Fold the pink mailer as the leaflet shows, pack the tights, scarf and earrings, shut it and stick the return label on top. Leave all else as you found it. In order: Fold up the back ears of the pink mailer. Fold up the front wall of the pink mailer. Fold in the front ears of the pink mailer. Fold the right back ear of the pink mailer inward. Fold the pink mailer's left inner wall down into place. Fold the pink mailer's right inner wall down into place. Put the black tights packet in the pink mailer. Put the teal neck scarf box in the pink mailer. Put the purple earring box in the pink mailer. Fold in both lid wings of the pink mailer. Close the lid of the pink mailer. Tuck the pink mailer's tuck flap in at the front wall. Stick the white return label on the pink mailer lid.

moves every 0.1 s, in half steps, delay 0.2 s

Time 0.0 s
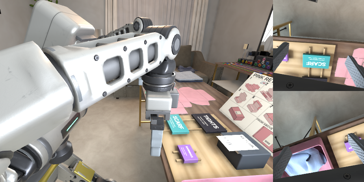C524 R511560316500600500508500600110e464518263 L505549393500600500508500600110e457516442

hold
R500496500 L500496500
R500482500e500482500 L500482500e500482500
R500466500e500464500 L500466500e500464500
R500454500e500456500 L500454500e500456500
R500448500e500456502 L500448500e501456496
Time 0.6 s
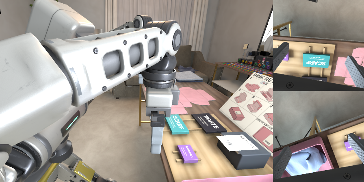C524 R511557316500600500508500600110e464517263 L505546393500600500508500600110e457514442

R500452500e500458502 L500452500e501456496
R500458500e500460500 L500458500e500458500
R500462500e500460500 L500462500e500460500
R500462500e500460500 L500462500e500460500
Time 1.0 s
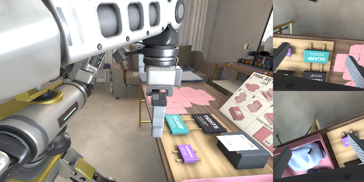C524 R511546316500600500507500600110e464507264 L505535393500600500508500600110e457504441

R500470500e500462498 L500470500e499462504
R500484500e501472496 L500484500e501474506
hold
hold
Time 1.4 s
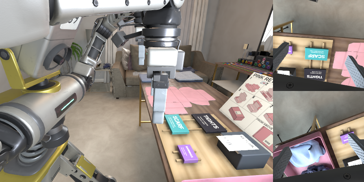C524 R511539316500600500508500600110e464498264 L505528393500600500508500600110e457496441

hold
hold
hold
B499500503
B497500511
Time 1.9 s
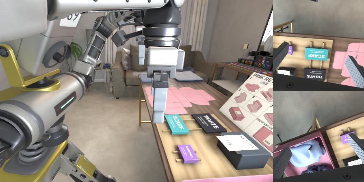C524 R511539316500600500508500600110e464497263 L505528393500600500508500600110e457495442

B493500521
B490500531
L498498502 B487499541
R500500502 B484499549
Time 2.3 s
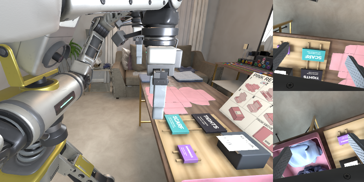C524 R511539321500600500503500600110e465497265 L501528397500600500503500600110e452494443

L498500502 B482499557
L498500502 B480499563
R500498502 B478499569
B477499573
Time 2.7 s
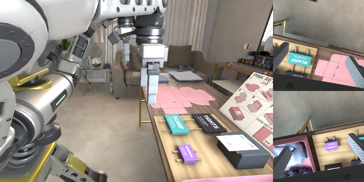C524 R506539336500600500487500599110e470497273 L485528411500600500487500599110e431495448

B476498576
B475498578
B475498579
B475498578
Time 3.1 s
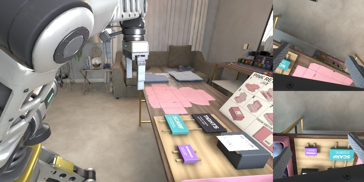C524 R496539357500600500465500594110e475497287 L459528424500600500465500594110e398495449

L500500500 B476498576
B477499573
B479499568
B480499562
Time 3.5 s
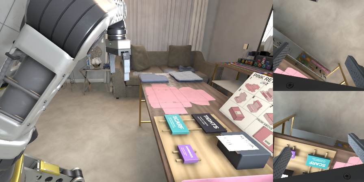C524 R481538376500600500444500583110e477497303 L428528432500600500444500583110e364495441

B482499555
B485499547
L502500500 B488499539
B491500530
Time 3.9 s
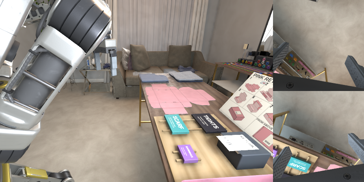C524 R466538387500600500430500571110e475497316 L404528433500600500430500571110e337495429

R502500498 B494500520
B497500510
R502502498 L504500499 B501500505
B506500508
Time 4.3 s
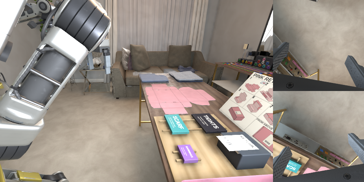C524 R459538391500600500424500565110e474497322 L393528432500600500424500565110e326495421

B512500517
B518501527
L498500504 B524501536
R499500504 B529501543
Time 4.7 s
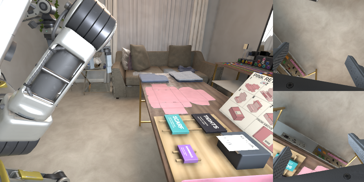C524 R459539396500600500422500562110e476497326 L392528435500600500422500562110e325494422

B534501550
L500502500 B539502557
B543503563
B547503568
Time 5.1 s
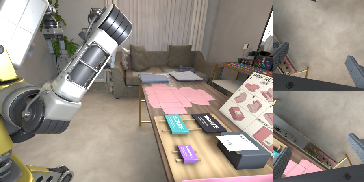C524 R457539418500600500414500550110e483497349 L386528447500600500414500550110e321494424

B549503573
B551504576
R498500500 B553504578
B555504580
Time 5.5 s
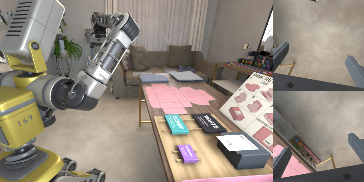C524 R449539451500600500405500531110e489497388 L373528463500600500405500531110e315495427

B555504581
L498500500 B554504580
B553504578
B552504576
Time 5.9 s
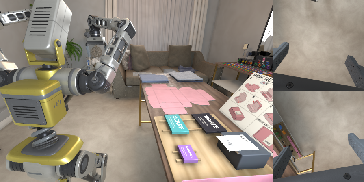C524 R430539485500600500400500506110e485497433 L354528479500600500400500506110e306495429

B549503573
B546503568
B543503563
B539502557
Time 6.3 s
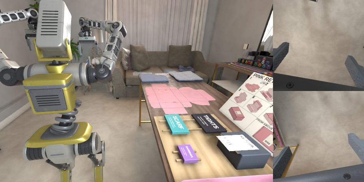C524 R406539512500600500401500483110e471497475 L333528488500600500401500483110e298495429

B534501551
L502498500 B529501543
B524501535
B518501527
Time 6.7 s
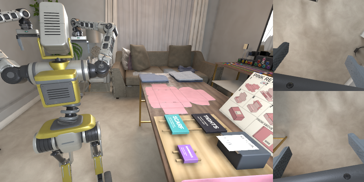C524 R385539528500600500406500467110e454497504 L317528492500600500406500467110e292495428

R502500500 B513500519
L502500498 B507500510
R504500501 B502500501
B501500494
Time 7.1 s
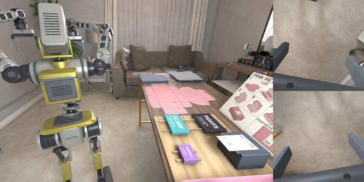C524 R375539534500600500408500460110e444497517 L309528493500600500408500460110e290495427

B502500489
B504500484
L500500502 B507500478
B508500472
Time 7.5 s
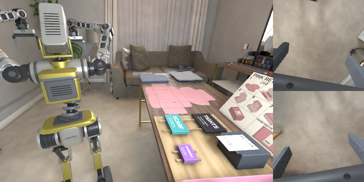C524 R377539535500600500408500462110e445497517 L311528495500600500408500462110e289494429

L502500502 B509499467
B511499462
B512500457
B513500452
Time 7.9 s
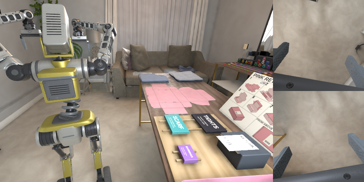C524 R385539539500600500404500470110e451497515 L316528506500600500404500470110e288494441

L500500500 B514499447
R502500500 B516499443
R502500500 B517499439
B518499435
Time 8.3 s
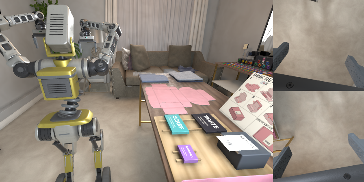C524 R399539545500600500401500485110e460497512 L325528523500600500401500485110e288494461

B518499431
R502500500 L502500500 B519499428
B520498426
B521498423
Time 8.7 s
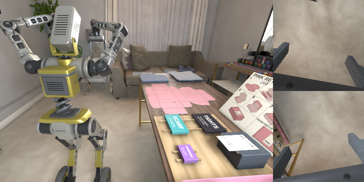C524 R419539549500600500400500506110e471497504 L342528542500600500400500506110e293494489

B522499421
L500500500 B522499419
B522498418
B523498417
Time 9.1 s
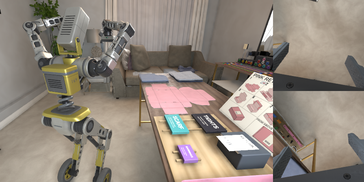C524 R443539548500600500404500530110e483497492 L367528560500600500404500530110e306494520

B523498416
R500500500 B523498415
B523498416
B523499417
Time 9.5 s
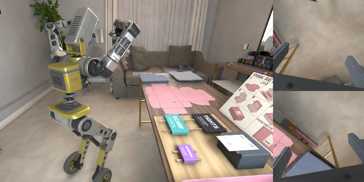C524 R467539541500600500415500553110e492497477 L397528572500600500415500553110e328494548

B522499418
B522498419
B522498420
B521498422
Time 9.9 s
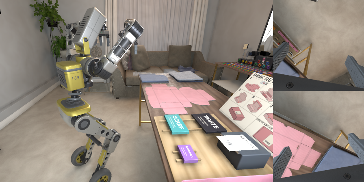C524 R489539528500600500432500573110e496497460 L429528576500600500432500573110e356494571

B520499425
B519499428
B519499431
B518499434
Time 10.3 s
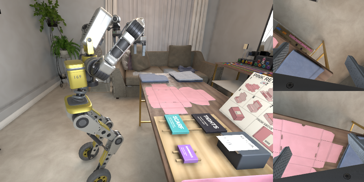C524 R506539511500600500451500587110e497497443 L459528572500600500451500587110e387494584

B517499438
B516499442
B515499446
B513499450
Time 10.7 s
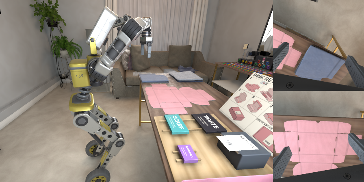C524 R516539495500600500469500595110e494497429 L482528564500600500469500595110e415494590

B512499455
B511500461
R500500502 L500500502 B509500466
B508500471
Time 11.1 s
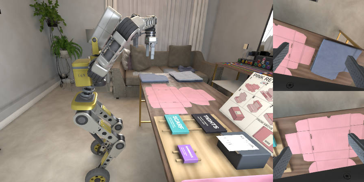C524 R522539481500600500483500599110e490497419 L498528554500600500483500599110e437494590

B506500476
B505500482
R500500502 L498500502 B504500488
B502500493
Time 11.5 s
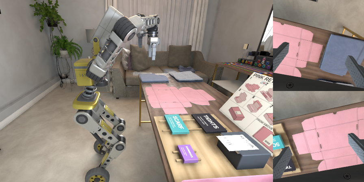C524 R524539473500600500492500600110e486497414 L507528548500600500492500600110e450494589

hold
hold
hold
hold
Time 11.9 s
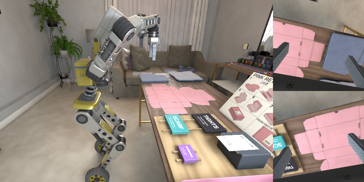C524 R525539471500600500494500600110e486497412 L508528547500600500494500600110e453494588

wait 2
L504502501498498498500
L510502503499496496500
L514504504497494494500
L520506505495492491500
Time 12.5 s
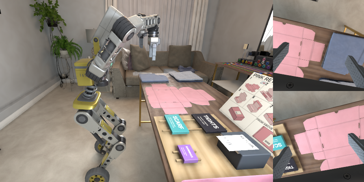C524 R525539471500600500494500600110e486497412 L509528547501600499493501600110e453495589

L525506507496490487500
L529506510494488485500
L533508510492488485500e491504509
L539508513492486483500e489502507
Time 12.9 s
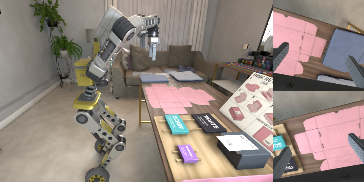C524 R525539472500600500494500600110e486497412 L513529548508600497487504599110e453496590

L543506514493484479500
L546506518491484477500
L550504521487482474500
L553502523487482472500e486510516
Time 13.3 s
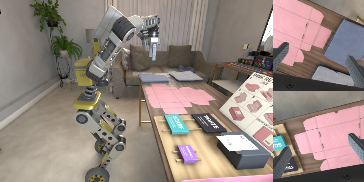C524 R525539471500600500494500600110e486497412 L521531551521597493478512597110e451497592

L555500525487482472500e484508514
L557498529486482470500e486514518
L558498532484482468500e485518520
L556494533482482465500e483518520
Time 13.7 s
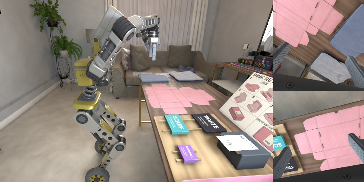C524 R525539471500600500494500600110e486497412 L533531556542590488469527591110e448499596

L554490533482484465500e483518520
L552486535481486463500e485520522
L550486535481486463500e483522522
L546482534479488461500e483524522
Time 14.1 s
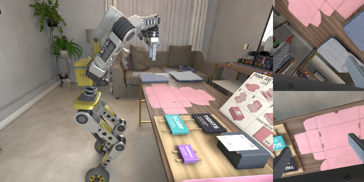C524 R525539471500600500494500600110e486497412 L546530563565575484467547582110e445503600

L538480531477492461500e483526522
L533478528477496461500e483528522
L525478523477498461500e485530522
L518476518475502460500e485530522
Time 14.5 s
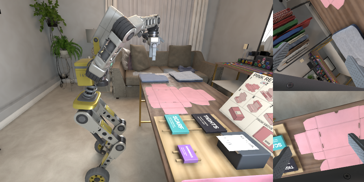C524 R525539471500600500494500600110e486497412 L556527570584550480477568569110e442508605

L507476511473506460500e485530520
L497476508471508460500e485534520
L488474502471512458500e485536520
L478474499473518458500e488538519
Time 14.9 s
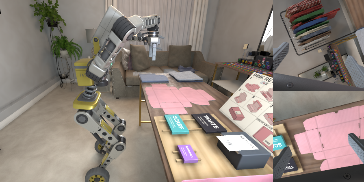C524 R525539472500600500494500600110e486497412 L560522574594518472500584554110e439515610

L467474504475520456500e485544520
L453476504480522453500e485550520
L440478514489520446500e483564522
L434488524503516442500e485578522
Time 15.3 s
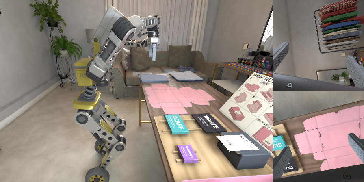C524 R525539471500600500494500600110e486497412 L555516575590481460533588534110e436524614

L442504531518508442500e491584519
L456524529529498447500e500586514
L475542521538492453500e511584509
L493554509544488455500e524582505
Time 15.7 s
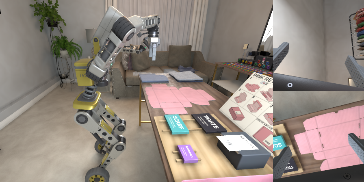C524 R525539472500600500494500600110e486497412 L542514579569448450570566528110e433540619

L506568497546486459500e530574500
L517576480547488462500e543568493
L525582463549492466500e552566489
L531588448550496468500e554554485
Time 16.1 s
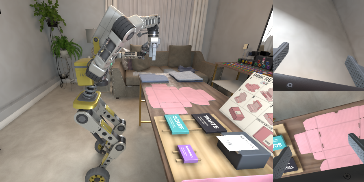C524 R525539472500600500494500600110e486497412 L539526582555444437583526549110e437557620

L535590434550500468500e561542482
L538592424552504470500
L537592418554508471500
L535592416556512471500
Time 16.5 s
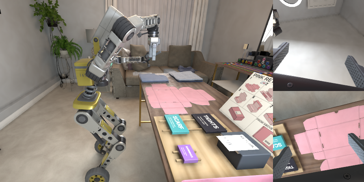C524 R525539472500600500494500600110e486497412 L545545571544458420583484554110e449570617

L533592416558514471500e573506469
L533590418558516471500e571496467
L530584423558520471500e567490464
L527580431558522473500
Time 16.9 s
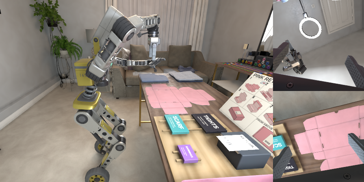C524 R525539472500600500494500600110e485497412 L553565552529487405578446532110e465575610

L526576443558522473500
L526570455558522473500
L526562467558524473500
L527554477558524475500
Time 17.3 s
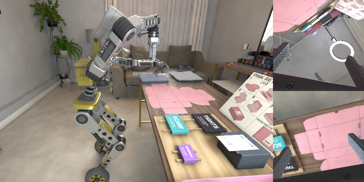C524 R525539471500600500494500600110e486497412 L559583536514524404565425491110e480572601

L528546489555522477500
L530536500553520477500
L531526508553520479500
L530516514551518480500
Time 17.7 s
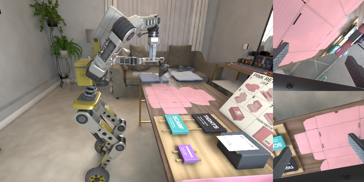C524 R525539471500600500494500600110e486497412 L565595531506561421545427448110e492566591

L530506520547516482500
L531498524544516484500
L529492526542514485500
L527486524538510485500
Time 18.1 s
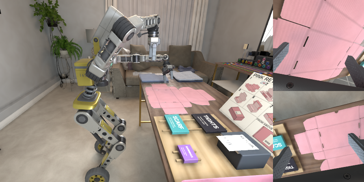C524 R525539471500600500494500600110e486497412 L572599534508585448525448418110e499557583

L525482525534510486500
L523480525532508490500
L520480521527506491500
L516482518523506493500
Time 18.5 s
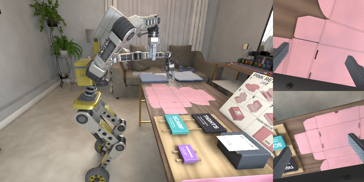C524 R525539472500600500494500600110e486497412 L578596540515596474512473405110e502550577

L514484516519504494500
L511486511513502496500
L507490507508502497500
L503496504
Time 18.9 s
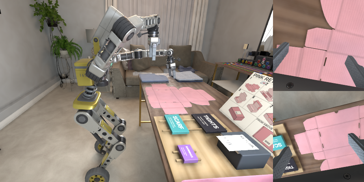C524 R525539472500600500494500600110e486497412 L582592544519598491506490401110e504546572

L502498500502500498500
L500498500
hold
hold
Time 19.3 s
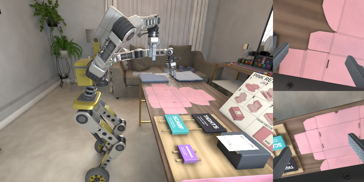C524 R525539472500600500494500600110e486497412 L583591545521598495505494400110e504544571

hold
R502500500500502500500
R508502501500508498500
R514504504502514498500e508506501
R520506505504522499500e514512500
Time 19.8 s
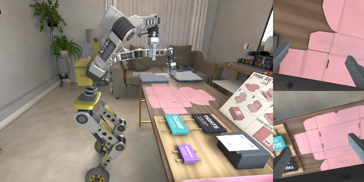C524 R525539472500600500494500600110e486497412 L583591545521598496505494400110e504544572

R528506504504530497500e518514502
R535508507504536497500e520516505
R541512507506542497500e524518505
R546514506508550497500e526522503
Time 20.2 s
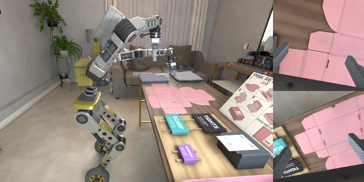C524 R529540472502600502511498599110e488499413 L583591545521598496505494400110e504544572

R550516504508556497500e526526503
R556520505510562497500e528528506
R560524504510566497500e529532506
R562528502512570498500e530536504
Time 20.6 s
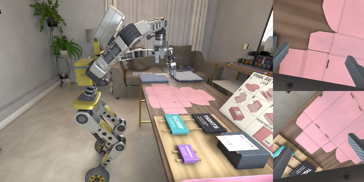C524 R539543474506600506546492588110e494504414 L583591545521598496505494400110e504544572

R565532498514576500500e530538504
R565534494514578502500e529540506
R566538492514580502500e529542506
R564544490516582504500e528544506
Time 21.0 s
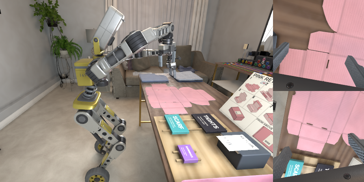C524 R553549474511599511585485551110e500511415 L583591545521598496506494400110e504544572

R562548486516582504500e526546505
R561552482514582504500e524546505
R555554479513580506500e522546505 L500500500
R551554476513578506500e518544504
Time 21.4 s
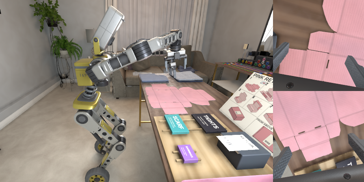C524 R567558471516598513598485490110e507521417 L583591545521598496506494400110e504544572

R548556474513576506500e518544504
R542556473511572505500e514542502
R536556472509568505500e512540504
R530554474509562505500e512538504
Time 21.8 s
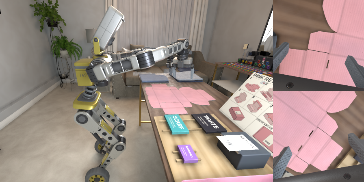C524 R579570466519597513576494435110e511531418 L583591545521598496505494400110e504544572

R525550475507554505500e508534503
R521544477505548505500e505526505
R517538480506542503500e504524501
R512532483504534502500e502518500
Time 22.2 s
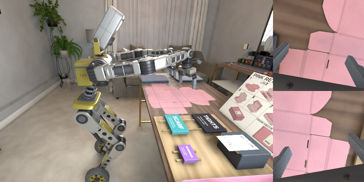C524 R586582460520597510538502407110e513540419 L583591545521598496506494400110e504544572

R508524485502524502500e502516500
R505516491502516500500
R503510494500508500500
hold
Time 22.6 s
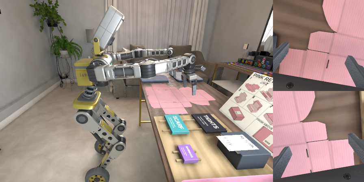C524 R589590456520598508512505401110e514544419 L583591545521598496506494400110e504544572

R500500502500500500500
hold
hold
R500534502499500504460 L500536502499500504460
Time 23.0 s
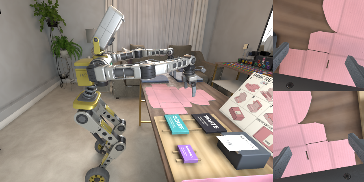C524 R589591456520598507508506400110e514545419 L583591545521598496505494400110e504544572

R500570502499500506460 L500572502499500508460
R502586502499500506460 L500588502499500510460
R500582502499500506474 L500580502499500508470
R500574502499500506500 L498572502501500506500
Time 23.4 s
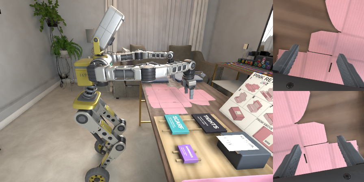C524 R589601456517598507508506400058e514548420 L583601545517598495506494400070e504548570

R500564502499500504500 L500566500501500506500
R500548502500500502500 L500550500
R500532502 L500532498
R500516500 L500516500
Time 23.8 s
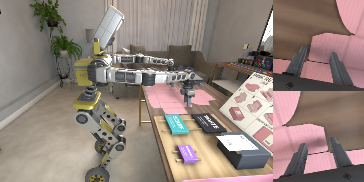C524 R589616456514599507508506400044e515556424 L583616545512599495506494400044e506556566

R500508500
L500510500
hold
R500508502
R499504506 L501506494
R498500512 L502502488
R498494516 L502496484
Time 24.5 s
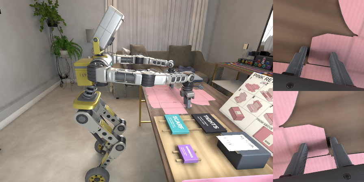C524 R589618457514599506508505400044e515558425 L583618545513599496506495400044e506558565

R500484512 L502486486
R500472512 L501474490
R498466516 L500466486496500499500
R497462522508498501500 L501462478492502499500
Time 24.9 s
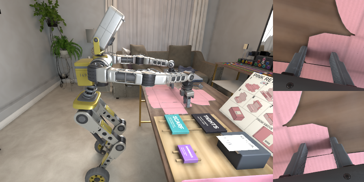C524 R589617458514599506507505400045e515557426 L583617544512599496506495400045e506557564

R496458528516498502500 L502456472486504498500
R497456538524496501500 L503454460476504497500
R496462544528494502500 L502462456472504498500
R498478534520496503500 L502480466480504499500
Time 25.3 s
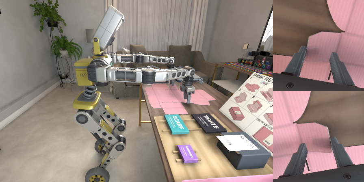C524 R589609461513599510507509401046e515554426 L583609542513599492506491401046e506554564

R500498518510498501500 L501500480490502501500
hold
hold
R498508534512498502500 L503508462486502500500
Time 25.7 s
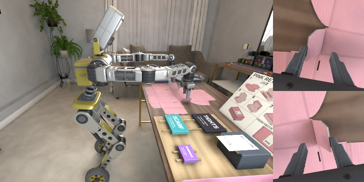C524 R588602465512597522510521403046e515552425 L583603537514597480504479402046e506552565

R496508562522496501500 L504508436478502497500
R494518578527494497500 L505518418475504493500
R494536578525494495500 L504538420475506493500
R496558564520496501500 L504560434478504497500
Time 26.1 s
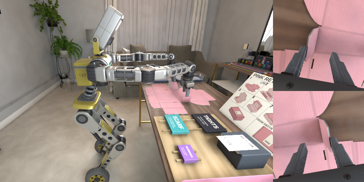C524 R588599470514595528511527404045e515552426 L584599532516595474503473404046e506552565

R496574548518498504500 L502576452484502502500
R499560540514498502500 L505556460486502500500
R494530528508498499500 L500530470490502499500
R498532518506500501500 L500532482
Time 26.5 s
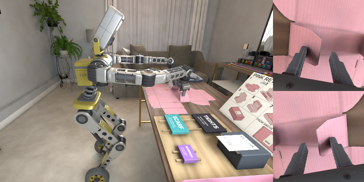C524 R587608484514589543514541410044e515559426 L585608518518590460499459409044e506559564

R501534510 L501532490
R501516506 L501518494
hold
R499508504 L501510496
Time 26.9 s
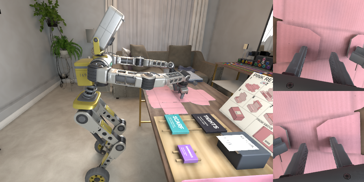C524 R586613488514587547515545412045e515563429 L584613514519588456498456410045e506562562

R500498500498500500500 L500500500500500502500
R502470484492502501500 L500472516508500501500
R503442464484502500500 L498446534516498500500
R498436449480504495500 L496452550529494498500
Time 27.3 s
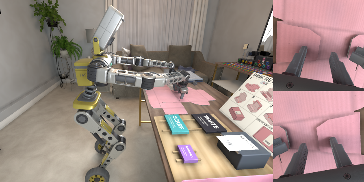C524 R586613488514588545515543411045e515562429 L584613514518588457499456410044e507562561

R493452445481504493500 L495484558541490497500
R487466444483504492500 L495510558549490496500
R484472450485504492500 L493518554549490494500
R490484470 L496512532533494496500
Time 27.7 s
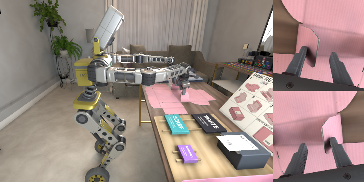C524 R586601479518593533513531406044e515554422 L584605523521595477502476403044e506554565

R497496492 L498506512
R500502500
R500500500498500500500
hold
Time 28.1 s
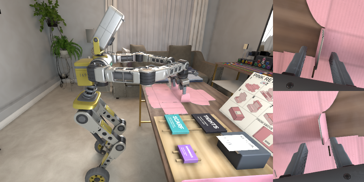C524 R583598472522594526512524404044e513551415 L583608531524597502506500400044e506552564

R500500500500500500500
hold
hold
R461488489507524507526 L500500500500500500460
R424476478514548514500 L500502500500498500460
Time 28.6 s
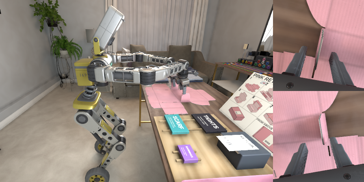C524 R583597472522594526512523404044e513551415 L583608531524597502506500400044e506552564

R411472474518558516500 L498502500500498500467
R412478483520558517500 L500504500500500500500
R416488493522556515500
R419496504525556513500
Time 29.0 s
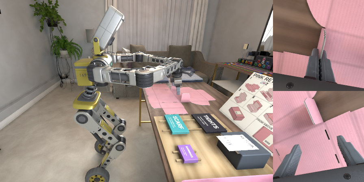C524 R571593468522593528483532407070e508550402 L583608531524597502507500400002e506552564

R421504516527556510500 L502494500500500502500
R425510523527556508500 L502482500499500506500
R426512523527556508500e476506471 L502472500499500506500
R426512523527556508500 L502470500501500506500
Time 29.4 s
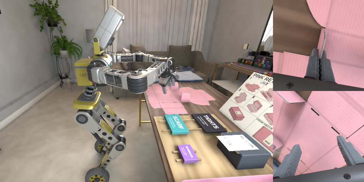C524 R553592469528590534444544430070e500551389 L583608531523597502507500400002e507552564

R426514523528556506500 L502472500501500506500
R433518520526552505500 L502476500499500506500
R454522514520536503500 L502484500
R475528509512520498500 L500494500500500502500
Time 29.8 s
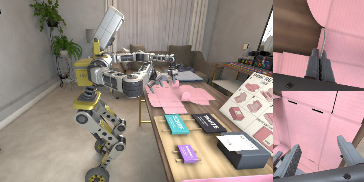C524 R536595474540583538420552470070e496553384 L583602531519598502507500400002e507549560

R483532506506514497500e499550506
R490540503505510493500e489578505
R500558502504504486500e480582501
R514554500502500486500e478564499
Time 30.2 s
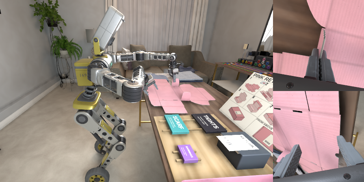C524 R529600476548579538417555492070e495561384 L584600531517599501507500400002e508548558

R530528502e489540505
R530508502500500498500e497522508 L500508500500500500500
R516502502e500508502 L498526500501500496500
L494540497499500492500
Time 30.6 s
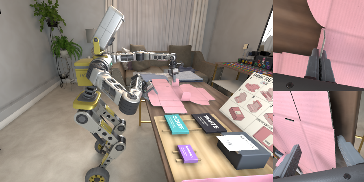C524 R532610477555574538421561494070e492575384 L584600531517599501507500400002e508548558

L494542499499502490500
L496532499
L498514500500502498500
hold
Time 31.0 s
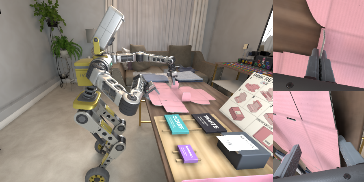C524 R534610477555574538421561495071e492576385 L583607531522597502507500400002e507551563

hold
L498508500500502498540
L490508499500500500540
L463504491499500508540
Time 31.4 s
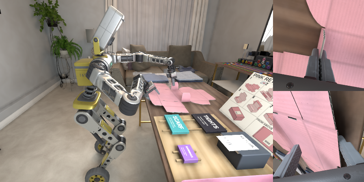C524 R534610477555574538421562495071e492576385 L583608531524597502507500400002e506552564

L436500480498500512540
L434508451498500512540
L445518426501500508519
L453524411501502506500
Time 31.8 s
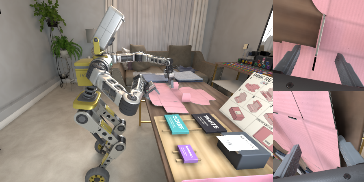C524 R534610477555574538421562495071e492576385 L575609529519598501507500400081e505552569

L458526416499500504500
R502500500 L473532446499500504500
Re498510504 L489538476
R504500501 L497538494
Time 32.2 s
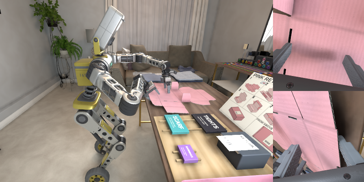C524 R534610477555574538421562495071e492576385 L564614511515599501507500400100e507553563

Re497512506 L496538498
R506496501 L496536498
hold
hold
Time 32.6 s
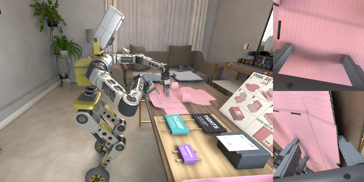C524 R534611477555574538421561494071e491578385 L563618508515599501507500400099e507556561

R517480496500498502500
R531462492499498504500
R544456488499500508500
R552462489498500514500
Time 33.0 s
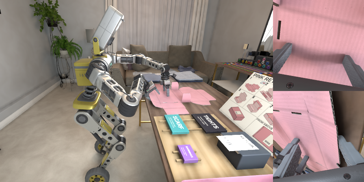C524 R535609477554575538421561493072e491577385 L563618508515599501507500400099e507556561

R559472496499500520500
R565482498499500524500
R568496501496502528500
R568510501496502532500
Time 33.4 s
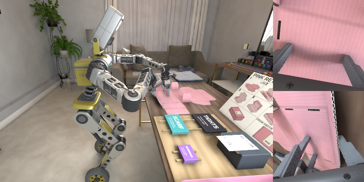C524 R544601475545580539415552493072e496572387 L563618508515599501508500400099e507556561

R564524502496500532500
R560534502496500530500
R550544500497500524500
R538548499496500518500
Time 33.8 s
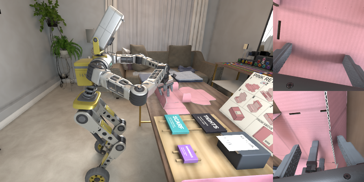C524 R557602476525589537405530492071e504570398 L563618508515599501508500400099e507556561

R529550498497500510500
R525556497498502504500
R523562495498502502500
R521564497
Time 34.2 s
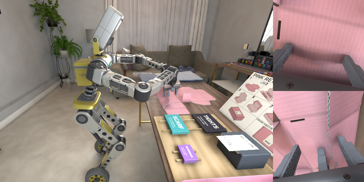C524 R563608477511592537402515491073e508570407 L563618508516599501508500400099e507556561

L494536499
hold
R517554496
hold
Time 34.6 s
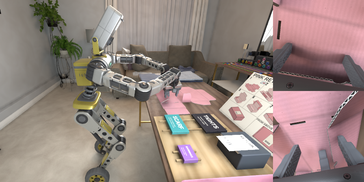C524 R564610477507593537401511491073e509571409 L563618508516599501508500400099e507556561

hold
R509536495497502494500
hold
hold
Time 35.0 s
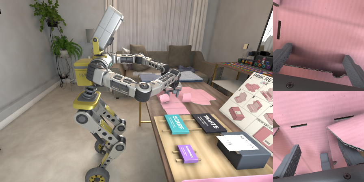C524 R565612477508593537401512491072e509571409 L563618508516599501508500400099e507556561

hold
hold
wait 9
R497502494497500492500
R481468493498500488500
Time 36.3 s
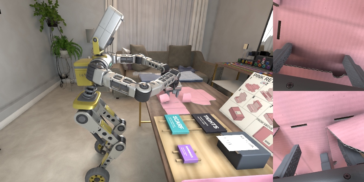C524 R565612477508593537401512491071e509571409 L563618508516599501508500400099e507556561

R461450493500500484500
R446446493500500482500
R435460490500500486500
R423474488495498489500
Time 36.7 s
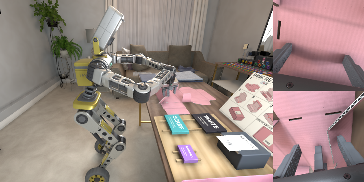C524 R559604476516592536403521491071e507570403 L563618508515599501508500400099e507556561

R410488478484490496500
R403496469473482503500e487476472
R402504463467480506500e494474483
R406514460464478510500e499480494
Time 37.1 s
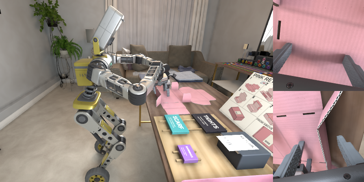C524 R540598472521593530405526485070e502567393 L563618508515599501508500400099e507556561

R421536456461474517500
R439554456463474519500
R467540474476484515500
R491516491491494507500
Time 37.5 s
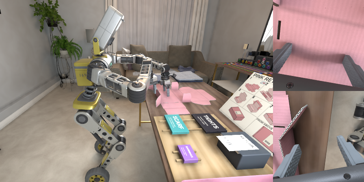C524 R522602464510599507408512463070e501563391 L563618508515599501508500400099e507556561

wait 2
R502502500
hold
R504504501
hold
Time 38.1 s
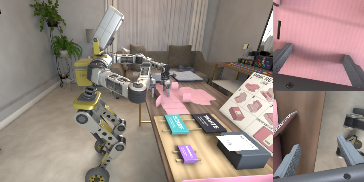C524 R519606462506600500409505458070e501564392 L563618508515599501508500400099e507556561

R504504501
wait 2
R521534477500498500492
R538560453
R547550448502506502500
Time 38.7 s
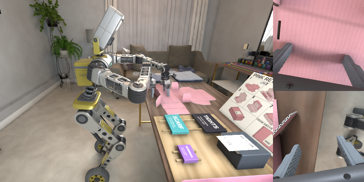C524 R519606462506600500409505458070e501564392 L563618508515599501508500400099e507556561

R550526458502514500500
R556510475500522500500
R560504492500524500500
R560502508502524500500
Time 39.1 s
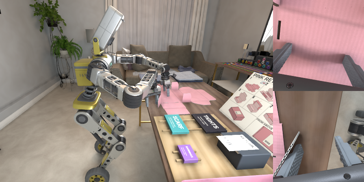C524 R528615452505600501408505462062e496567386 L563618508515599501508500400099e507556561

R556502519502526500500
R550500533500524500500
R545500544500518500500
R535502555504512499500
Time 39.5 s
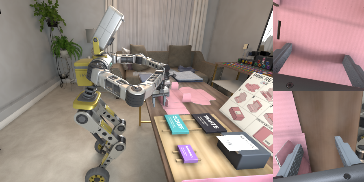C524 R540616452505600501402505480062e500568391 L563618508515599501508500400099e507556561

R524502564508506499500
R507500568514500502500
R492496565520498503500
R480490560520498503500
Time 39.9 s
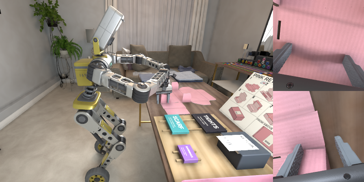C524 R547615464505600503401505490062e506569402 L563618508515599501508500400099e507556561

R477484552516500502500
R486488530510500501500
hold
R502502500
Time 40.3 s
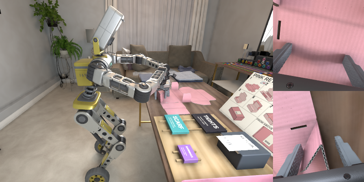C524 R544613477504599516401505490063e508570406 L563618508515599501508500400099e507556561

hold
R502504500500500500460
R504504501500500500460
R504504499500500500460
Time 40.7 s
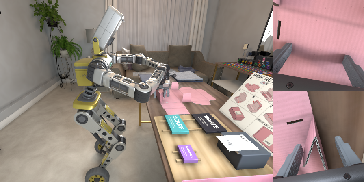C524 R543612478504598518401506490062e508571406 L563618508515599501508500400099e507556561

R502504498500500502477
hold
R502502500500500500500 L502502500500500500500
hold
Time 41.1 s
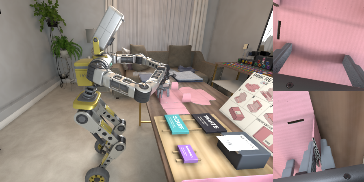C524 R543612478504598518401506491010e508571406 L563618508515599501508500400100e507556561

hold
hold
hold
R500504500
R500506500
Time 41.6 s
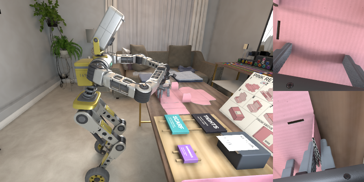C524 R543612478504598518401506491010e508571406 L563618508515599501508500400100e507555561

R498510500500498500500
R498514498
R498526498
R498536500
R498538500
hold
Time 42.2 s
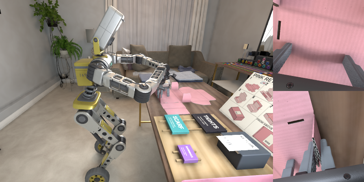C524 R543612478505598518401507491010e507571405 L563618508515599501508500400100e507555561

R498538498
hold
L504496501500500500460
L504466501500500500460
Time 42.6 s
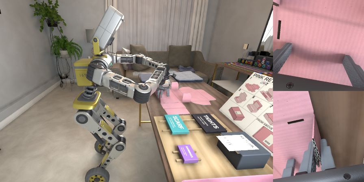C524 R543612478505598520401507491010e507571405 L563618508515599501508500400100e507556561

L499434504500500502460
L484422518500498502460
L465428534500498502460
L448444546499498504478
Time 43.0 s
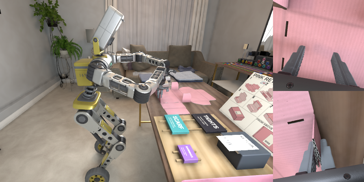C524 R543612478505598520401507491010e507571405 L562608509515599501508500400036e507552562

L432460544499498506500
L418478540501498508500
L407494536501500508500
L403500534499500508500
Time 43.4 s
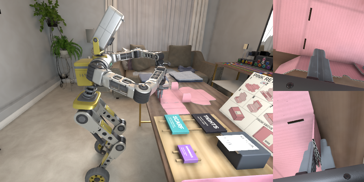C524 R543612478505598520401507490010e507571405 L549596518513599501510500400000e502545575

L407506532499500508500
L428530529499500508500
L455554524
L487564526
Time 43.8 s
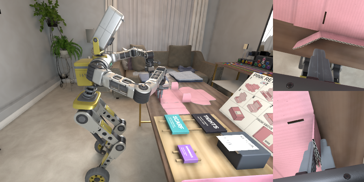C524 R543612478505598520401507490010e507571405 L528596526509600501510500400000e494544589

L512558534
L529536542
L541512546
L550502537e498496502
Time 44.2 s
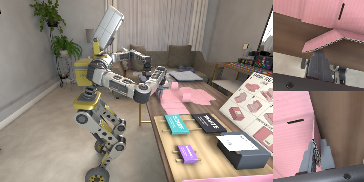C524 R543612478505598520401507490010e507571405 L526608533507600500510500400000e489550596

L557502526e509490489
L561502512e519498480
L561502498e526502471
L561502482
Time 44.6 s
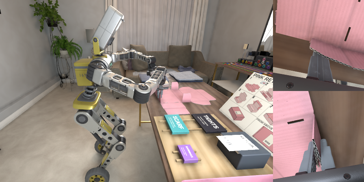C524 R543612478505598520401507491010e507571405 L537608540507600500510500400000e489550597

L557504467
L547502452496500499500
L534502440490500499500
L517502434484502498500
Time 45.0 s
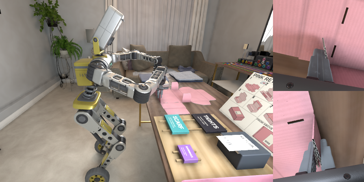C524 R543612478505598520401507491010e507571405 L549608534507600500510499400000e495550588

L500502434480502497500
L485502444482500498500
L476504455486500498500
L472502468
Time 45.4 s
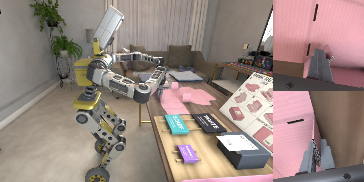C524 R543612478505598520401507491010e507571405 L550608521508599488509488401000e499553582

L471502478
L476502483
L481504488
L489504493
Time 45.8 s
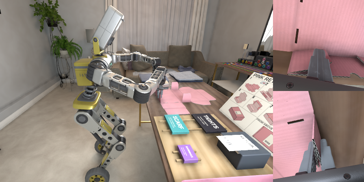C524 R543612478505598520401507491010e507571405 L544608514509598484509483402000e499554582

L495504495
L508504501
L523504509
L548504522504500502500
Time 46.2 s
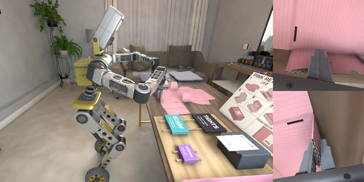C524 R543613478505598520401507490010e507571405 L542608513509598484509483402000e499553583

L564504534508500503500
L570504539510500501500
L566506533510500499500
L552512491500502488500
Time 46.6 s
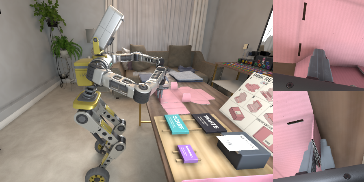C524 R543613478505598520401507490010e507571405 L553608519508599488509487401000e500553580

L533518444485504476500
L519524412476506467500
L513526403472506466500
L505532428477504475500
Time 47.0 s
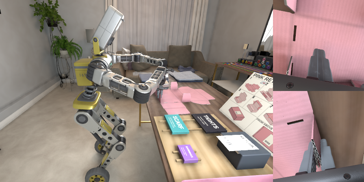C524 R543613478504598520401507490010e507571405 L562611513519597483505482402000e503555575

L503538462486502486500
L504540486e498516500
L502534496
L502530498
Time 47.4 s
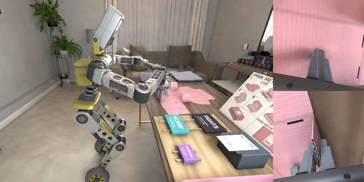C524 R543613478505598520401507490010e507571405 L563617500534589469498468405000e502562575

L502530498
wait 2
R520526503496498503540
R538512503496496503540
R544478504498496500540
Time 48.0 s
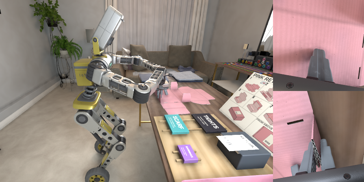C524 R543613478505598520401507490010e507571405 L563617500535588469498467406000e502562575

R535448496499494496534
R526428487499490494500
R517420480499484492500
R521440475494474485500
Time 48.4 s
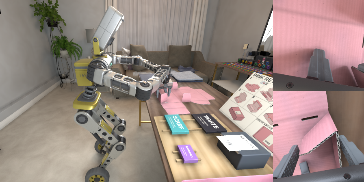C524 R551609478504598518401507486084e510568409 L563617500534588468498467406000e502562575

R530470474490464481500
R534492472486456480500
R538498471487452478500
R540500471487452476500
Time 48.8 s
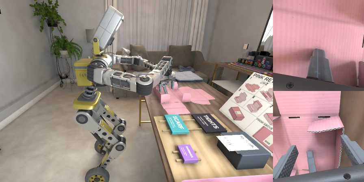C524 R555595473511598516407516467084e510561407 L563617500534588468498467406000e502562575

R538500473487454476500
R538500475485454478500
R540500475485452478500
R546502484484452480500
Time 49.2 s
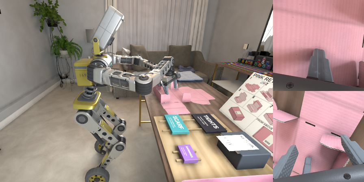C524 R563594467524596512429525435084e509559404 L563617500534588468498467406000e502562575

R557504495484452484500
R571508513479452489500
R579512526477452493500
R584512533476450495500
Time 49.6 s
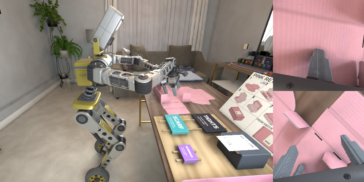C524 R572594463534593511461524411084e509558403 L563617500534588468498467406000e502562575

R584514533476452495500
R573522530478460495500
R557532524484468496500
R535546513490482497500
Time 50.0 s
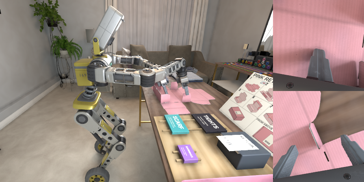C524 R590596470535594507497508400084e515555422 L563617500534588468498467406000e502562575

R513556506
R504540501
R502518500502500500500
hold
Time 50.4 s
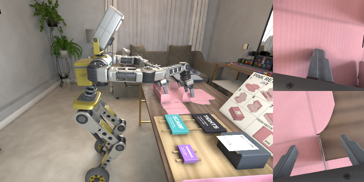C524 R597605473536593504513499401084e516557434 L563617500534588468498467406000e502562575

hold
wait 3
R504506499
hold
hold
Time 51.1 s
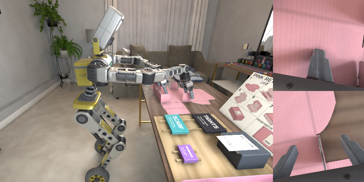C524 R597606473536593505513500401084e516558434 L563617500534588468498467406000e502562575

hold
R504508501500500500460
R504512499500500500460
R504510499500500502460
R504506499500500502460
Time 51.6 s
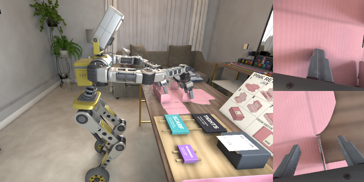C524 R598607473536593505513500401058e516558434 L563617500534588468498467406000e502562575

R502504500500500500467
R502504500
R502504500
R498500500500500498500
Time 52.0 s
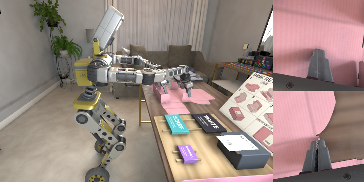C524 R598608473536593505513500401003e516558434 L563617500534588468498467406000e502562575

R490494499501500492500
R480486495501500490500
R466484496
R458482497501498508500
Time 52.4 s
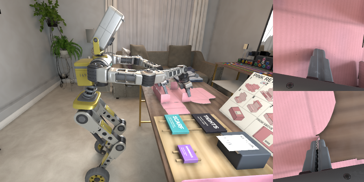C524 R597607472541591505512500401003e516559430 L563617500534588468498467406000e502562575

R448484499499496524500
R441488501498496532500
R437498500496494530500
R436510500497494524500
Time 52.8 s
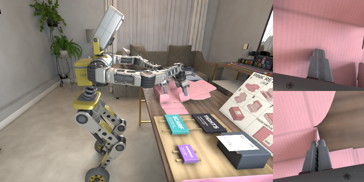C524 R589603470536593504510500401003e515558421 L562617499534589468498467406000e502562575

R437522500500494518500
R441532501
R447540501499496504500
R456546500501496496500
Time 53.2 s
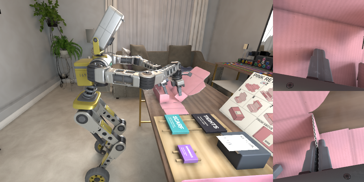C524 R577604469527596503511500401003e514557416 L562617499534588468497467406000e502562575

R467546502501494494500
R479548503501494494500
R487548504501496494500
R494548503501496496500
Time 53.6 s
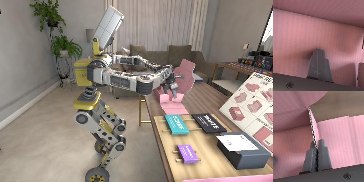C524 R570608468535593504511500401003e510561408 L562617499534588468497467406000e502562575

R499540504500496500500
hold
hold
R504524502
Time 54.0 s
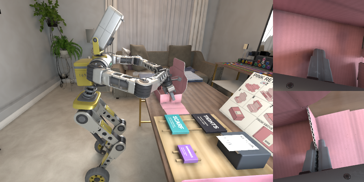C524 R568612468541591505511500401003e508564404 L563617499535588468498467406000e502562575

L502522502504500502514
R504522502 L498486502
L495446511
R500520498 L491408507
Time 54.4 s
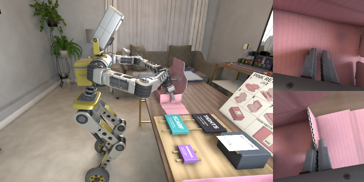C524 R568612469541591505512500401003e509564404 L562616498535588468497467406012e502562575

R498518498 L489400505500500502500
R496516498 L488428533498500504500
R496514498 L488458563497500506500
L487480587497500506500
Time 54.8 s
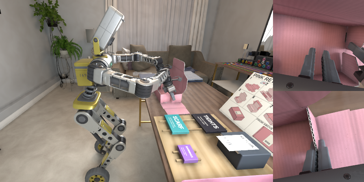C524 R568612469540591505512500401003e509564404 L560598501533589469498467406014e502554577

R494512497 L486490597495502507500
R495512495505500505500 L485496601495502507500
R497512496511500505500 L485496601495502507500
R497512494513500506500 L485496601495502507500e449498554
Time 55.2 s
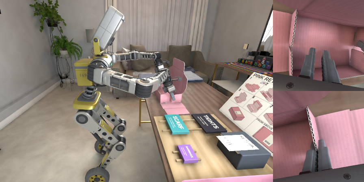C524 R568612469540591506513501401003e509564404 L557594520529589466499464407014e494552590

R497512494514500504500 L487498601495500507500
R497512496514500504500 L487500601495500505500
R499512496514500504500 L489502601494502503500
R499510496514500504500 L491506602492502503500
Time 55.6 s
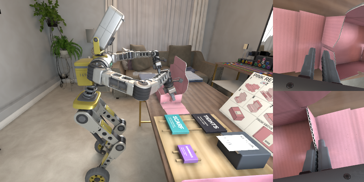C524 R568612468539591516513511401003e506565400 L554592543524589462500460408014e482553603

R499510496514500504500 L494512596490502501500
L495520584490502499500
L498526566490502499500
L500540530
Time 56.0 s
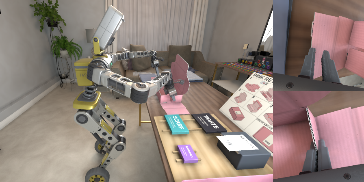C524 R568612467538589525513521403003e504567397 L552594565523586455499454411014e472555610

L503550494
L504536472
L504514466
R496510499494500503500 L504500470500500500500
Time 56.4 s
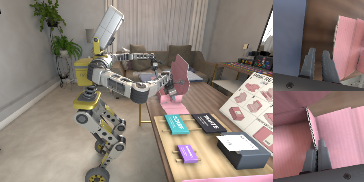C524 R568612467538589524513521403003e504567396 L552603569523585452498451413014e469558611

R496512501484500502500 L503496476
R497512508482498502500 L503496476498502500500
R497512510482498500500 L503498476
R497512508482498500500 L503498476
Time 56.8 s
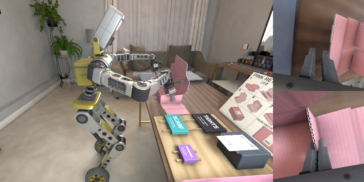C524 R568612467539591516512512401003e505566398 L552603564523585452499451413013e470559610

R497512508484498500500 L503494476498500500500
R497512506490498501500 L504478466500500500500
R498512504496498501500 L506460456502500500500
L505452446508500501500e526474485
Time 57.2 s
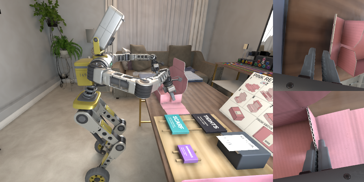C524 R568612468540592504512500401003e508564404 L553601559523584451499450413014e472559610

L503452442514498502500e535464480
R498512502 L502454436516496502500
L503458432516496502500
L507468426516496502500
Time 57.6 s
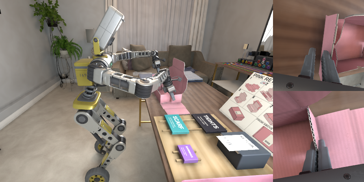C524 R568612468540591504512499401003e509564404 L553591547523588458500457410014e478554606

L508478418512498502500
L508492440
L503506458
hold
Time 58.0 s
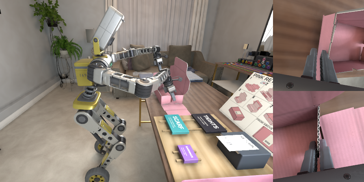C524 R569612467540592502510498400008e509564404 L554583536524592470504468405009e487547598

R493514511 L502516470
R493514511 L501516476
hold
L503506494
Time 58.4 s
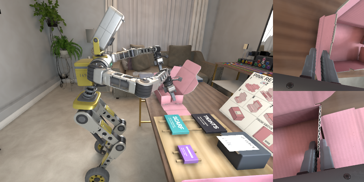C524 R569612467541591502510498401008e509564404 L555583533524592469504468405012e488546596

hold
hold
R500506502498498504500
R502504500497498506500
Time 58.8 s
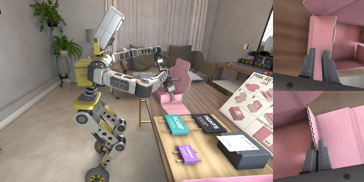C524 R568613468540592504512499401003e509564404 L554584531523592468502467406014e489547596

R504500501497498506500
R506498501497498506500
hold
hold
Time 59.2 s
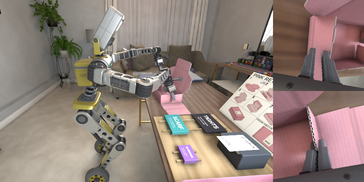C524 R568612468537593504512499401003e509564405 L555584531523592468503466406014e489547596

hold
R502502500 L493524495500494500540
R502502500498498502500 L487548488500490500540
R504502499498500504500 L493554477502492500540
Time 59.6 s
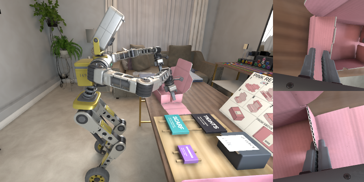C524 R569612468536593504512499401003e509563406 L555585531523592468503466406014e489547596

L502550468504496501529
L504556472510498503500
L505558480516496502500
L507560495524494499500
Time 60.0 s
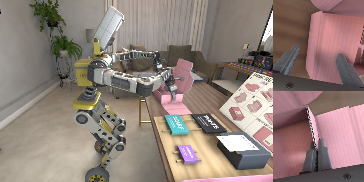C524 R569612468534594503512499401003e510563407 L553596526525593471508468406073e490551595

L512554502531494494500
L515546506534492490500
L517542508532490488500
L523538513524494483500
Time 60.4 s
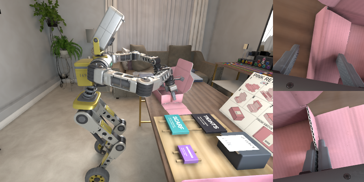C524 R569612468534594503512499401003e510563407 L555607524528595490512486402073e495552588

L524530515516496482500
L517518510507498489500
R500502500
hold
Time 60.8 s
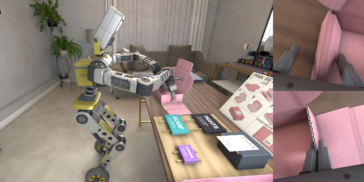C524 R569612468534594503512499401003e510563407 L559614527539592506515500401073e499553583

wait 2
L500500502500500498460
L500502502500498498460
L499502504502498500460
L497502506502498502464
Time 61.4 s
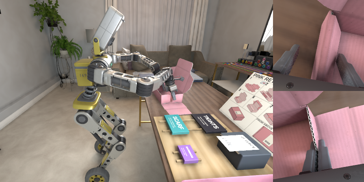C524 R569612468534594503513499401003e510563407 L560615527540591506515500401065e499554583

L497504508
hold
L497512506
R503504494498502500500 L498520504
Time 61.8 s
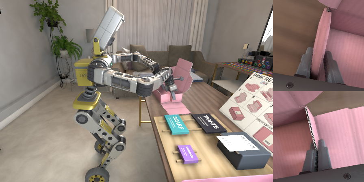C524 R569612469534594504514499401003e510563407 L560614527541591505516498401020e498554584

R502504496 L498530500
L498538500
L498548502
L498552502e503516494
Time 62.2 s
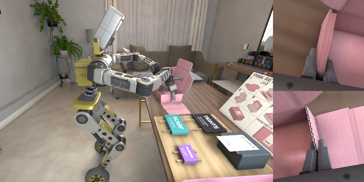C524 R569612469534594504513499401003e510563407 L560615528541591506516500401009e498554584

L498552502
L498548502
hold
hold
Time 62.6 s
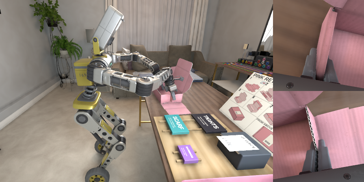C524 R569612468534594504513499401003e510563407 L560616528541591506516500401010e498554583

R497462496498502502512 L498544502
R491422493 L498542504
R489416489504498502500 L498538504
R491440479509496507500 L498536504
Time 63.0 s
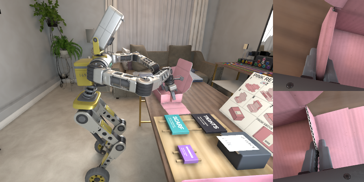C524 R568609468534594503513499401015e510562406 L560616527541591506516500401009e498554584

R497468463519494510500 L497534506502498502500
R500486454526490513500 L497532506
R501496448528490514500 L497530506496498501500
R503496448528490514500 L497530506492498501500
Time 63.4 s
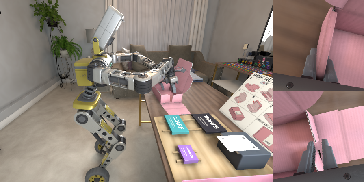C524 R566594463530595512516507401015e507557400 L560616527541591506516499401009e498554584

R503496446526490513500 L497530506490498501500
R504498440526490513500 L497530506488498500500
R509506433523492511500 L497530506488498500500
R514514425517494506500 L498530504490498501500
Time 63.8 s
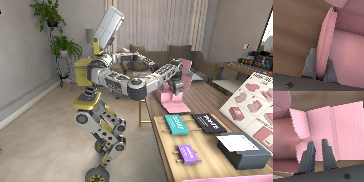C524 R565593451519592534521530407015e500560389 L560616528542591501515494401009e497555586

R517520417514496504500 L498530504490498501500
R519526416510498503500 L498530504490498501500
R517532432508498503500 L498530504494498501500
R514540455506498503500
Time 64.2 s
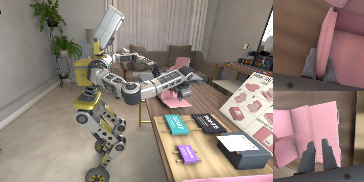C524 R567595434512587548524545414015e495562384 L560616528543590492515484402009e494556590

R508546485 L498530502
R501548510
R498532528
R498512534 L498530502502498502500
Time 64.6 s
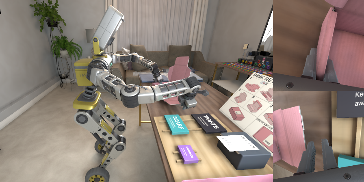C524 R570603424510585553524549416015e494565383 L560616528543590490515481403009e493557591

R498500528500500500500 L498532502508498503500
R500498516502500500500 L498532502514498504500
R500498518 L498532502518498504500
R497500520 L498532502516498504500
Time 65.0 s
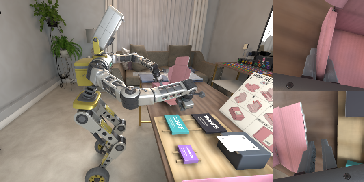C524 R569606429510585552524549416014e494567384 L560616528543590491515483403009e494556590

R497498520502498500500 L498532504516498504500
R499496520 L498532504516498504500
R499484524 L497532506512498504500
R498468532 L497532506508498503500
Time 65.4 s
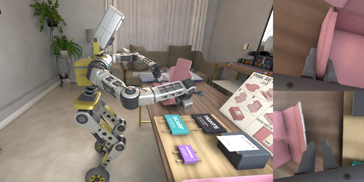C524 R568606432510584553524550417014e494567384 L560616528541591502516495401009e497555585

R495458542498500500500e511480505
R494456548496502501500e513474508
R491454551490502501500
R489454555486502498500
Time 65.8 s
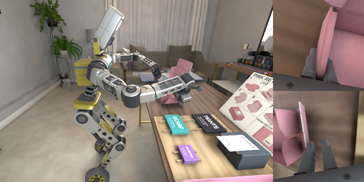C524 R567599438510584553524549417014e495565385 L560616527541591507516500401009e498554584

R488458559484504496500
R488464563484504498500
R489472571486502498500
R491482569490502499500
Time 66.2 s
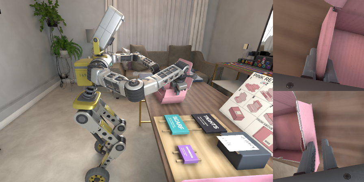C524 R565589450513589544523541412014e499559388 L560616527541591507516500401009e498554584

R494492544
R500498514498500500500
R504502502
hold
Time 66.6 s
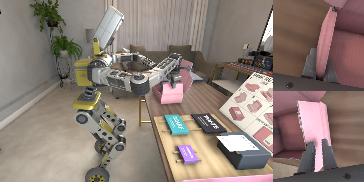C524 R562584463514592537522534408014e505555395 L560616527541591507516500401009e498554583

hold
hold
R506526501500500502540
R508550503500500502540
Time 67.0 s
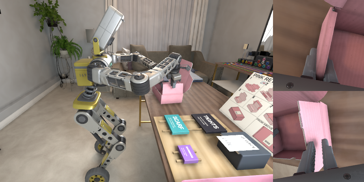C524 R562584463515592537522533408015e505555395 L560616527541591507516500401009e498554583

R504558517500500500540
R498554528498502500520
R497558526490502499500
R500560518482502496500
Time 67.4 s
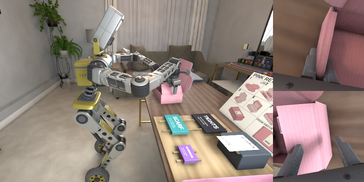C524 R563593465515592537522533408072e505558396 L560616527541591507516500401009e498554583

R505562509475506491500
R512556504472508486500
R518548502472508482500
R522546499475510479500
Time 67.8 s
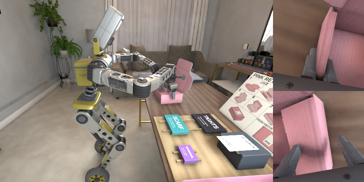C524 R563605469521595524520520404073e507561400 L560616527541591507516500401009e499554583

R529540498483508478500
R529532494491504479500
R521518495496502485500
R510508497
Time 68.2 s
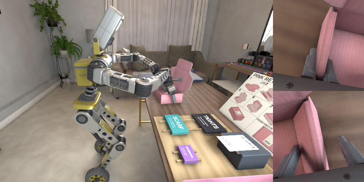C524 R567613469536593508516502401073e508563404 L560616527541591507516500401009e499554583

hold
hold
R502504498500500500460
R502504498500500500460
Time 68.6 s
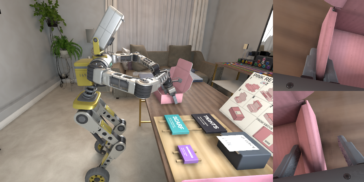C524 R569614468541591507516500401073e508564404 L560616527541591507516500401009e499554583

R502504496498500502460
R506504487496502501465
R506506487496502499500
R505510491
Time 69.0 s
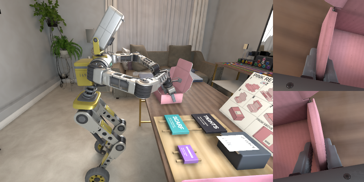C524 R568614469540591508516502401021e508564404 L560616527541591506515500401009e499554583

R502516496
R502524496
R502532496
R502542496
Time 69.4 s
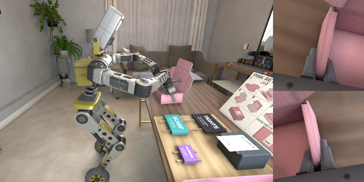C524 R569614468541591506515500401009e508564403 L560616527541591506515500401009e499554583

R502552496
R503556494
R501556494
hold
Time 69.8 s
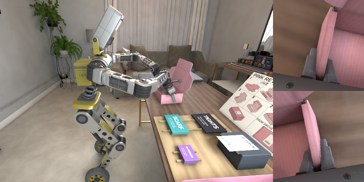C524 R569615468542590507515500401010e508565403 L560616527541591506515500401009e499555583

hold
hold
hold
hold
R501522496 L497506508
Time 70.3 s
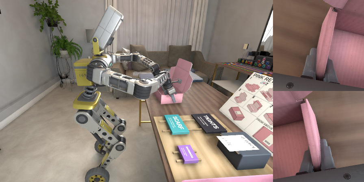C524 R569615468542590507515500401009e508565403 L560616527541591506515500401009e499555583

R501492496499500504500 L499480508
R502462498500500502500e500492498 L501452506502500502500e498468504
R502436496e504462499 L502434502
R501432496498500498500e503454494 L502436500498500498500
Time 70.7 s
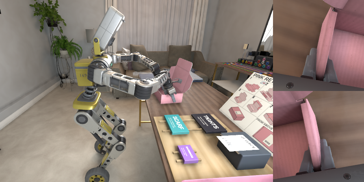C524 R569614468541591508516501401009e508565403 L559613527540592507516501401009e499554583

R502436496 L504442501
R500462498 L502464500
R500486498
hold
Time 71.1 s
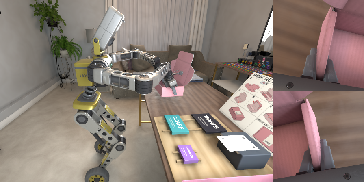C524 R569600468542590507515500401009e509558403 L560600527541591506515500401009e498547584

L500500502
B501500499
B505500491
B514500476
L502502498 B524499459
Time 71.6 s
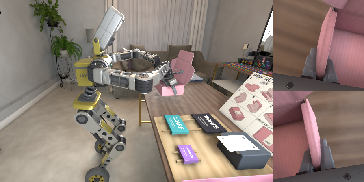C524 R569599467542590507515500401009e509557403 L560599527541591506515500401009e498546584

R502502496500500500500 L502504498500500502500 B532498446
R501502496 L502502498 B537498437
B538498434
R500500498 L500500500500500500500 B537498436
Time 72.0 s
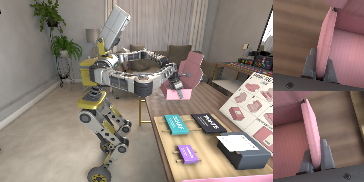C524 R576599448543590501501500400009e508557394 L575600508541591501501500400009e518546575

B533498443
B527499454
B518499469
R500498502 L499500504 B508499485
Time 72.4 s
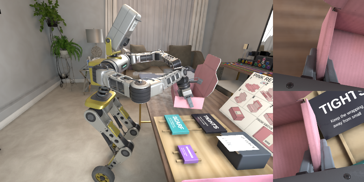C524 R582600420542590493483501402009e504557379 L592600479540591493483500402009e549546555

R499498504 L499500506
hold
hold
hold
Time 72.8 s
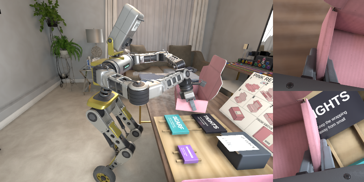C524 R582599414542590491478500402009e502557375 L595600472540591491479500402009e557546547

R500500498
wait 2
R505500537500504500500 L512500536500504500500
R509500574500506500500 L521500569500506500500
R511500588500506500500 L525500584500506500500
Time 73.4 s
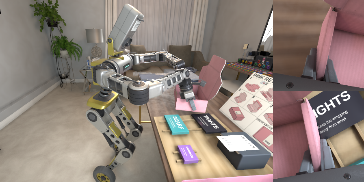C524 R582599415542590491478500402009e502557375 L595600473540591491478500402009e557546548

R511502584500506500500 L524500580500506500500
R510508580500506500500 L525506576500506500500
R508516578500506500500 L523514574500506500500
R507530569500504500500 L522526565502504500500
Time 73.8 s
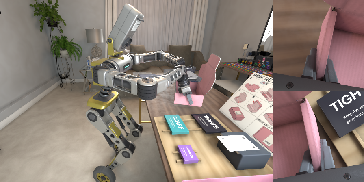C524 R585600433541590489473500404009e512557386 L601600491540591489473500404009e553548563

R508542562500504500500 L519538559502504500500
R507548555 L517548553500504500500
R506552545500502498500 L514550544e485514524
R503546527 L509546525e493510509
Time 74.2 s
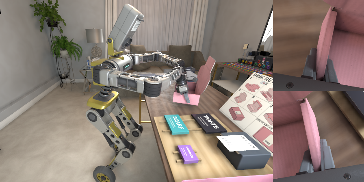C524 R587607448540591487469500405009e519559398 L605607505539591487469500405009e548551573

R501538510500500500500 L503536508
R500522502 L500520502
L500506500
hold
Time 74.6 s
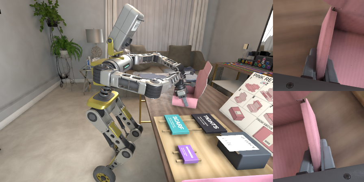C524 R587616453540591486467500405010e520564404 L607616510539591487467500405009e546554577

hold
R500504500500500500511 L502502500500500500511
R498496500 L500494500
R494462501 L494460503
R488424502 L488422502
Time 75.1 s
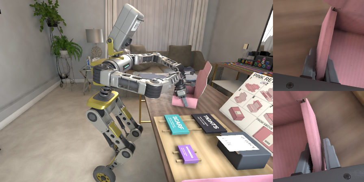C524 R587616453540591487467500405020e520564404 L607616510539591487467500406020e546554577

R484406500 L482406500
R483414492500498500500 L479414491500498500500
R476444469500496502500 L468442466500496500500
R467474441500494502500 L454472436502494502500e523476463
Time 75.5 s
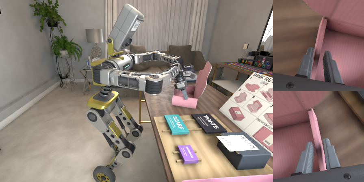C524 R585600453540591487468501405020e521558403 L604600510539591487468500405020e544550579

R465492425500492502500 L446490418502492502500
R464496423500490502500 L444496414500492502500
R463496425501492504500 L444496416500492502500
R463496425501492504500 L444496416500490502500
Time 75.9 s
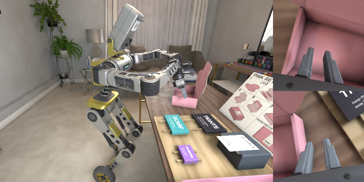C524 R577594440540591489473500404020e515554391 L593593496539592489473500404020e548545572

R464496423500492502500 L444496414500492502500
R464494423500492502500 L444496414502492502500e523482414
R463494425499492504500 L444496416502492502500
R466496423499492504500 L448494417500492502500
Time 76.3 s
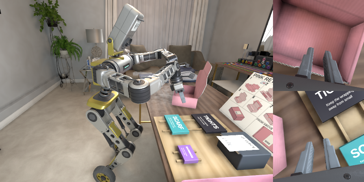C524 R569593424539592492479500402020e503555376 L581593477538592492479500402020e555543556

R477498426500490502500e439496458 L460496418500490500500
R493498429500490500500e448492467 L472498420500490498500
R515498429500490498500e462502479 L494498423499490496500
R537498434501490496500e481504490 L515498427499490496500
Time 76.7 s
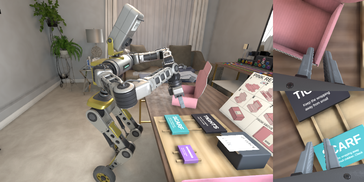C524 R563592407538592495486500401020e489555365 L571591459538592495486501401020e557540536

R561500437499488492500 L537502430499488494500
R574502439499486490500 L551504432499488490500
R582502442499486490500 L559502433500488488500
R584504442499488490500 L561502433499488490500
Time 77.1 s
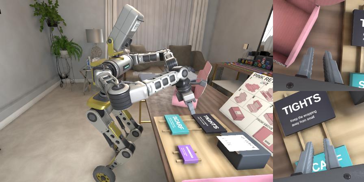C524 R573592392542591498495500400020e485555363 L575592443542591499495501400020e555540518

R584506444499488490500 L561504435499488490500
R577512449499488490500 L558514441499488490500
R553540466499492492500 L540542459499492492500
R526564485 L521564478
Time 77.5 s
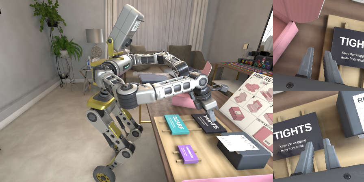C524 R590593379548587503505501400020e492557367 L588593428549587503505501400020e549543500

R510550497500498498500 L509548493
L504516499
hold
hold
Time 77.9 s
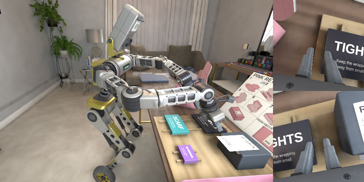C524 R596603376551586504508500400020e496561370 L592602424551586504507500400020e544550491

hold
hold
R498498500
R498496502
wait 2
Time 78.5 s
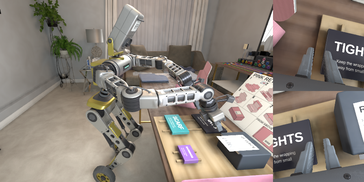C524 R596602376551586504508500400020e496561370 L592602424551586504507500400020e544550491

R500502500500500500480 L500502500500500498480
R500512500 L500512498
R500524500 L500522498
R500530498 L501530496
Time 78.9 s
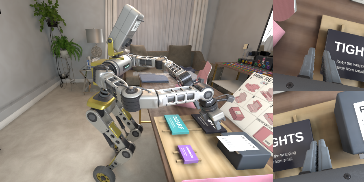C524 R596602376551586504508500400000e496561370 L592603424552585504507500400000e544550491

R500532500 L501532496
R500536502 L501536496
R499536504 L501534494
R499522510 L499522490
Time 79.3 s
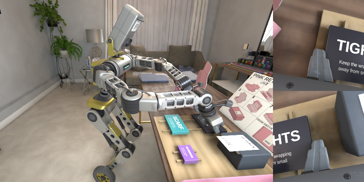C524 R596609376551586504508500400000e496564370 L592609423552585504507500400000e543553490

R498508514 L502508486
R499500510 L499502490
R501496510 L497498492
R501478510 L497478494
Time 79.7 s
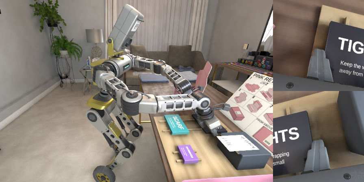C524 R595613377551586504507500400000e495566370 L593613422552585505508501400000e541556487

R501456510 L497456494
R501444510 L497444494
R501446508 L497446494
R501466508 L499466494
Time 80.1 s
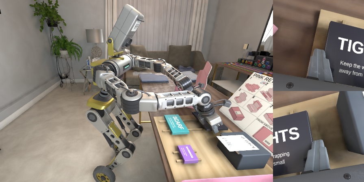C524 R595607378551586503507499400000e495564370 L593607421552585505508501400000e541554486

R501486510
hold
hold
R490466517 L488464500
R476438527502500498500 L475438509
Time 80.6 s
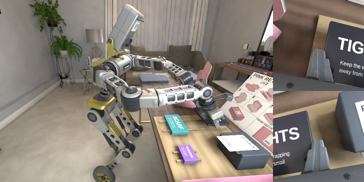C524 R595601377551586503507499400000e496561370 L593602421552585505508501400000e541550487

R456448545502504498500 L460450527498506500500
R438480561502508500500 L448480542498512502500
R427496567502510500500 L443494551498514502500
R422496571502510500500e459492477 L439494553498514502500
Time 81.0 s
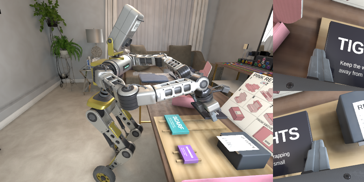C524 R590593381551586502505499400000e492558367 L588593425552585505507501400000e545544493

R422494571502510500500 L437496552498514502500
R426494571504510501500 L441496555498514502500
R438498575504508501500 L452496556498514502500
R452498576504508502500 L466494558498514504500
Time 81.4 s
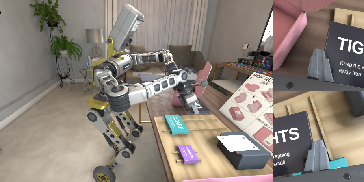C524 R574592394551586496495498400000e483557362 L576593438552585499497501400000e553540510

R471498581504508502500 L486496563499514504500
R489498585504508502500 L503498567499512504500
R511500590503508504500 L521500571499510506500e505496589
R526500594503508504500 L537498575499512508500
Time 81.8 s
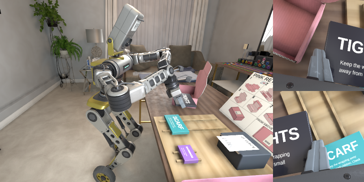C524 R563592408550586493487499401000e485557363 L569592452551586495488501401000e557538525

R534500595503508504500 L545498576499512508500
R536500595503506504500 L547500577499510506500
R538498596503506504500 L547500577499510506500
R538498596503506504500 L547498577499512506500
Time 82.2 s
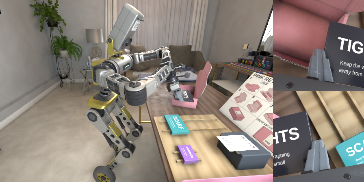C524 R568592426546588490479499402000e501556374 L577592469546588492481501402000e557539545

R538498596503508504500 L546498579499512506500
R536500595503508504500 L549498577499510506500
R536500595503506504500 L549500577499510506500e470506561
R537502591503506504500 L545504572501510506500
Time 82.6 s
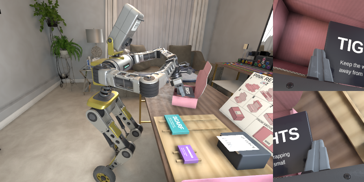C524 R576592445541590488472499404000e515555392 L588593487542590490474501404000e552542564

R526522568505504507500 L530524550501508510500
R513548540507502511500 L515548524502506512500
R506566519506500513500 L503564504504504513500
R502572512506498513500 L498572498502502514500
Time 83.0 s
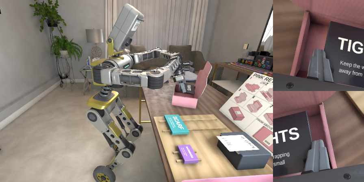C524 R583595462535593487467499406000e523554410 L598595503536593489468501405000e547544574

R501566508507498511500 L497568496502500512500
R501556508505498507500 L497558494501500510500
R499544508504498502500 L497544494
R499534508 L495534493500502502500
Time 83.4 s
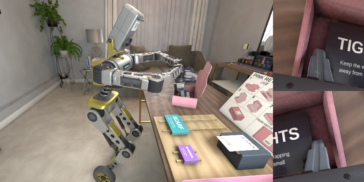C524 R584609463525596490467499406000e523562414 L599610505527596492467501405000e549550572

R501524508 L495522493
R501512506 L497510492
R498496500 L500496500
R495482493 L503484506
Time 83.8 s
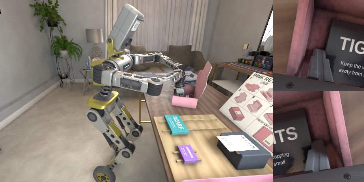C524 R584617463524597491467499406000e523565414 L598618505525597493467501405000e550553571

R497450492501500496500 L503452508496500498500e490476515
R499422496499500494500 L501422504497500494500
R500412498499500496500 L500410502499500494500
R500416498499500496500 L500416502499500496500
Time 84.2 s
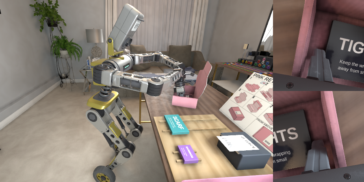C524 R583613462526596491467500406000e523564412 L599613506525596491467500406000e549550572

R500446500 L500448500
L500482498
L500500500500500500500
L500500500
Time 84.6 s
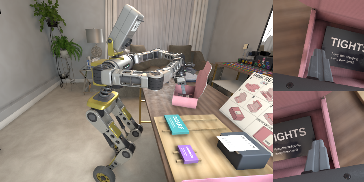C524 R583596462529595490467500405000e523555411 L599596506529595490467500406000e547545574

L500500500
hold
R495500489500490498540 L502492512500504498500
R486496466501470496540 L505472541502514498500
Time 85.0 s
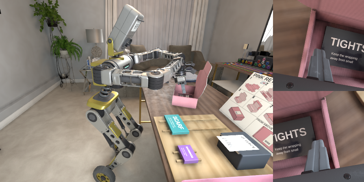C524 R583596462529595490467500405000e523555411 L599596506529595490467500406000e547545574

R479494447502454496540 L506456563502520498500
R475496442502450498540 L507452568502522498500
R475496442502448496540 L509454570502524498500
R475496442502448496523 L509454570502524498500
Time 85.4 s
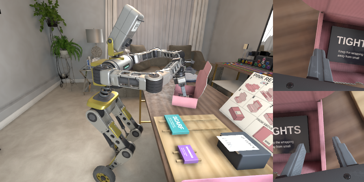C524 R580595455532595497487501401055e520556400 L600591514529595488459501409000e543544579

R475496442502448498500 L507454569502522498500e472490529
R475496442502448498500 L507454568504522501500
R473496442502450496500 L507462555502518500500
R473496442504448497500 L505482527
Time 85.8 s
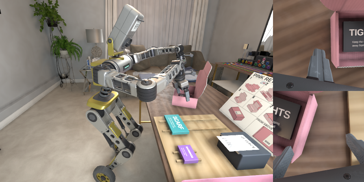C524 R575594443533594512526503404103e510558384 L602580529528595485443503418000e536543587

R473496442504448499500 L501496506
R471496442502448498500
R471496442501448496500
R471496442502448496500
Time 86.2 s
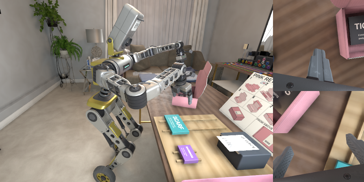C524 R568593430527593526561505421103e499560372 L603575536527595483437504423000e534542589

R471496440502448496500
R471496440502448496500
R471496440502448496500
R471496440502448496500
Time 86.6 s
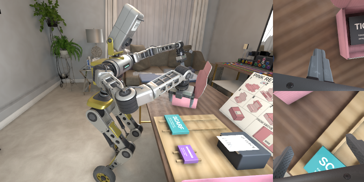C524 R562592417517591537587503451103e490561366 L603575536527595483437504422000e534542589

R471498442502450498500
R471504444500452498500
R478522455501460496500
R487556474500478498500
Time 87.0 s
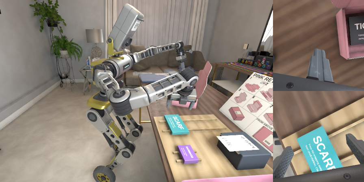C524 R555592404504590543599502488103e486561364 L603575536527595483437504422000e534542589

R495564489500490500500
R498536498
R500508500
hold
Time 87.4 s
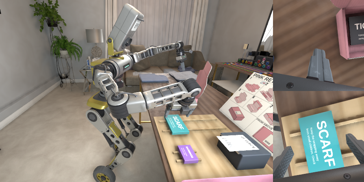C524 R552601397496590544600500508103e484565363 L603575536527595483437504422000e534542589

hold
R500522502
R500544502
R500550500
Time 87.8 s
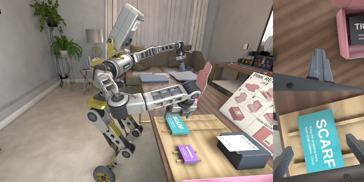C524 R552602397497590544600500508103e484565363 L603575536527595483437504422000e534542589

R500540500
R502522502
R500508500
hold
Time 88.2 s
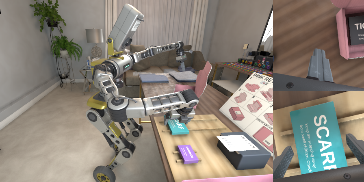C524 R552612397496590544600500508103e483569363 L603575536527595483437504422000e534542589

hold
R502500500500500500476
hold
hold
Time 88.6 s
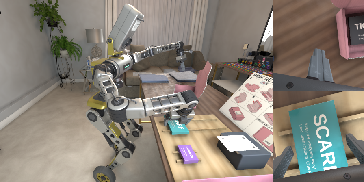C524 R552612397496590544600500508101e483569363 L603575536527595483437504422000e534542589

hold
R500496500
R500476500500500500493
R500452500500500500504
R500442500
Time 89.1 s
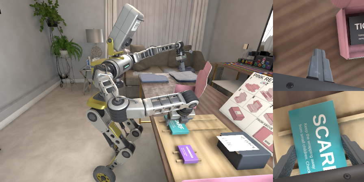C524 R552612397496590544600500508084e483569363 L603575536527595483437504422000e534542589

R500446500
R500468502
hold
R500498500
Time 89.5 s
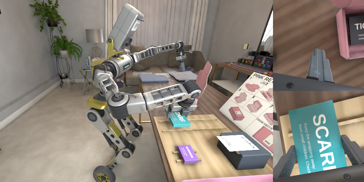C524 R552600397496590544600500508083e484565363 L603575536527595483437504422000e534542589

hold
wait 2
R506474515500504500500
R516450534500506500500
R530460564500508500500e538482519
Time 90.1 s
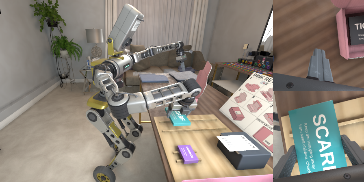C524 R552599397496590544600501507083e484565363 L603575536527595483437504422000e534542589

R539488586500510500500e545488526
R544500596500512500500e548496532
R544500596500514500500e551502539
R544498596500514500500
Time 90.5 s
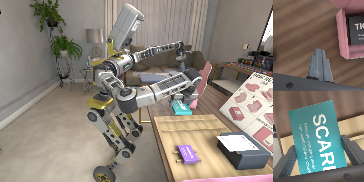C524 R559593413499590544600500501083e492561367 L603575536527595483437504422000e534542589

R544498594500514498500
R544500596500514498500
R544500596500512500500
R544498594500512500500
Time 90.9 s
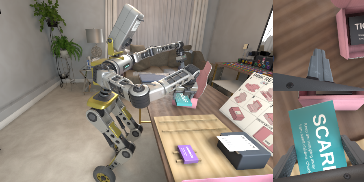C524 R569593434504590543600500490083e504561377 L603575536527595483437504422000e534542589

R544498594500514498500
R544500596500514498500
R544500596500514498500
R544498596500514500500
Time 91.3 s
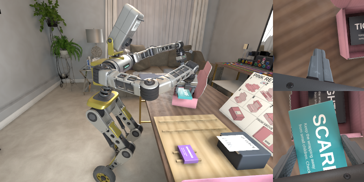C524 R579593455508590543598500480083e515560391 L603575536527595483437504422000e534542589

R543500592500512500500
R540508584502510498500
R533520569500510498500
R519544539
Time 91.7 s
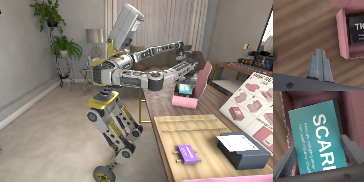C524 R589593476512590542596501471083e523557411 L603575536527595483437504422000e534542589

R505564511
R501570496
R501564496
R500550500
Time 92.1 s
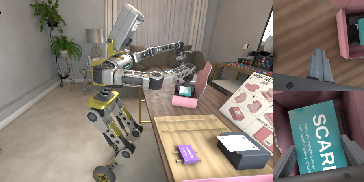C524 R592604483514590541595500468083e525559421 L603575536527595483437504422000e534542589

R500536500
R500520500
hold
hold
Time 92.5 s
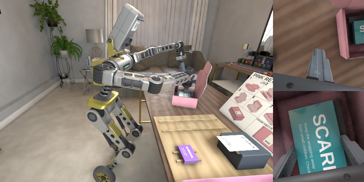C524 R592614483514590541595500468083e524565421 L603575536527595483437504422000e534542589

hold
R500498500502500500514
hold
hold
hold
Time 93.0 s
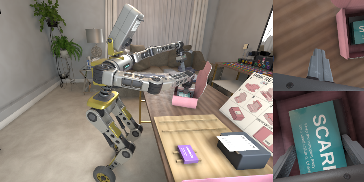C524 R592614483514590542595500468097e524566421 L603575536527595483437504422000e534543589

R500498498
R500494498
R500486500
R500460500
R500434500
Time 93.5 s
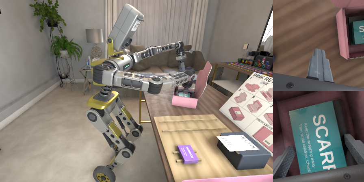C524 R592613483514590542595500468097e524566421 L603575536527595483437504422000e534543589

R500420500
R500426502
R500456502
R500486500
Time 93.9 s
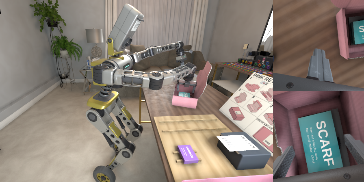C524 R592598483514590542595500468097e525559421 L603575536527595483437504422000e534543589

hold
R500500500
R497500492500502500496
R486498454500512500500 L502500502
R475498410500522500500 L502500502500502500500
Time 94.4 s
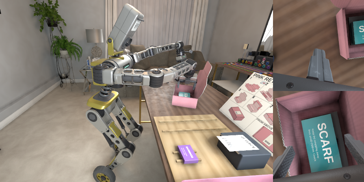C524 R592595483514590542595500468097e525556421 L603575536527595483437504422000e534543589

R468498389500528500500 L502500500
R466498389500528500500
R468498391500528502500
R468498389500528502500
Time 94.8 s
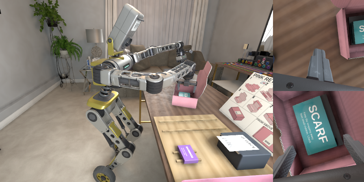C524 R588594467520590539589500454093e520558402 L603575536526595483436504423000e534543589

R468496389500526500500
R466496389500526500500
R466498389500526502500
R468498389500526502500
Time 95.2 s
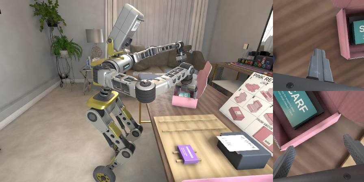C524 R580594443528590534577500437093e508559381 L603575537526595483436504423000e534543589

R468498391498528502500
R468496391498528500500
R468496389500526500500
R466498389500526502500
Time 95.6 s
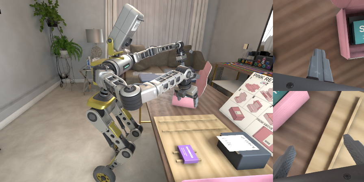C524 R573593418534590528563500422093e493559368 L603575537526595483436504423000e534543589

R466498391500528502500
R466498391500528500500
R466496389500526500500
R468496389500526500500
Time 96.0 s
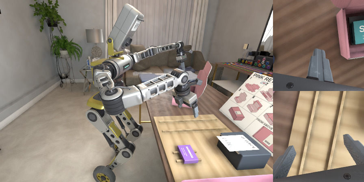C524 R565592394539590520545500411093e477559359 L603575537526595483436504423000e534543589

R468498389500528500500
R466498389498528500500
R467500393498526502500
R470512405500522502500
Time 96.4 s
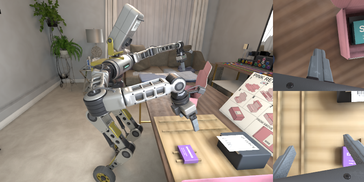C524 R557592369542590512525501403093e464558356 L603575537526595483436504423000e534543589

R480542437500516500500
R492566471
R497550492
R500516498500502500500 L500500500
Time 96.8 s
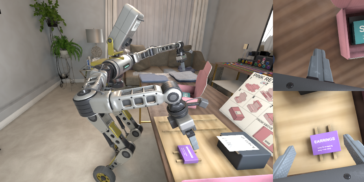C524 R551595350543590505509501400093e456558355 L603575537526595483436504423000e534543589

hold
hold
hold
hold
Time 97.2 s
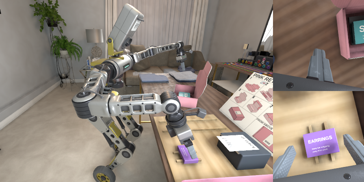C524 R551602348543590504508500400093e455559355 L603575537526595483436504423000e534543589

R500522498
R501546496
R501552496
R500544500
R500526502
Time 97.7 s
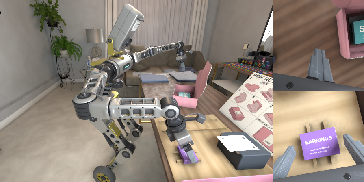C524 R551608348543590504508500400093e455560355 L603575537526595483436504423000e534543589

R500508500
hold
hold
R500500500500500500476
hold
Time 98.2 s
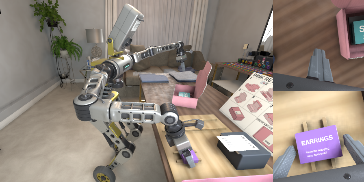C524 R551613348543590504508500400093e455562355 L603575537526595483436504423000e534543589

hold
hold
R500496500
R500476500500500500494
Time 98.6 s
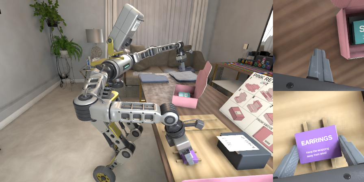C524 R551613348543590504508500400074e455562355 L603575537526595483436504423000e534543589

R500454500
R500444500
R500446500
R502466500
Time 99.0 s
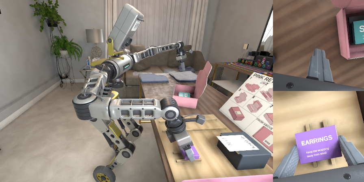C524 R551606348544590504508500400073e455561355 L603575537526595483436504423000e534543589

hold
R500500500
hold
R500496502
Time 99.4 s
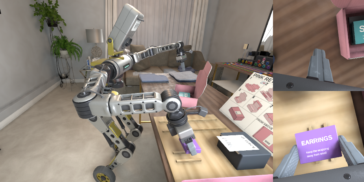C524 R551600348543590504508500400073e456559355 L603575537526595483436504423000e534543589

R506472517500496500500e508486499
R513450538500490500500
R522462567500484500500
R528488592500478500500
R533500605500474500500
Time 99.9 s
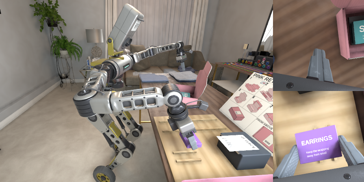C524 R552594352543590505511500401073e458557355 L603575537526595483436504423000e534543589

R533500607500474500500
R531500607500474500500
R531500605500474500500
R533500605500474500500
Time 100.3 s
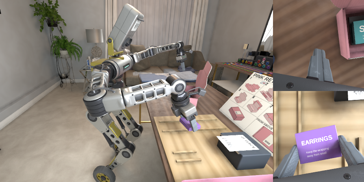C524 R559593374542590513529500404073e466558356 L603575537526595483436504423000e534543589

R533500605500474500500
R531500605502474500500
R531498605502474498500e564498532
R533498605500474498500e568496539
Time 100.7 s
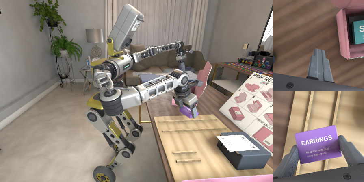C524 R566593397538590520548500412073e480560360 L603575537526595483436504423000e534543589

R533498605500474500500e569496545
R531500605500474500500
R531500605500474498500
R531500605500476498500
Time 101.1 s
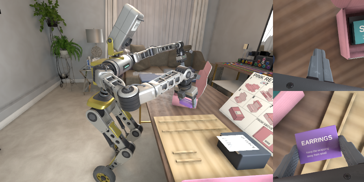C524 R574593420533590528564500423073e495559369 L603575537526595483436504423000e534543589

R531498605500476500500
R531498605500474500500
R529498603502474500500
R529500603502474498500
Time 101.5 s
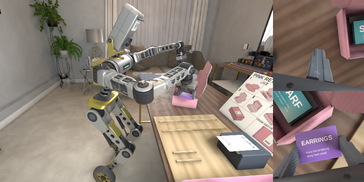C524 R581593444527590534578500437073e509559383 L603575537526595483436504423000e534543589

R531500605500474498500
R531500605500474500500
R528502598500476500500
R521522571500484498500
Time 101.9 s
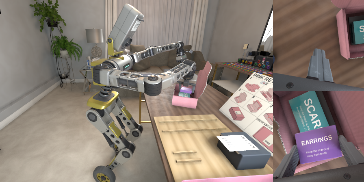C524 R587593467519590539589501454073e520557402 L603575537527595483436504423000e534543589

R513546538500492498500
R506562513
R502564502
R500552500
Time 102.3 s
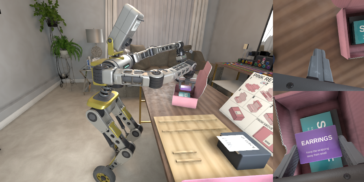C524 R592598483514590541594500467073e525558420 L603575537527595483436504423000e534543589

R500538500
R500520500
R498506500500498500500
hold
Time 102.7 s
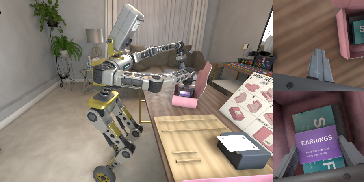C524 R592609483514590541594500467073e524564421 L603575537526595483436504423000e534543589

R500498500500500500500
R502500500500500500514
R500498500
R500494500
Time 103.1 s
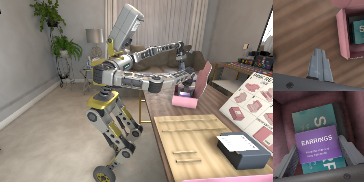C524 R592610483514590542594500467073e524564421 L603575537526595483436504423000e534543589

R500482498
R500464500
R500438500
R500422502
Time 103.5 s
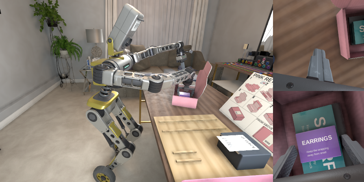C524 R592608483514590542595500467087e524563421 L603575537526595483436504423000e534543589

R500446502
R500482500
hold
hold
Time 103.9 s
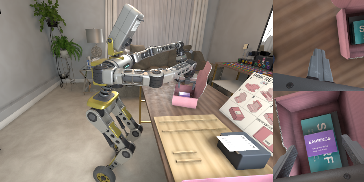C524 R592595483514590541595500467087e525556421 L603575537527595483436504423000e534543589

R484472466490522499460 L500500500500500498536
R469444429480542497460 L502498496502504498500
R463432415478548497460 L512486483508520497500
R462434417478550499487 L524478469515538496500
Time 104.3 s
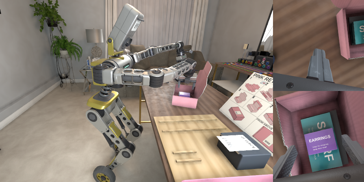C524 R591593481517591538592499461080e525554417 L603575537527595483436504423000e534543589

R462434417476550501500 L531474464517548494500
R464434419476548501500 L531472462517550494500
R473436424478538499500 L531472462517550494500
R487442432478524501500 L533474462517550494500
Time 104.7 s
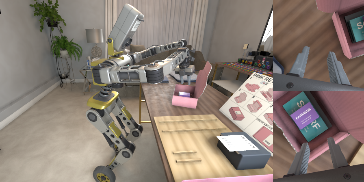C524 R583578462528595513572488431036e520543403 L608571531526595485420513442036e540540583

R511454447479500503500 L533474464517548494500
R533464462481480504500 L531474464517548492500
R552472472483462506500 L533472464515550492500
R565476480485452508500 L533474464515548494500
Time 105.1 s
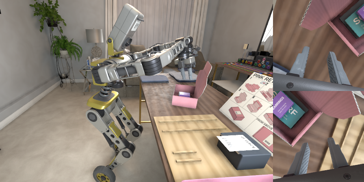C524 R580565448529596493560477423036e517533401 L615565523525596488405522478036e547536571

R569486483487452508500 L532486468515542494500
R563498484489458505500 L532504472513532496500
R550526486494474501500 L531530480506518497500
R540552489496490499500 L528552485
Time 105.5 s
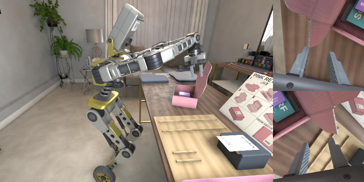C524 R593560442525596491582474449036e520530413 L622560515526596490405527515036e552532558

R529564492 L525560493
R519562494 L519556496500500500500
R511538495 L508534497
hold
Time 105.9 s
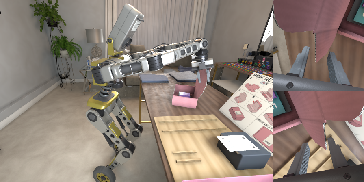C524 R602569440525596491588473460036e523534420 L628570511526596491407527523036e554536553

hold
hold
R492500503500498500464 L492500503500500500464e494492513
R481500506 L481500506500502500500
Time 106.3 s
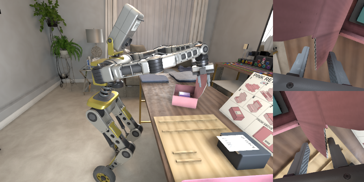C524 R603574439526596491587473460036e523537420 L629574511526596491407527523036e555538553

R477500509500496500500 L477498509
R479504507 L477504507500502500500
R470502510 L470500510
R464498512 L464498512
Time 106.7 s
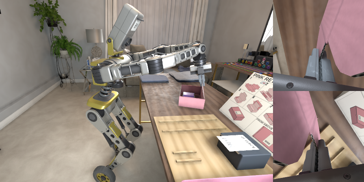C524 R600574440526596491588472462003e522537415 L626574512526596491407527524002e553537557

R464498514500500500500 L464498512
R466500512502504500500 L464500512498496500500
R472502513506526499500 L469502508494476503500
R478504513513548496500 L475504503487454504500
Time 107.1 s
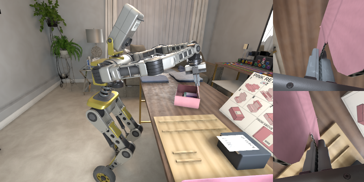C524 R593574443526596491588473462003e520537408 L619574515526596491407528525002e550537565

R484508514515556494500 L478506497485444506500
R486508516517558494500 L478506495483440506500
R488506519517560496500 L479506493483440506500
R489506521517560496500 L481506491483440506500
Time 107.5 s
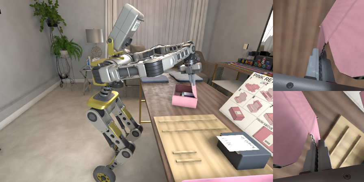C524 R588575445526596491572474436003e520537404 L613575516526596491404526494002e548538570

R491506521517560494500 L481506490483440506500
R493506521517560494500e507510511 L482506486483440506500
R497504524517560494500e508512515 L484504486483442506500e498494502
R499504524517560496500 L484504484483442506500
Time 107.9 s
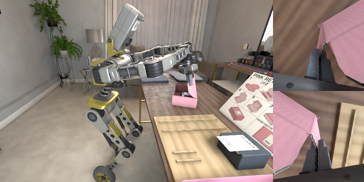C524 R585576449526596491536482408003e520538405 L609576515526596491416518449002e547539572

R501502522517560496500 L486502482483440506500
R503504523517560494500 L488502480483442504500
R501504520513554492500 L490504481484446500500
R498506518509546489500 L490506485484454496500
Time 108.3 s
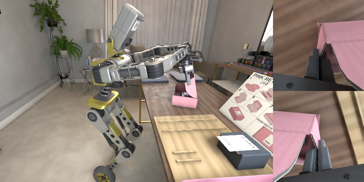C524 R585577454526596491491493401003e521540408 L605577511526596491446507416002e547538572

R488512515503526480500 L484512496484474484500
R480518512494506471500 L477518507488492470500
R475522509488498468500 L476522511490500466500
R475526507488498468500 L479526509490504466500
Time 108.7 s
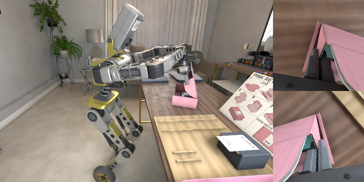C524 R584579458533594488459503409003e522541408 L602579508533594489475497403002e546539575

R479530505486496468500 L481532510492504467500
R479530503486496468500 L481532510492504467500
R481532504488498468500 L483532508492502467500
R485534504488498468500 L485534508492502467500
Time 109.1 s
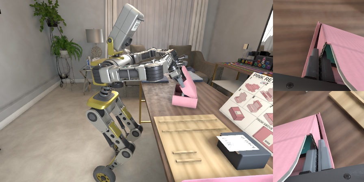C524 R579584459556581480462504407003e520542403 L597584511556581481473496404002e537545587

R487534504486498468500 L489536507490502466500
R487530504488500470500 L489532505490500468500
R492518503492500481500 L492518503494500481500
L498506502
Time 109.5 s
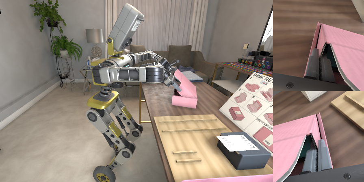C524 R575592460574562474465503406003e521546404 L594592512574561474469497405002e529552594

hold
hold
L500498500500500500540
L496498501500500500540
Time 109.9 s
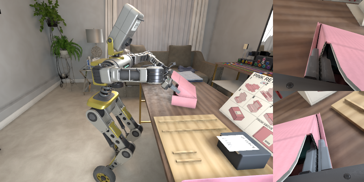C524 R574594460579555472465502406003e522547406 L593594513579554472469497405002e527554596

L487492504500500500540
L478484511500502500540
L477478525501504504500
L482476544503506510500
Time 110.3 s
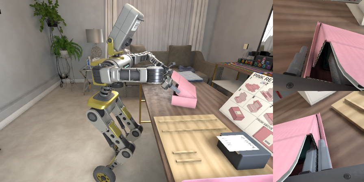C524 R574594460579555472465502406003e522547406 L592593513579555472469497405047e526554596

R500500500 L503480567505510521500
R500500500500500498500 L528482578506514531500
L546468550499518536500
L553454509493522539500
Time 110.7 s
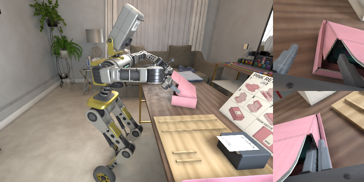C524 R574594460579555472465502406003e522547406 L589589523573562470464496407078e515553603

L554456473491526541500e580472456
L551466448489528539500e592470441
L548488427487530537500e596474426
L542508411488534533500
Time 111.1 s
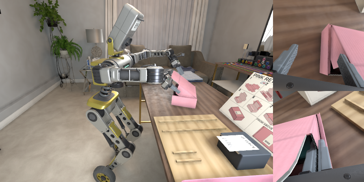C524 R574594461579555472465503406003e522547406 L600581527546578458453481414078e523549599

L538518406488534531500
L536520410488532529500
L524524408489532523500
L510528405488530517500
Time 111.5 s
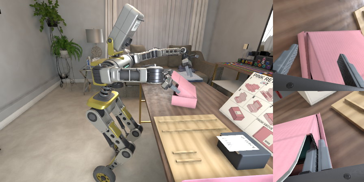C524 R574594460579555472465502406003e522547406 L609581508512582443441460430078e543546579

L498534405487526508500
L486538405485526504500
L479540409486524500500
L479540415488522500500
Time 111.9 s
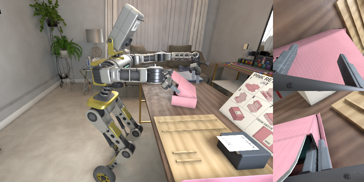C524 R574594460579555472465502406003e522547406 L612587488487576436433446449078e555550556

L479540447492514501500
L480540483
L487528504
hold
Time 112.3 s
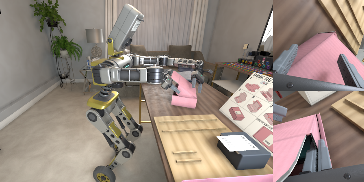C524 R574594460579555473465503406003e522547406 L607596470475570433427441466078e558557543

hold
hold
R500498500500500498540
R498496502500500498540
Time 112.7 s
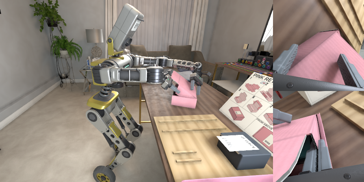C524 R574594461579555472465503406003e522547406 L606598470475569432427441466078e558559546

R487490504500500498540
R475486507500500500530e499476506
R464480501504496502500e493468491
R457476488507490505500 L500500502
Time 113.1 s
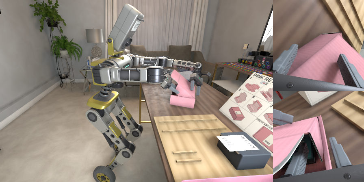C524 R572593461579555473465503406043e522547406 L605599471475569432427441466078e558559546

R461478459517478508500
R468482435525466511500
R479480447536454505500
R489476478545448498500
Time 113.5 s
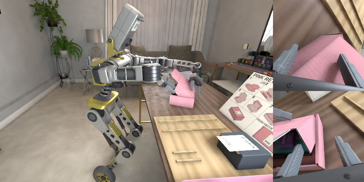C524 R564588456579560488477511403062e517542396 L605599471475569432427441466078e558559546

R493474495549446494500e380532398
R492472501549448494500e391522425
R494476503550460502500e423510456
R497480508551474515500e458492480
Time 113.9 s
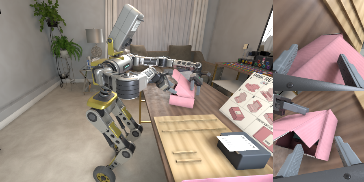C524 R561583451575555538515542410062e492547367 L605599471475570433427441466078e558559546

R499484510548484522500
R500488512543494530500e494488497
R502488512538498533500e502522498
R500492514543498540500e506558499
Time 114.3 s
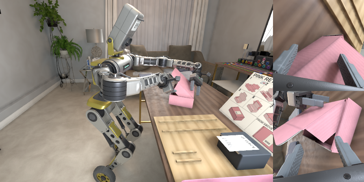C524 R560579452560542568522573435062e480546361 L605599471475570433427441466078e558559546

R500492516550496547500
R500488518554496549500
R499484520556496552500
R502484518558496552500
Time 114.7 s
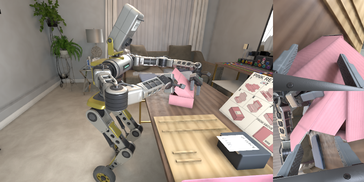C524 R560577455547533582495594465062e481556361 L605599471475570433427441466078e558559546

R504484515558496552500
R506486517550498547500
R507486523543498540500
R512492536529498528500
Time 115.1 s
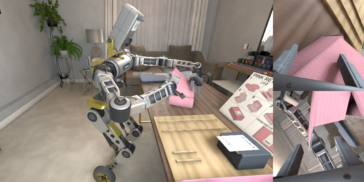C524 R561573459536511593459591505062e483570364 L605599471475570433427441466078e558559546

R516498546
R513500538502500502500
R506500517
hold
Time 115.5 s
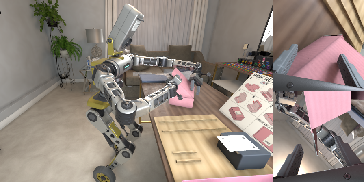C524 R564572467534500594444581520062e489576369 L605599471475570433427441466078e558559546

hold
R498498502500502500460
R497484508503506508460
R496474512506510515460
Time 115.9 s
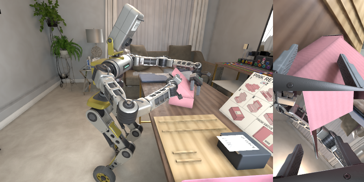C524 R564572468534500594444581520062e490576370 L605599471475570433427441466078e558559546

R497480508504508513478
hold
R498502500499500496500
R496508499494500485500 L499498504500502500500
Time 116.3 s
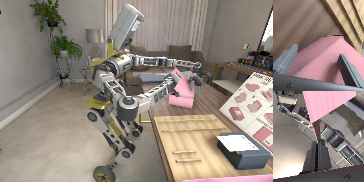C524 R564568470539500592439575526002e491572369 L605599471475570433427441466078e558559546

R490518503485500464500 L497492510500506500500
R483528504477500445500 L495488511498508500500
R483536504474500436500 L491492507500506500500
R487534504472500432500 L490496499500504500500
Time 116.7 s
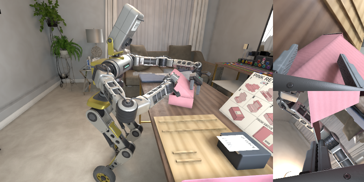C524 R562570470539500592455587519002e490574369 L605598472473570433426441468078e558559546

R492534503470500432500 L491500491
R494534503470500432500 L492502487
R498532502472500432500 L493502491
R504530499472500432500 L496502498
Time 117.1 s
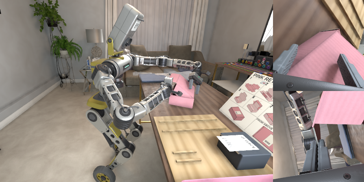C524 R559578471539500592502600499002e486584371 L603597472472569434425441470078e557558547

R508528497472502432500 L500504502
R511524495472502432500
R515520494472500432500 L498502500
R517518492472500432500
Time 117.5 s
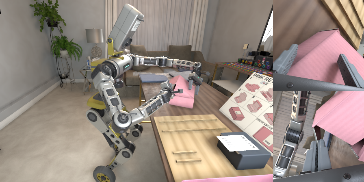C524 R560584471539500592550584479002e483594375 L602598471472569434425441470078e557559547

R519516492472502434500
R517510494477502447500
R504500501497502492500 L500504500
R489490507517500540500
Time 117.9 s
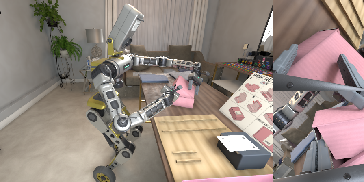C524 R564588469539500592582545465002e482601381 L602598471472569434425441470078e557559547

R483484508526500562500 L498506500
R481484508527500560500 L498508500
R489490505515500536500
R496498499504500513500 L498506502
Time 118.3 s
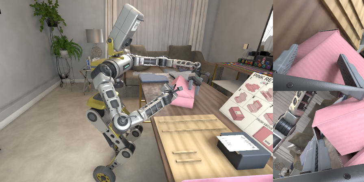C524 R561586470539500592566570472002e482598379 L602598471472569433425441470078e557559547

R500500498
hold
R500500498500500500520
R496496498
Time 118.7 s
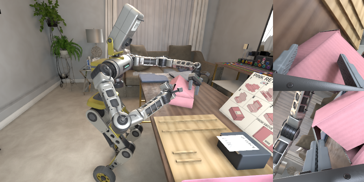C524 R560585471539500592558578476002e482596377 L602599471472569433425440470078e557559547

R491492495
R487490488
R486488482498500498500
R480482479489504495500
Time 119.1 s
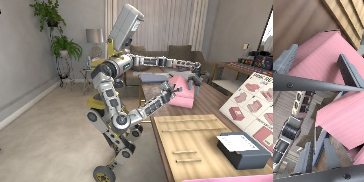C524 R559584470539500592557578476022e481596376 L602599471472569433425440470078e557559547

R481476477479510493500
R484472486471512490500e502416454
R486470496467512488500e511406461
R488468502465514487500e516408472
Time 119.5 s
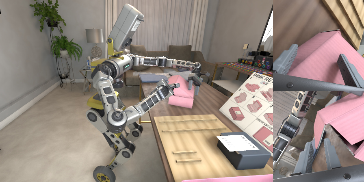C524 R555580465544509589559572464022e478588369 L602599471472569433425440470078e557559547

R491474509465514487500e521442491
R498482516467514488500e531488512
R503486521467514488500
R509494537462518485500
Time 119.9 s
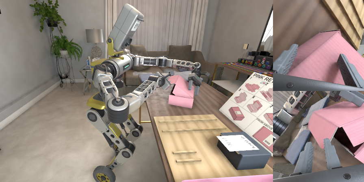C524 R553574466554526580561554441022e482570363 L602599471472569433425441470078e557559547

R518502561454520482500
R525506574450522481500e622478602
R527508576448524481500e618448616
R528514576462518485500e590456612
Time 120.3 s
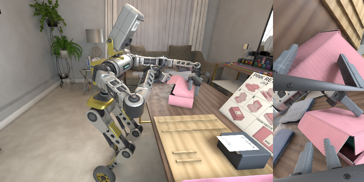C524 R555573477567541561556525421022e497571373 L602599471472569433425441470078e557559547

R534522577481508491500e558486598
R527522554e529502558
R511510522e509502523
R502502502500500500500
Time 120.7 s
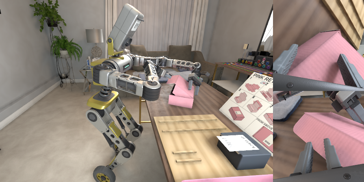C524 R562576493577547543549500413022e517563397 L602599471472569433425440470078e557559547

hold
hold
R500510500 L496502501
R500524498 L490502501
R504532497 L490504501
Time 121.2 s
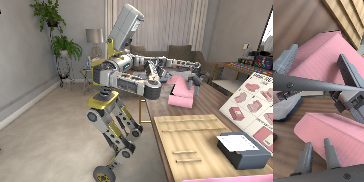C524 R563577495577547543548500412022e519564400 L602599471472569433425441470078e557559547

R509534495 L496502501
R513532494
R517528492
R521526491
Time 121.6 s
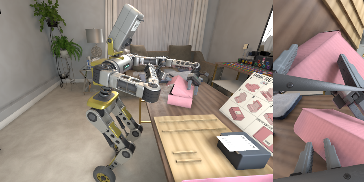C524 R564583494577547543549500413022e518568399 L600599471472569433425441470078e557559549

R526524489 L500500500
R530520486
R532516484
R526512487
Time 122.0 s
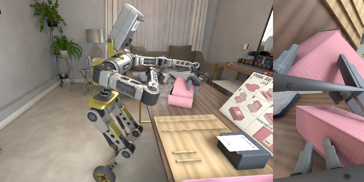C524 R567588493577547543549500413022e516571398 L600599471472569433425441470078e557559549

R517508492
hold
hold
hold
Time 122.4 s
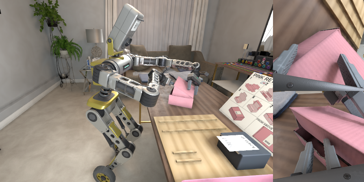C524 R571590491577546544549500413021e515572397 L601599471472569433425441470078e557559549

R502520498 L498510500511502495500
R494534501e498514504 L496516499517504490500
R490530499 L498516498517504490500
R491516495 L500514498513506494500
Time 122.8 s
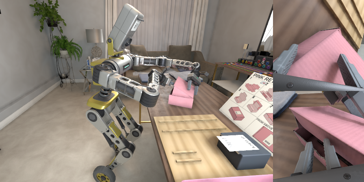C524 R570591491577547544549500413021e515572397 L600599471473572435424443469078e557559549

R489502489 L500514498509506495500
R484490484 L502514498507506495500
R477474479 L500516502509506493500
R469462476 L500518502511508489500
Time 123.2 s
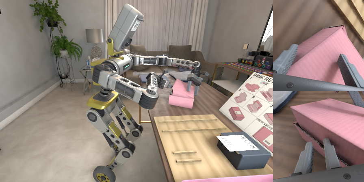C524 R567595491577547544549500413021e514575396 L600600470475578442420450467079e558556547

R466456463 L502516502514508486500
R468452448e477466447 L502514502516508486500e501480492
R473454446e473462444 L502512502514508486500
R478462455 L501514504512508487500
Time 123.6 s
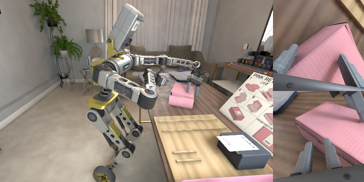C524 R561588485577547543548500413022e512571390 L600602470477583449415457469079e558555545

R489478474 L501516504509506493500
L501512504
L502490502
L504464502
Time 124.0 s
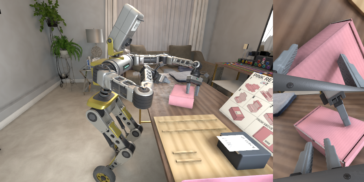C524 R556580475577547543548500413022e507565381 L600603470480588456411465470078e558552543

L506436499
L504430497
L502456498
L502486500
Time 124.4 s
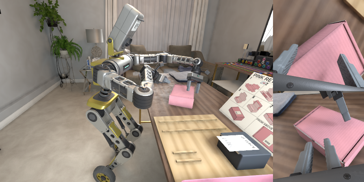C524 R556580476577547543549500413022e507565381 L601596471481588457411466470078e558549543

hold
hold
R511498449486492498534 L511496528502480498460
R523494398472486496500 L521494557506458497460
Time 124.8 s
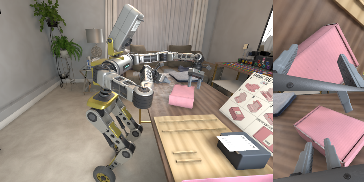C524 R556580476577547543548500413022e507565381 L601590471481588457411466470078e558546542

R530492377466484496500e412442418 L525492570508450497460
R530496377464484495500e415446437 L525494572508450497461
R530496375464484495500 L527496574506450497500
R530496375464484495500 L525496574506450497500
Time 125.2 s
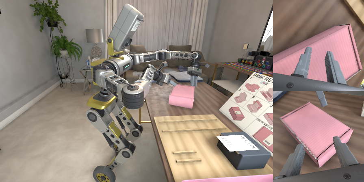C524 R560579458575553541556485418056e494557368 L605589480493590458420470448027e556544553

R530496377464484495500 L525496572508450499500
R530498377464484497500 L524498568508454499500
R530498375464484497500 L515498542504472499500
R530498375464484495500 L504500515502490500500
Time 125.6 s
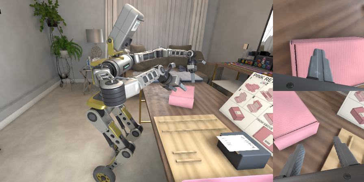C524 R567578430572560534564463432056e478550359 L611588497510593464446475420000e551541565

R530498377464484495500e475492493
R530498377462484495500e484492496
R530498377462482495500e496494499
R530498375464482495500
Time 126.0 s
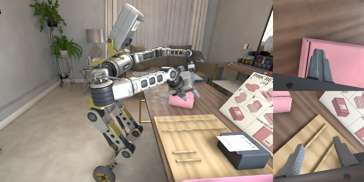C524 R573578403570566526569446453056e470548357 L613588502515593467457477413000e550541568

R530498375464484495500
R530498375462484495500
R530498375462484495500
R529504383464486495500
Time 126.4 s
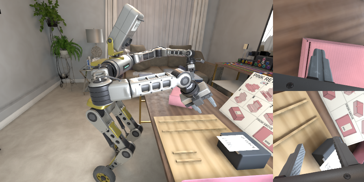C524 R580577375570570516572434478056e470548357 L613588502515593467456477413000e550541567

R521532416474490497500
R512556451484494498500
R507542479
R503514494
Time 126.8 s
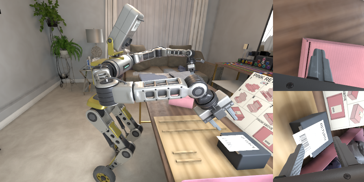C524 R585580351570571507571429502056e476550359 L613588502515593467456477413000e550541567

hold
hold
R502516498
R506534497
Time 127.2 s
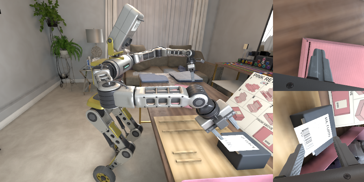C524 R586585348571571506570429505056e477552359 L613588502515593467456477413000e550541567

R506544497
R506542499
R508528501
R510508501
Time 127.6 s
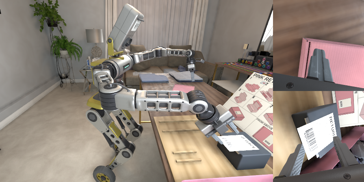C524 R587591348571571505570429505056e477554359 L613588502515593467456477413000e550541567

R508498501
R506496501
hold
hold
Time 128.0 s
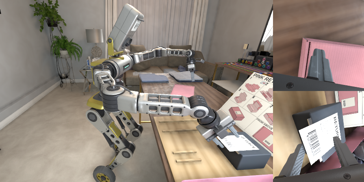C524 R589594348571571505570429505056e479556360 L613588502515593467456477413000e550541567

hold
R500500500500500500460
R502502500500500500460
R504502501500500500460
R508506501500500500484
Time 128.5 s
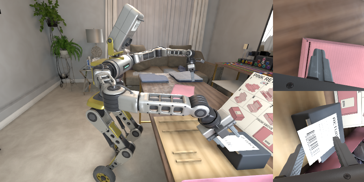C524 R589594348570571505571430505043e480556360 L613588502515593467456477413000e550541567

R502502500 L500500500
R498504498
R500498498
R502484498499500504500
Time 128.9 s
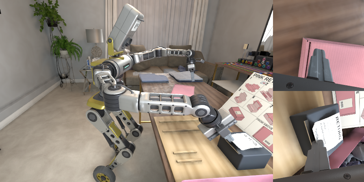C524 R590593349571570505570428505000e480556360 L613588502515593467456477413000e550541568

R506466499
R512454502
R518456502
R522458501
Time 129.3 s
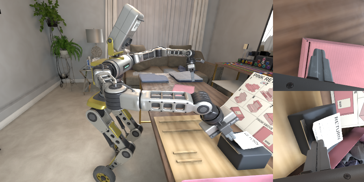C524 R591589348570571505571429505000e482554361 L613588502515593467456477413000e550541567

R518452502
R510448501
R502466498
hold
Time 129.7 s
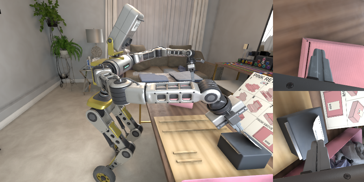C524 R595579349570571505571430505000e487550364 L613588502515593467456477413000e550541567

R502500500
hold
R499500510
R495494552500506498500e475484489
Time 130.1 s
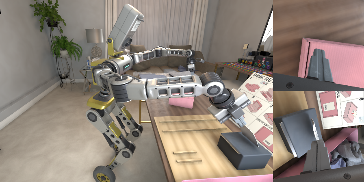C524 R595575348570571505571430505000e488548364 L613588502515593467456477413000e550541567

R491486598500510498500e468476486 Le498496502
R486484621500512498500
R488486623500514498500
R488490623500514498500
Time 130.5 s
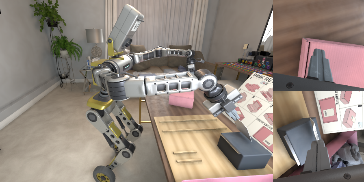C524 R594574360571570503570429503000e484545363 L613588502515593467456477413000e550541567

R490490626500512498500
R488492625500512498500
R488496625500512498500
R488498623502514498500
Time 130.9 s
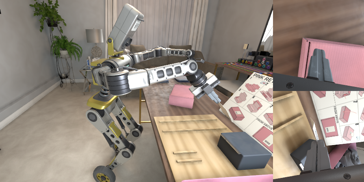C524 R592571387572569495569427496000e485541364 L613588502515593467456477413000e550540567

R488500623502514498500e558476550
R490500624500512498500e563474561
R488500623500512498500e565478571
R488504623500514498500e566480583
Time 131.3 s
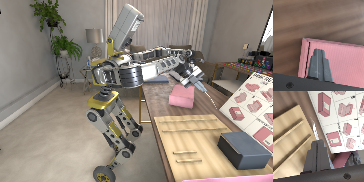C524 R589570415573568488567426489000e497536372 L613588502515593467456477413000e550540567

R488508623500512498500
R490512622500512498500
R488516622500512498500
R488520622500512498500
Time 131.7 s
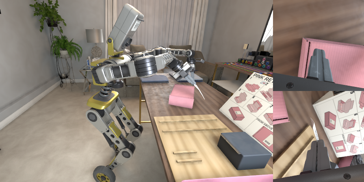C524 R587571442572566481564425484000e511532390 L613588502515593467456477413000e550540567

R489522620500512498500
R488528605500510498500
R489536585500508498500
R490544549
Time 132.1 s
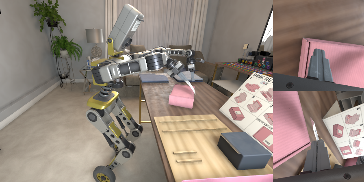C524 R585575469571565474561424477000e521533416 L613588502515593467456477413000e550540567

R488548519
R485546506500500500500
R481544508
R481544508
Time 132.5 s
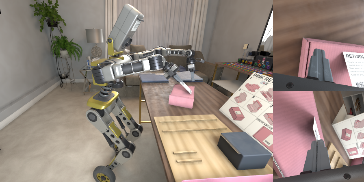C524 R582584481570565471560424475000e524538428 L613588502515593467456477413000e550540567

R485542504
R492526503
hold
hold
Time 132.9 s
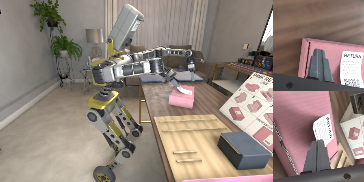C524 R579594482571565471560424475000e525542430 L613588502515593467456477413000e550540567

hold
L482508467
L462518435
R500500500 L454522421
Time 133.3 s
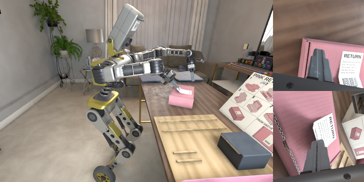C524 R578595482570565471560424475000e525543430 L612588501515593467457477413000e550540567

L455520426
L460522432
L465524439e510494471
L475528456
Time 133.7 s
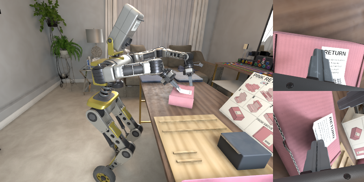C524 R578595483570565471560424475000e525543430 L602593485515593468456477413000e552540563

L487528476
L495528489
L499524496
L498518500
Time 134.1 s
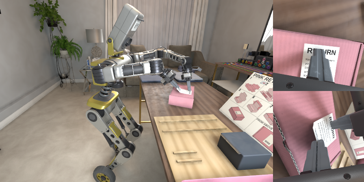C524 R578595483570565471560424475000e525543430 L598599477515593467456477413000e554540557

hold
hold
R500500500500500500514
hold
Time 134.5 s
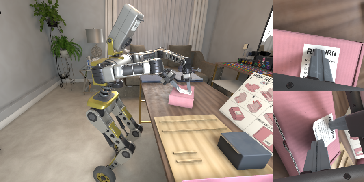C524 R578595483570564470559424475000e525543430 L598599477516593467456477413000e554541557

R498498502
R496496501
R485488506
R477476505
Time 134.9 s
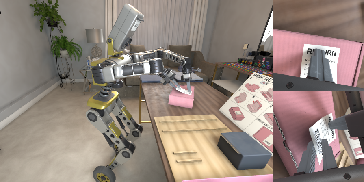C524 R578595483571564470559423475014e525543430 L598599477516593467456477413000e554541557

R469472488
R462470465 L498512500
R457470442 L498498500
R455470426 L494484501
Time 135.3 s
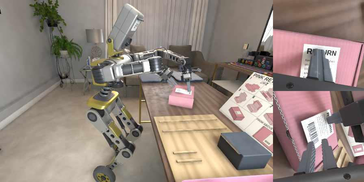C524 R572590481571564470559423475014e524540429 L598599477516593467456477413000e554541557

R454468419 L475482509
R457470426500500500500e471454428 L457490519
R474484454e477458459 L457506521
R492496483 L466514516
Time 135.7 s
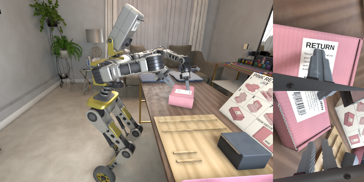C524 R562583466571564471559423475014e521534413 L594597478515593467456477413000e553540559

R500500498 L481522510
L494522503
L498510500
L498504500
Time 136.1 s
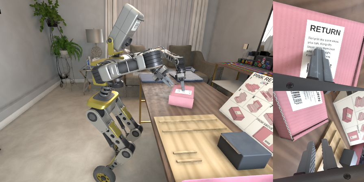C524 R559581462571564471559423475014e518529408 L588600481516593467456477413000e551540565

L490492503
L477482509
R500500500 L464484515
L453498518
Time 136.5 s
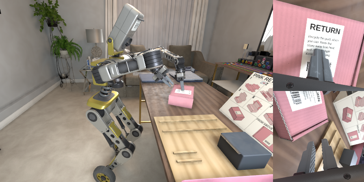C524 R559581462571564471560424475014e518529408 L586598481515593467456477413000e551540565

L466514514
L487524506
L498522502
hold
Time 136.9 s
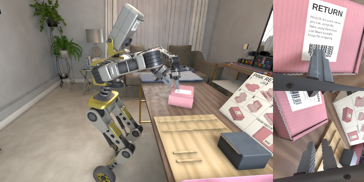C524 R559581462571564471559423475014e518529408 L579599485515593467456477413000e548540571

L500494500
L500476500
L500476500
L500488500
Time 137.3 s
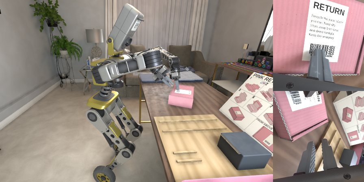C524 R560581462571564471559423475014e518529408 L579599485515593467456477413000e548540571

hold
hold
R492488485500500500540 L519484529500500500540e488492517
R484478468500500500540 L539470557500500500540
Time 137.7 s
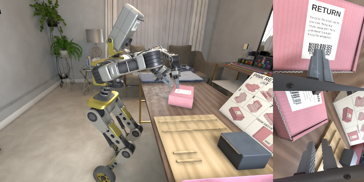C524 R560581462571564471559423475014e518529408 L579596485515593467456477413000e548539571

R481472463500500500535 L546462568500500500540
R481474463 L546462566500500500521
R481474463 L546462566
R482476465 L546462566
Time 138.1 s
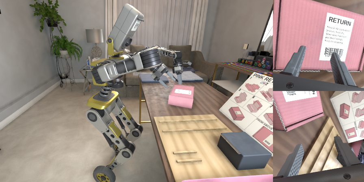C524 R556577456571564471560424475061e515527402 L587590496515593467456477413059e544539577

R489486478 L546464566
L540466562
L525478538
L509494511
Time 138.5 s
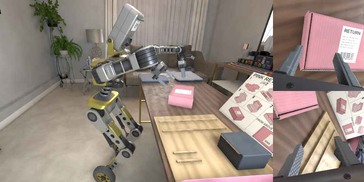C524 R553573450571564471560424475061e511524395 L597581511515593467456476413060e540539582

R500500498
hold
L500500500
hold
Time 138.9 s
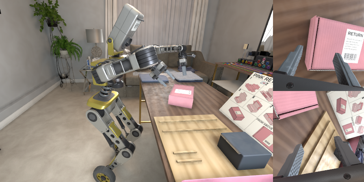C524 R553573450571564471560424475061e511524395 L599580514515593467456477413060e540539582

hold
hold
hold
hold
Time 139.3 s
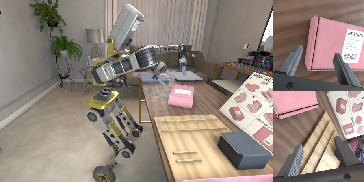C524 R553572450571564471560424475061e511524395 L599580514515593467456477413060e540539582

hold
hold
hold
hold
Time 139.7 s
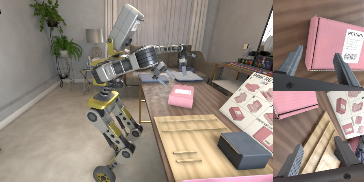C524 R553572450571564471560424475061e511524395 L599580514515593467456477413060e540539582

done
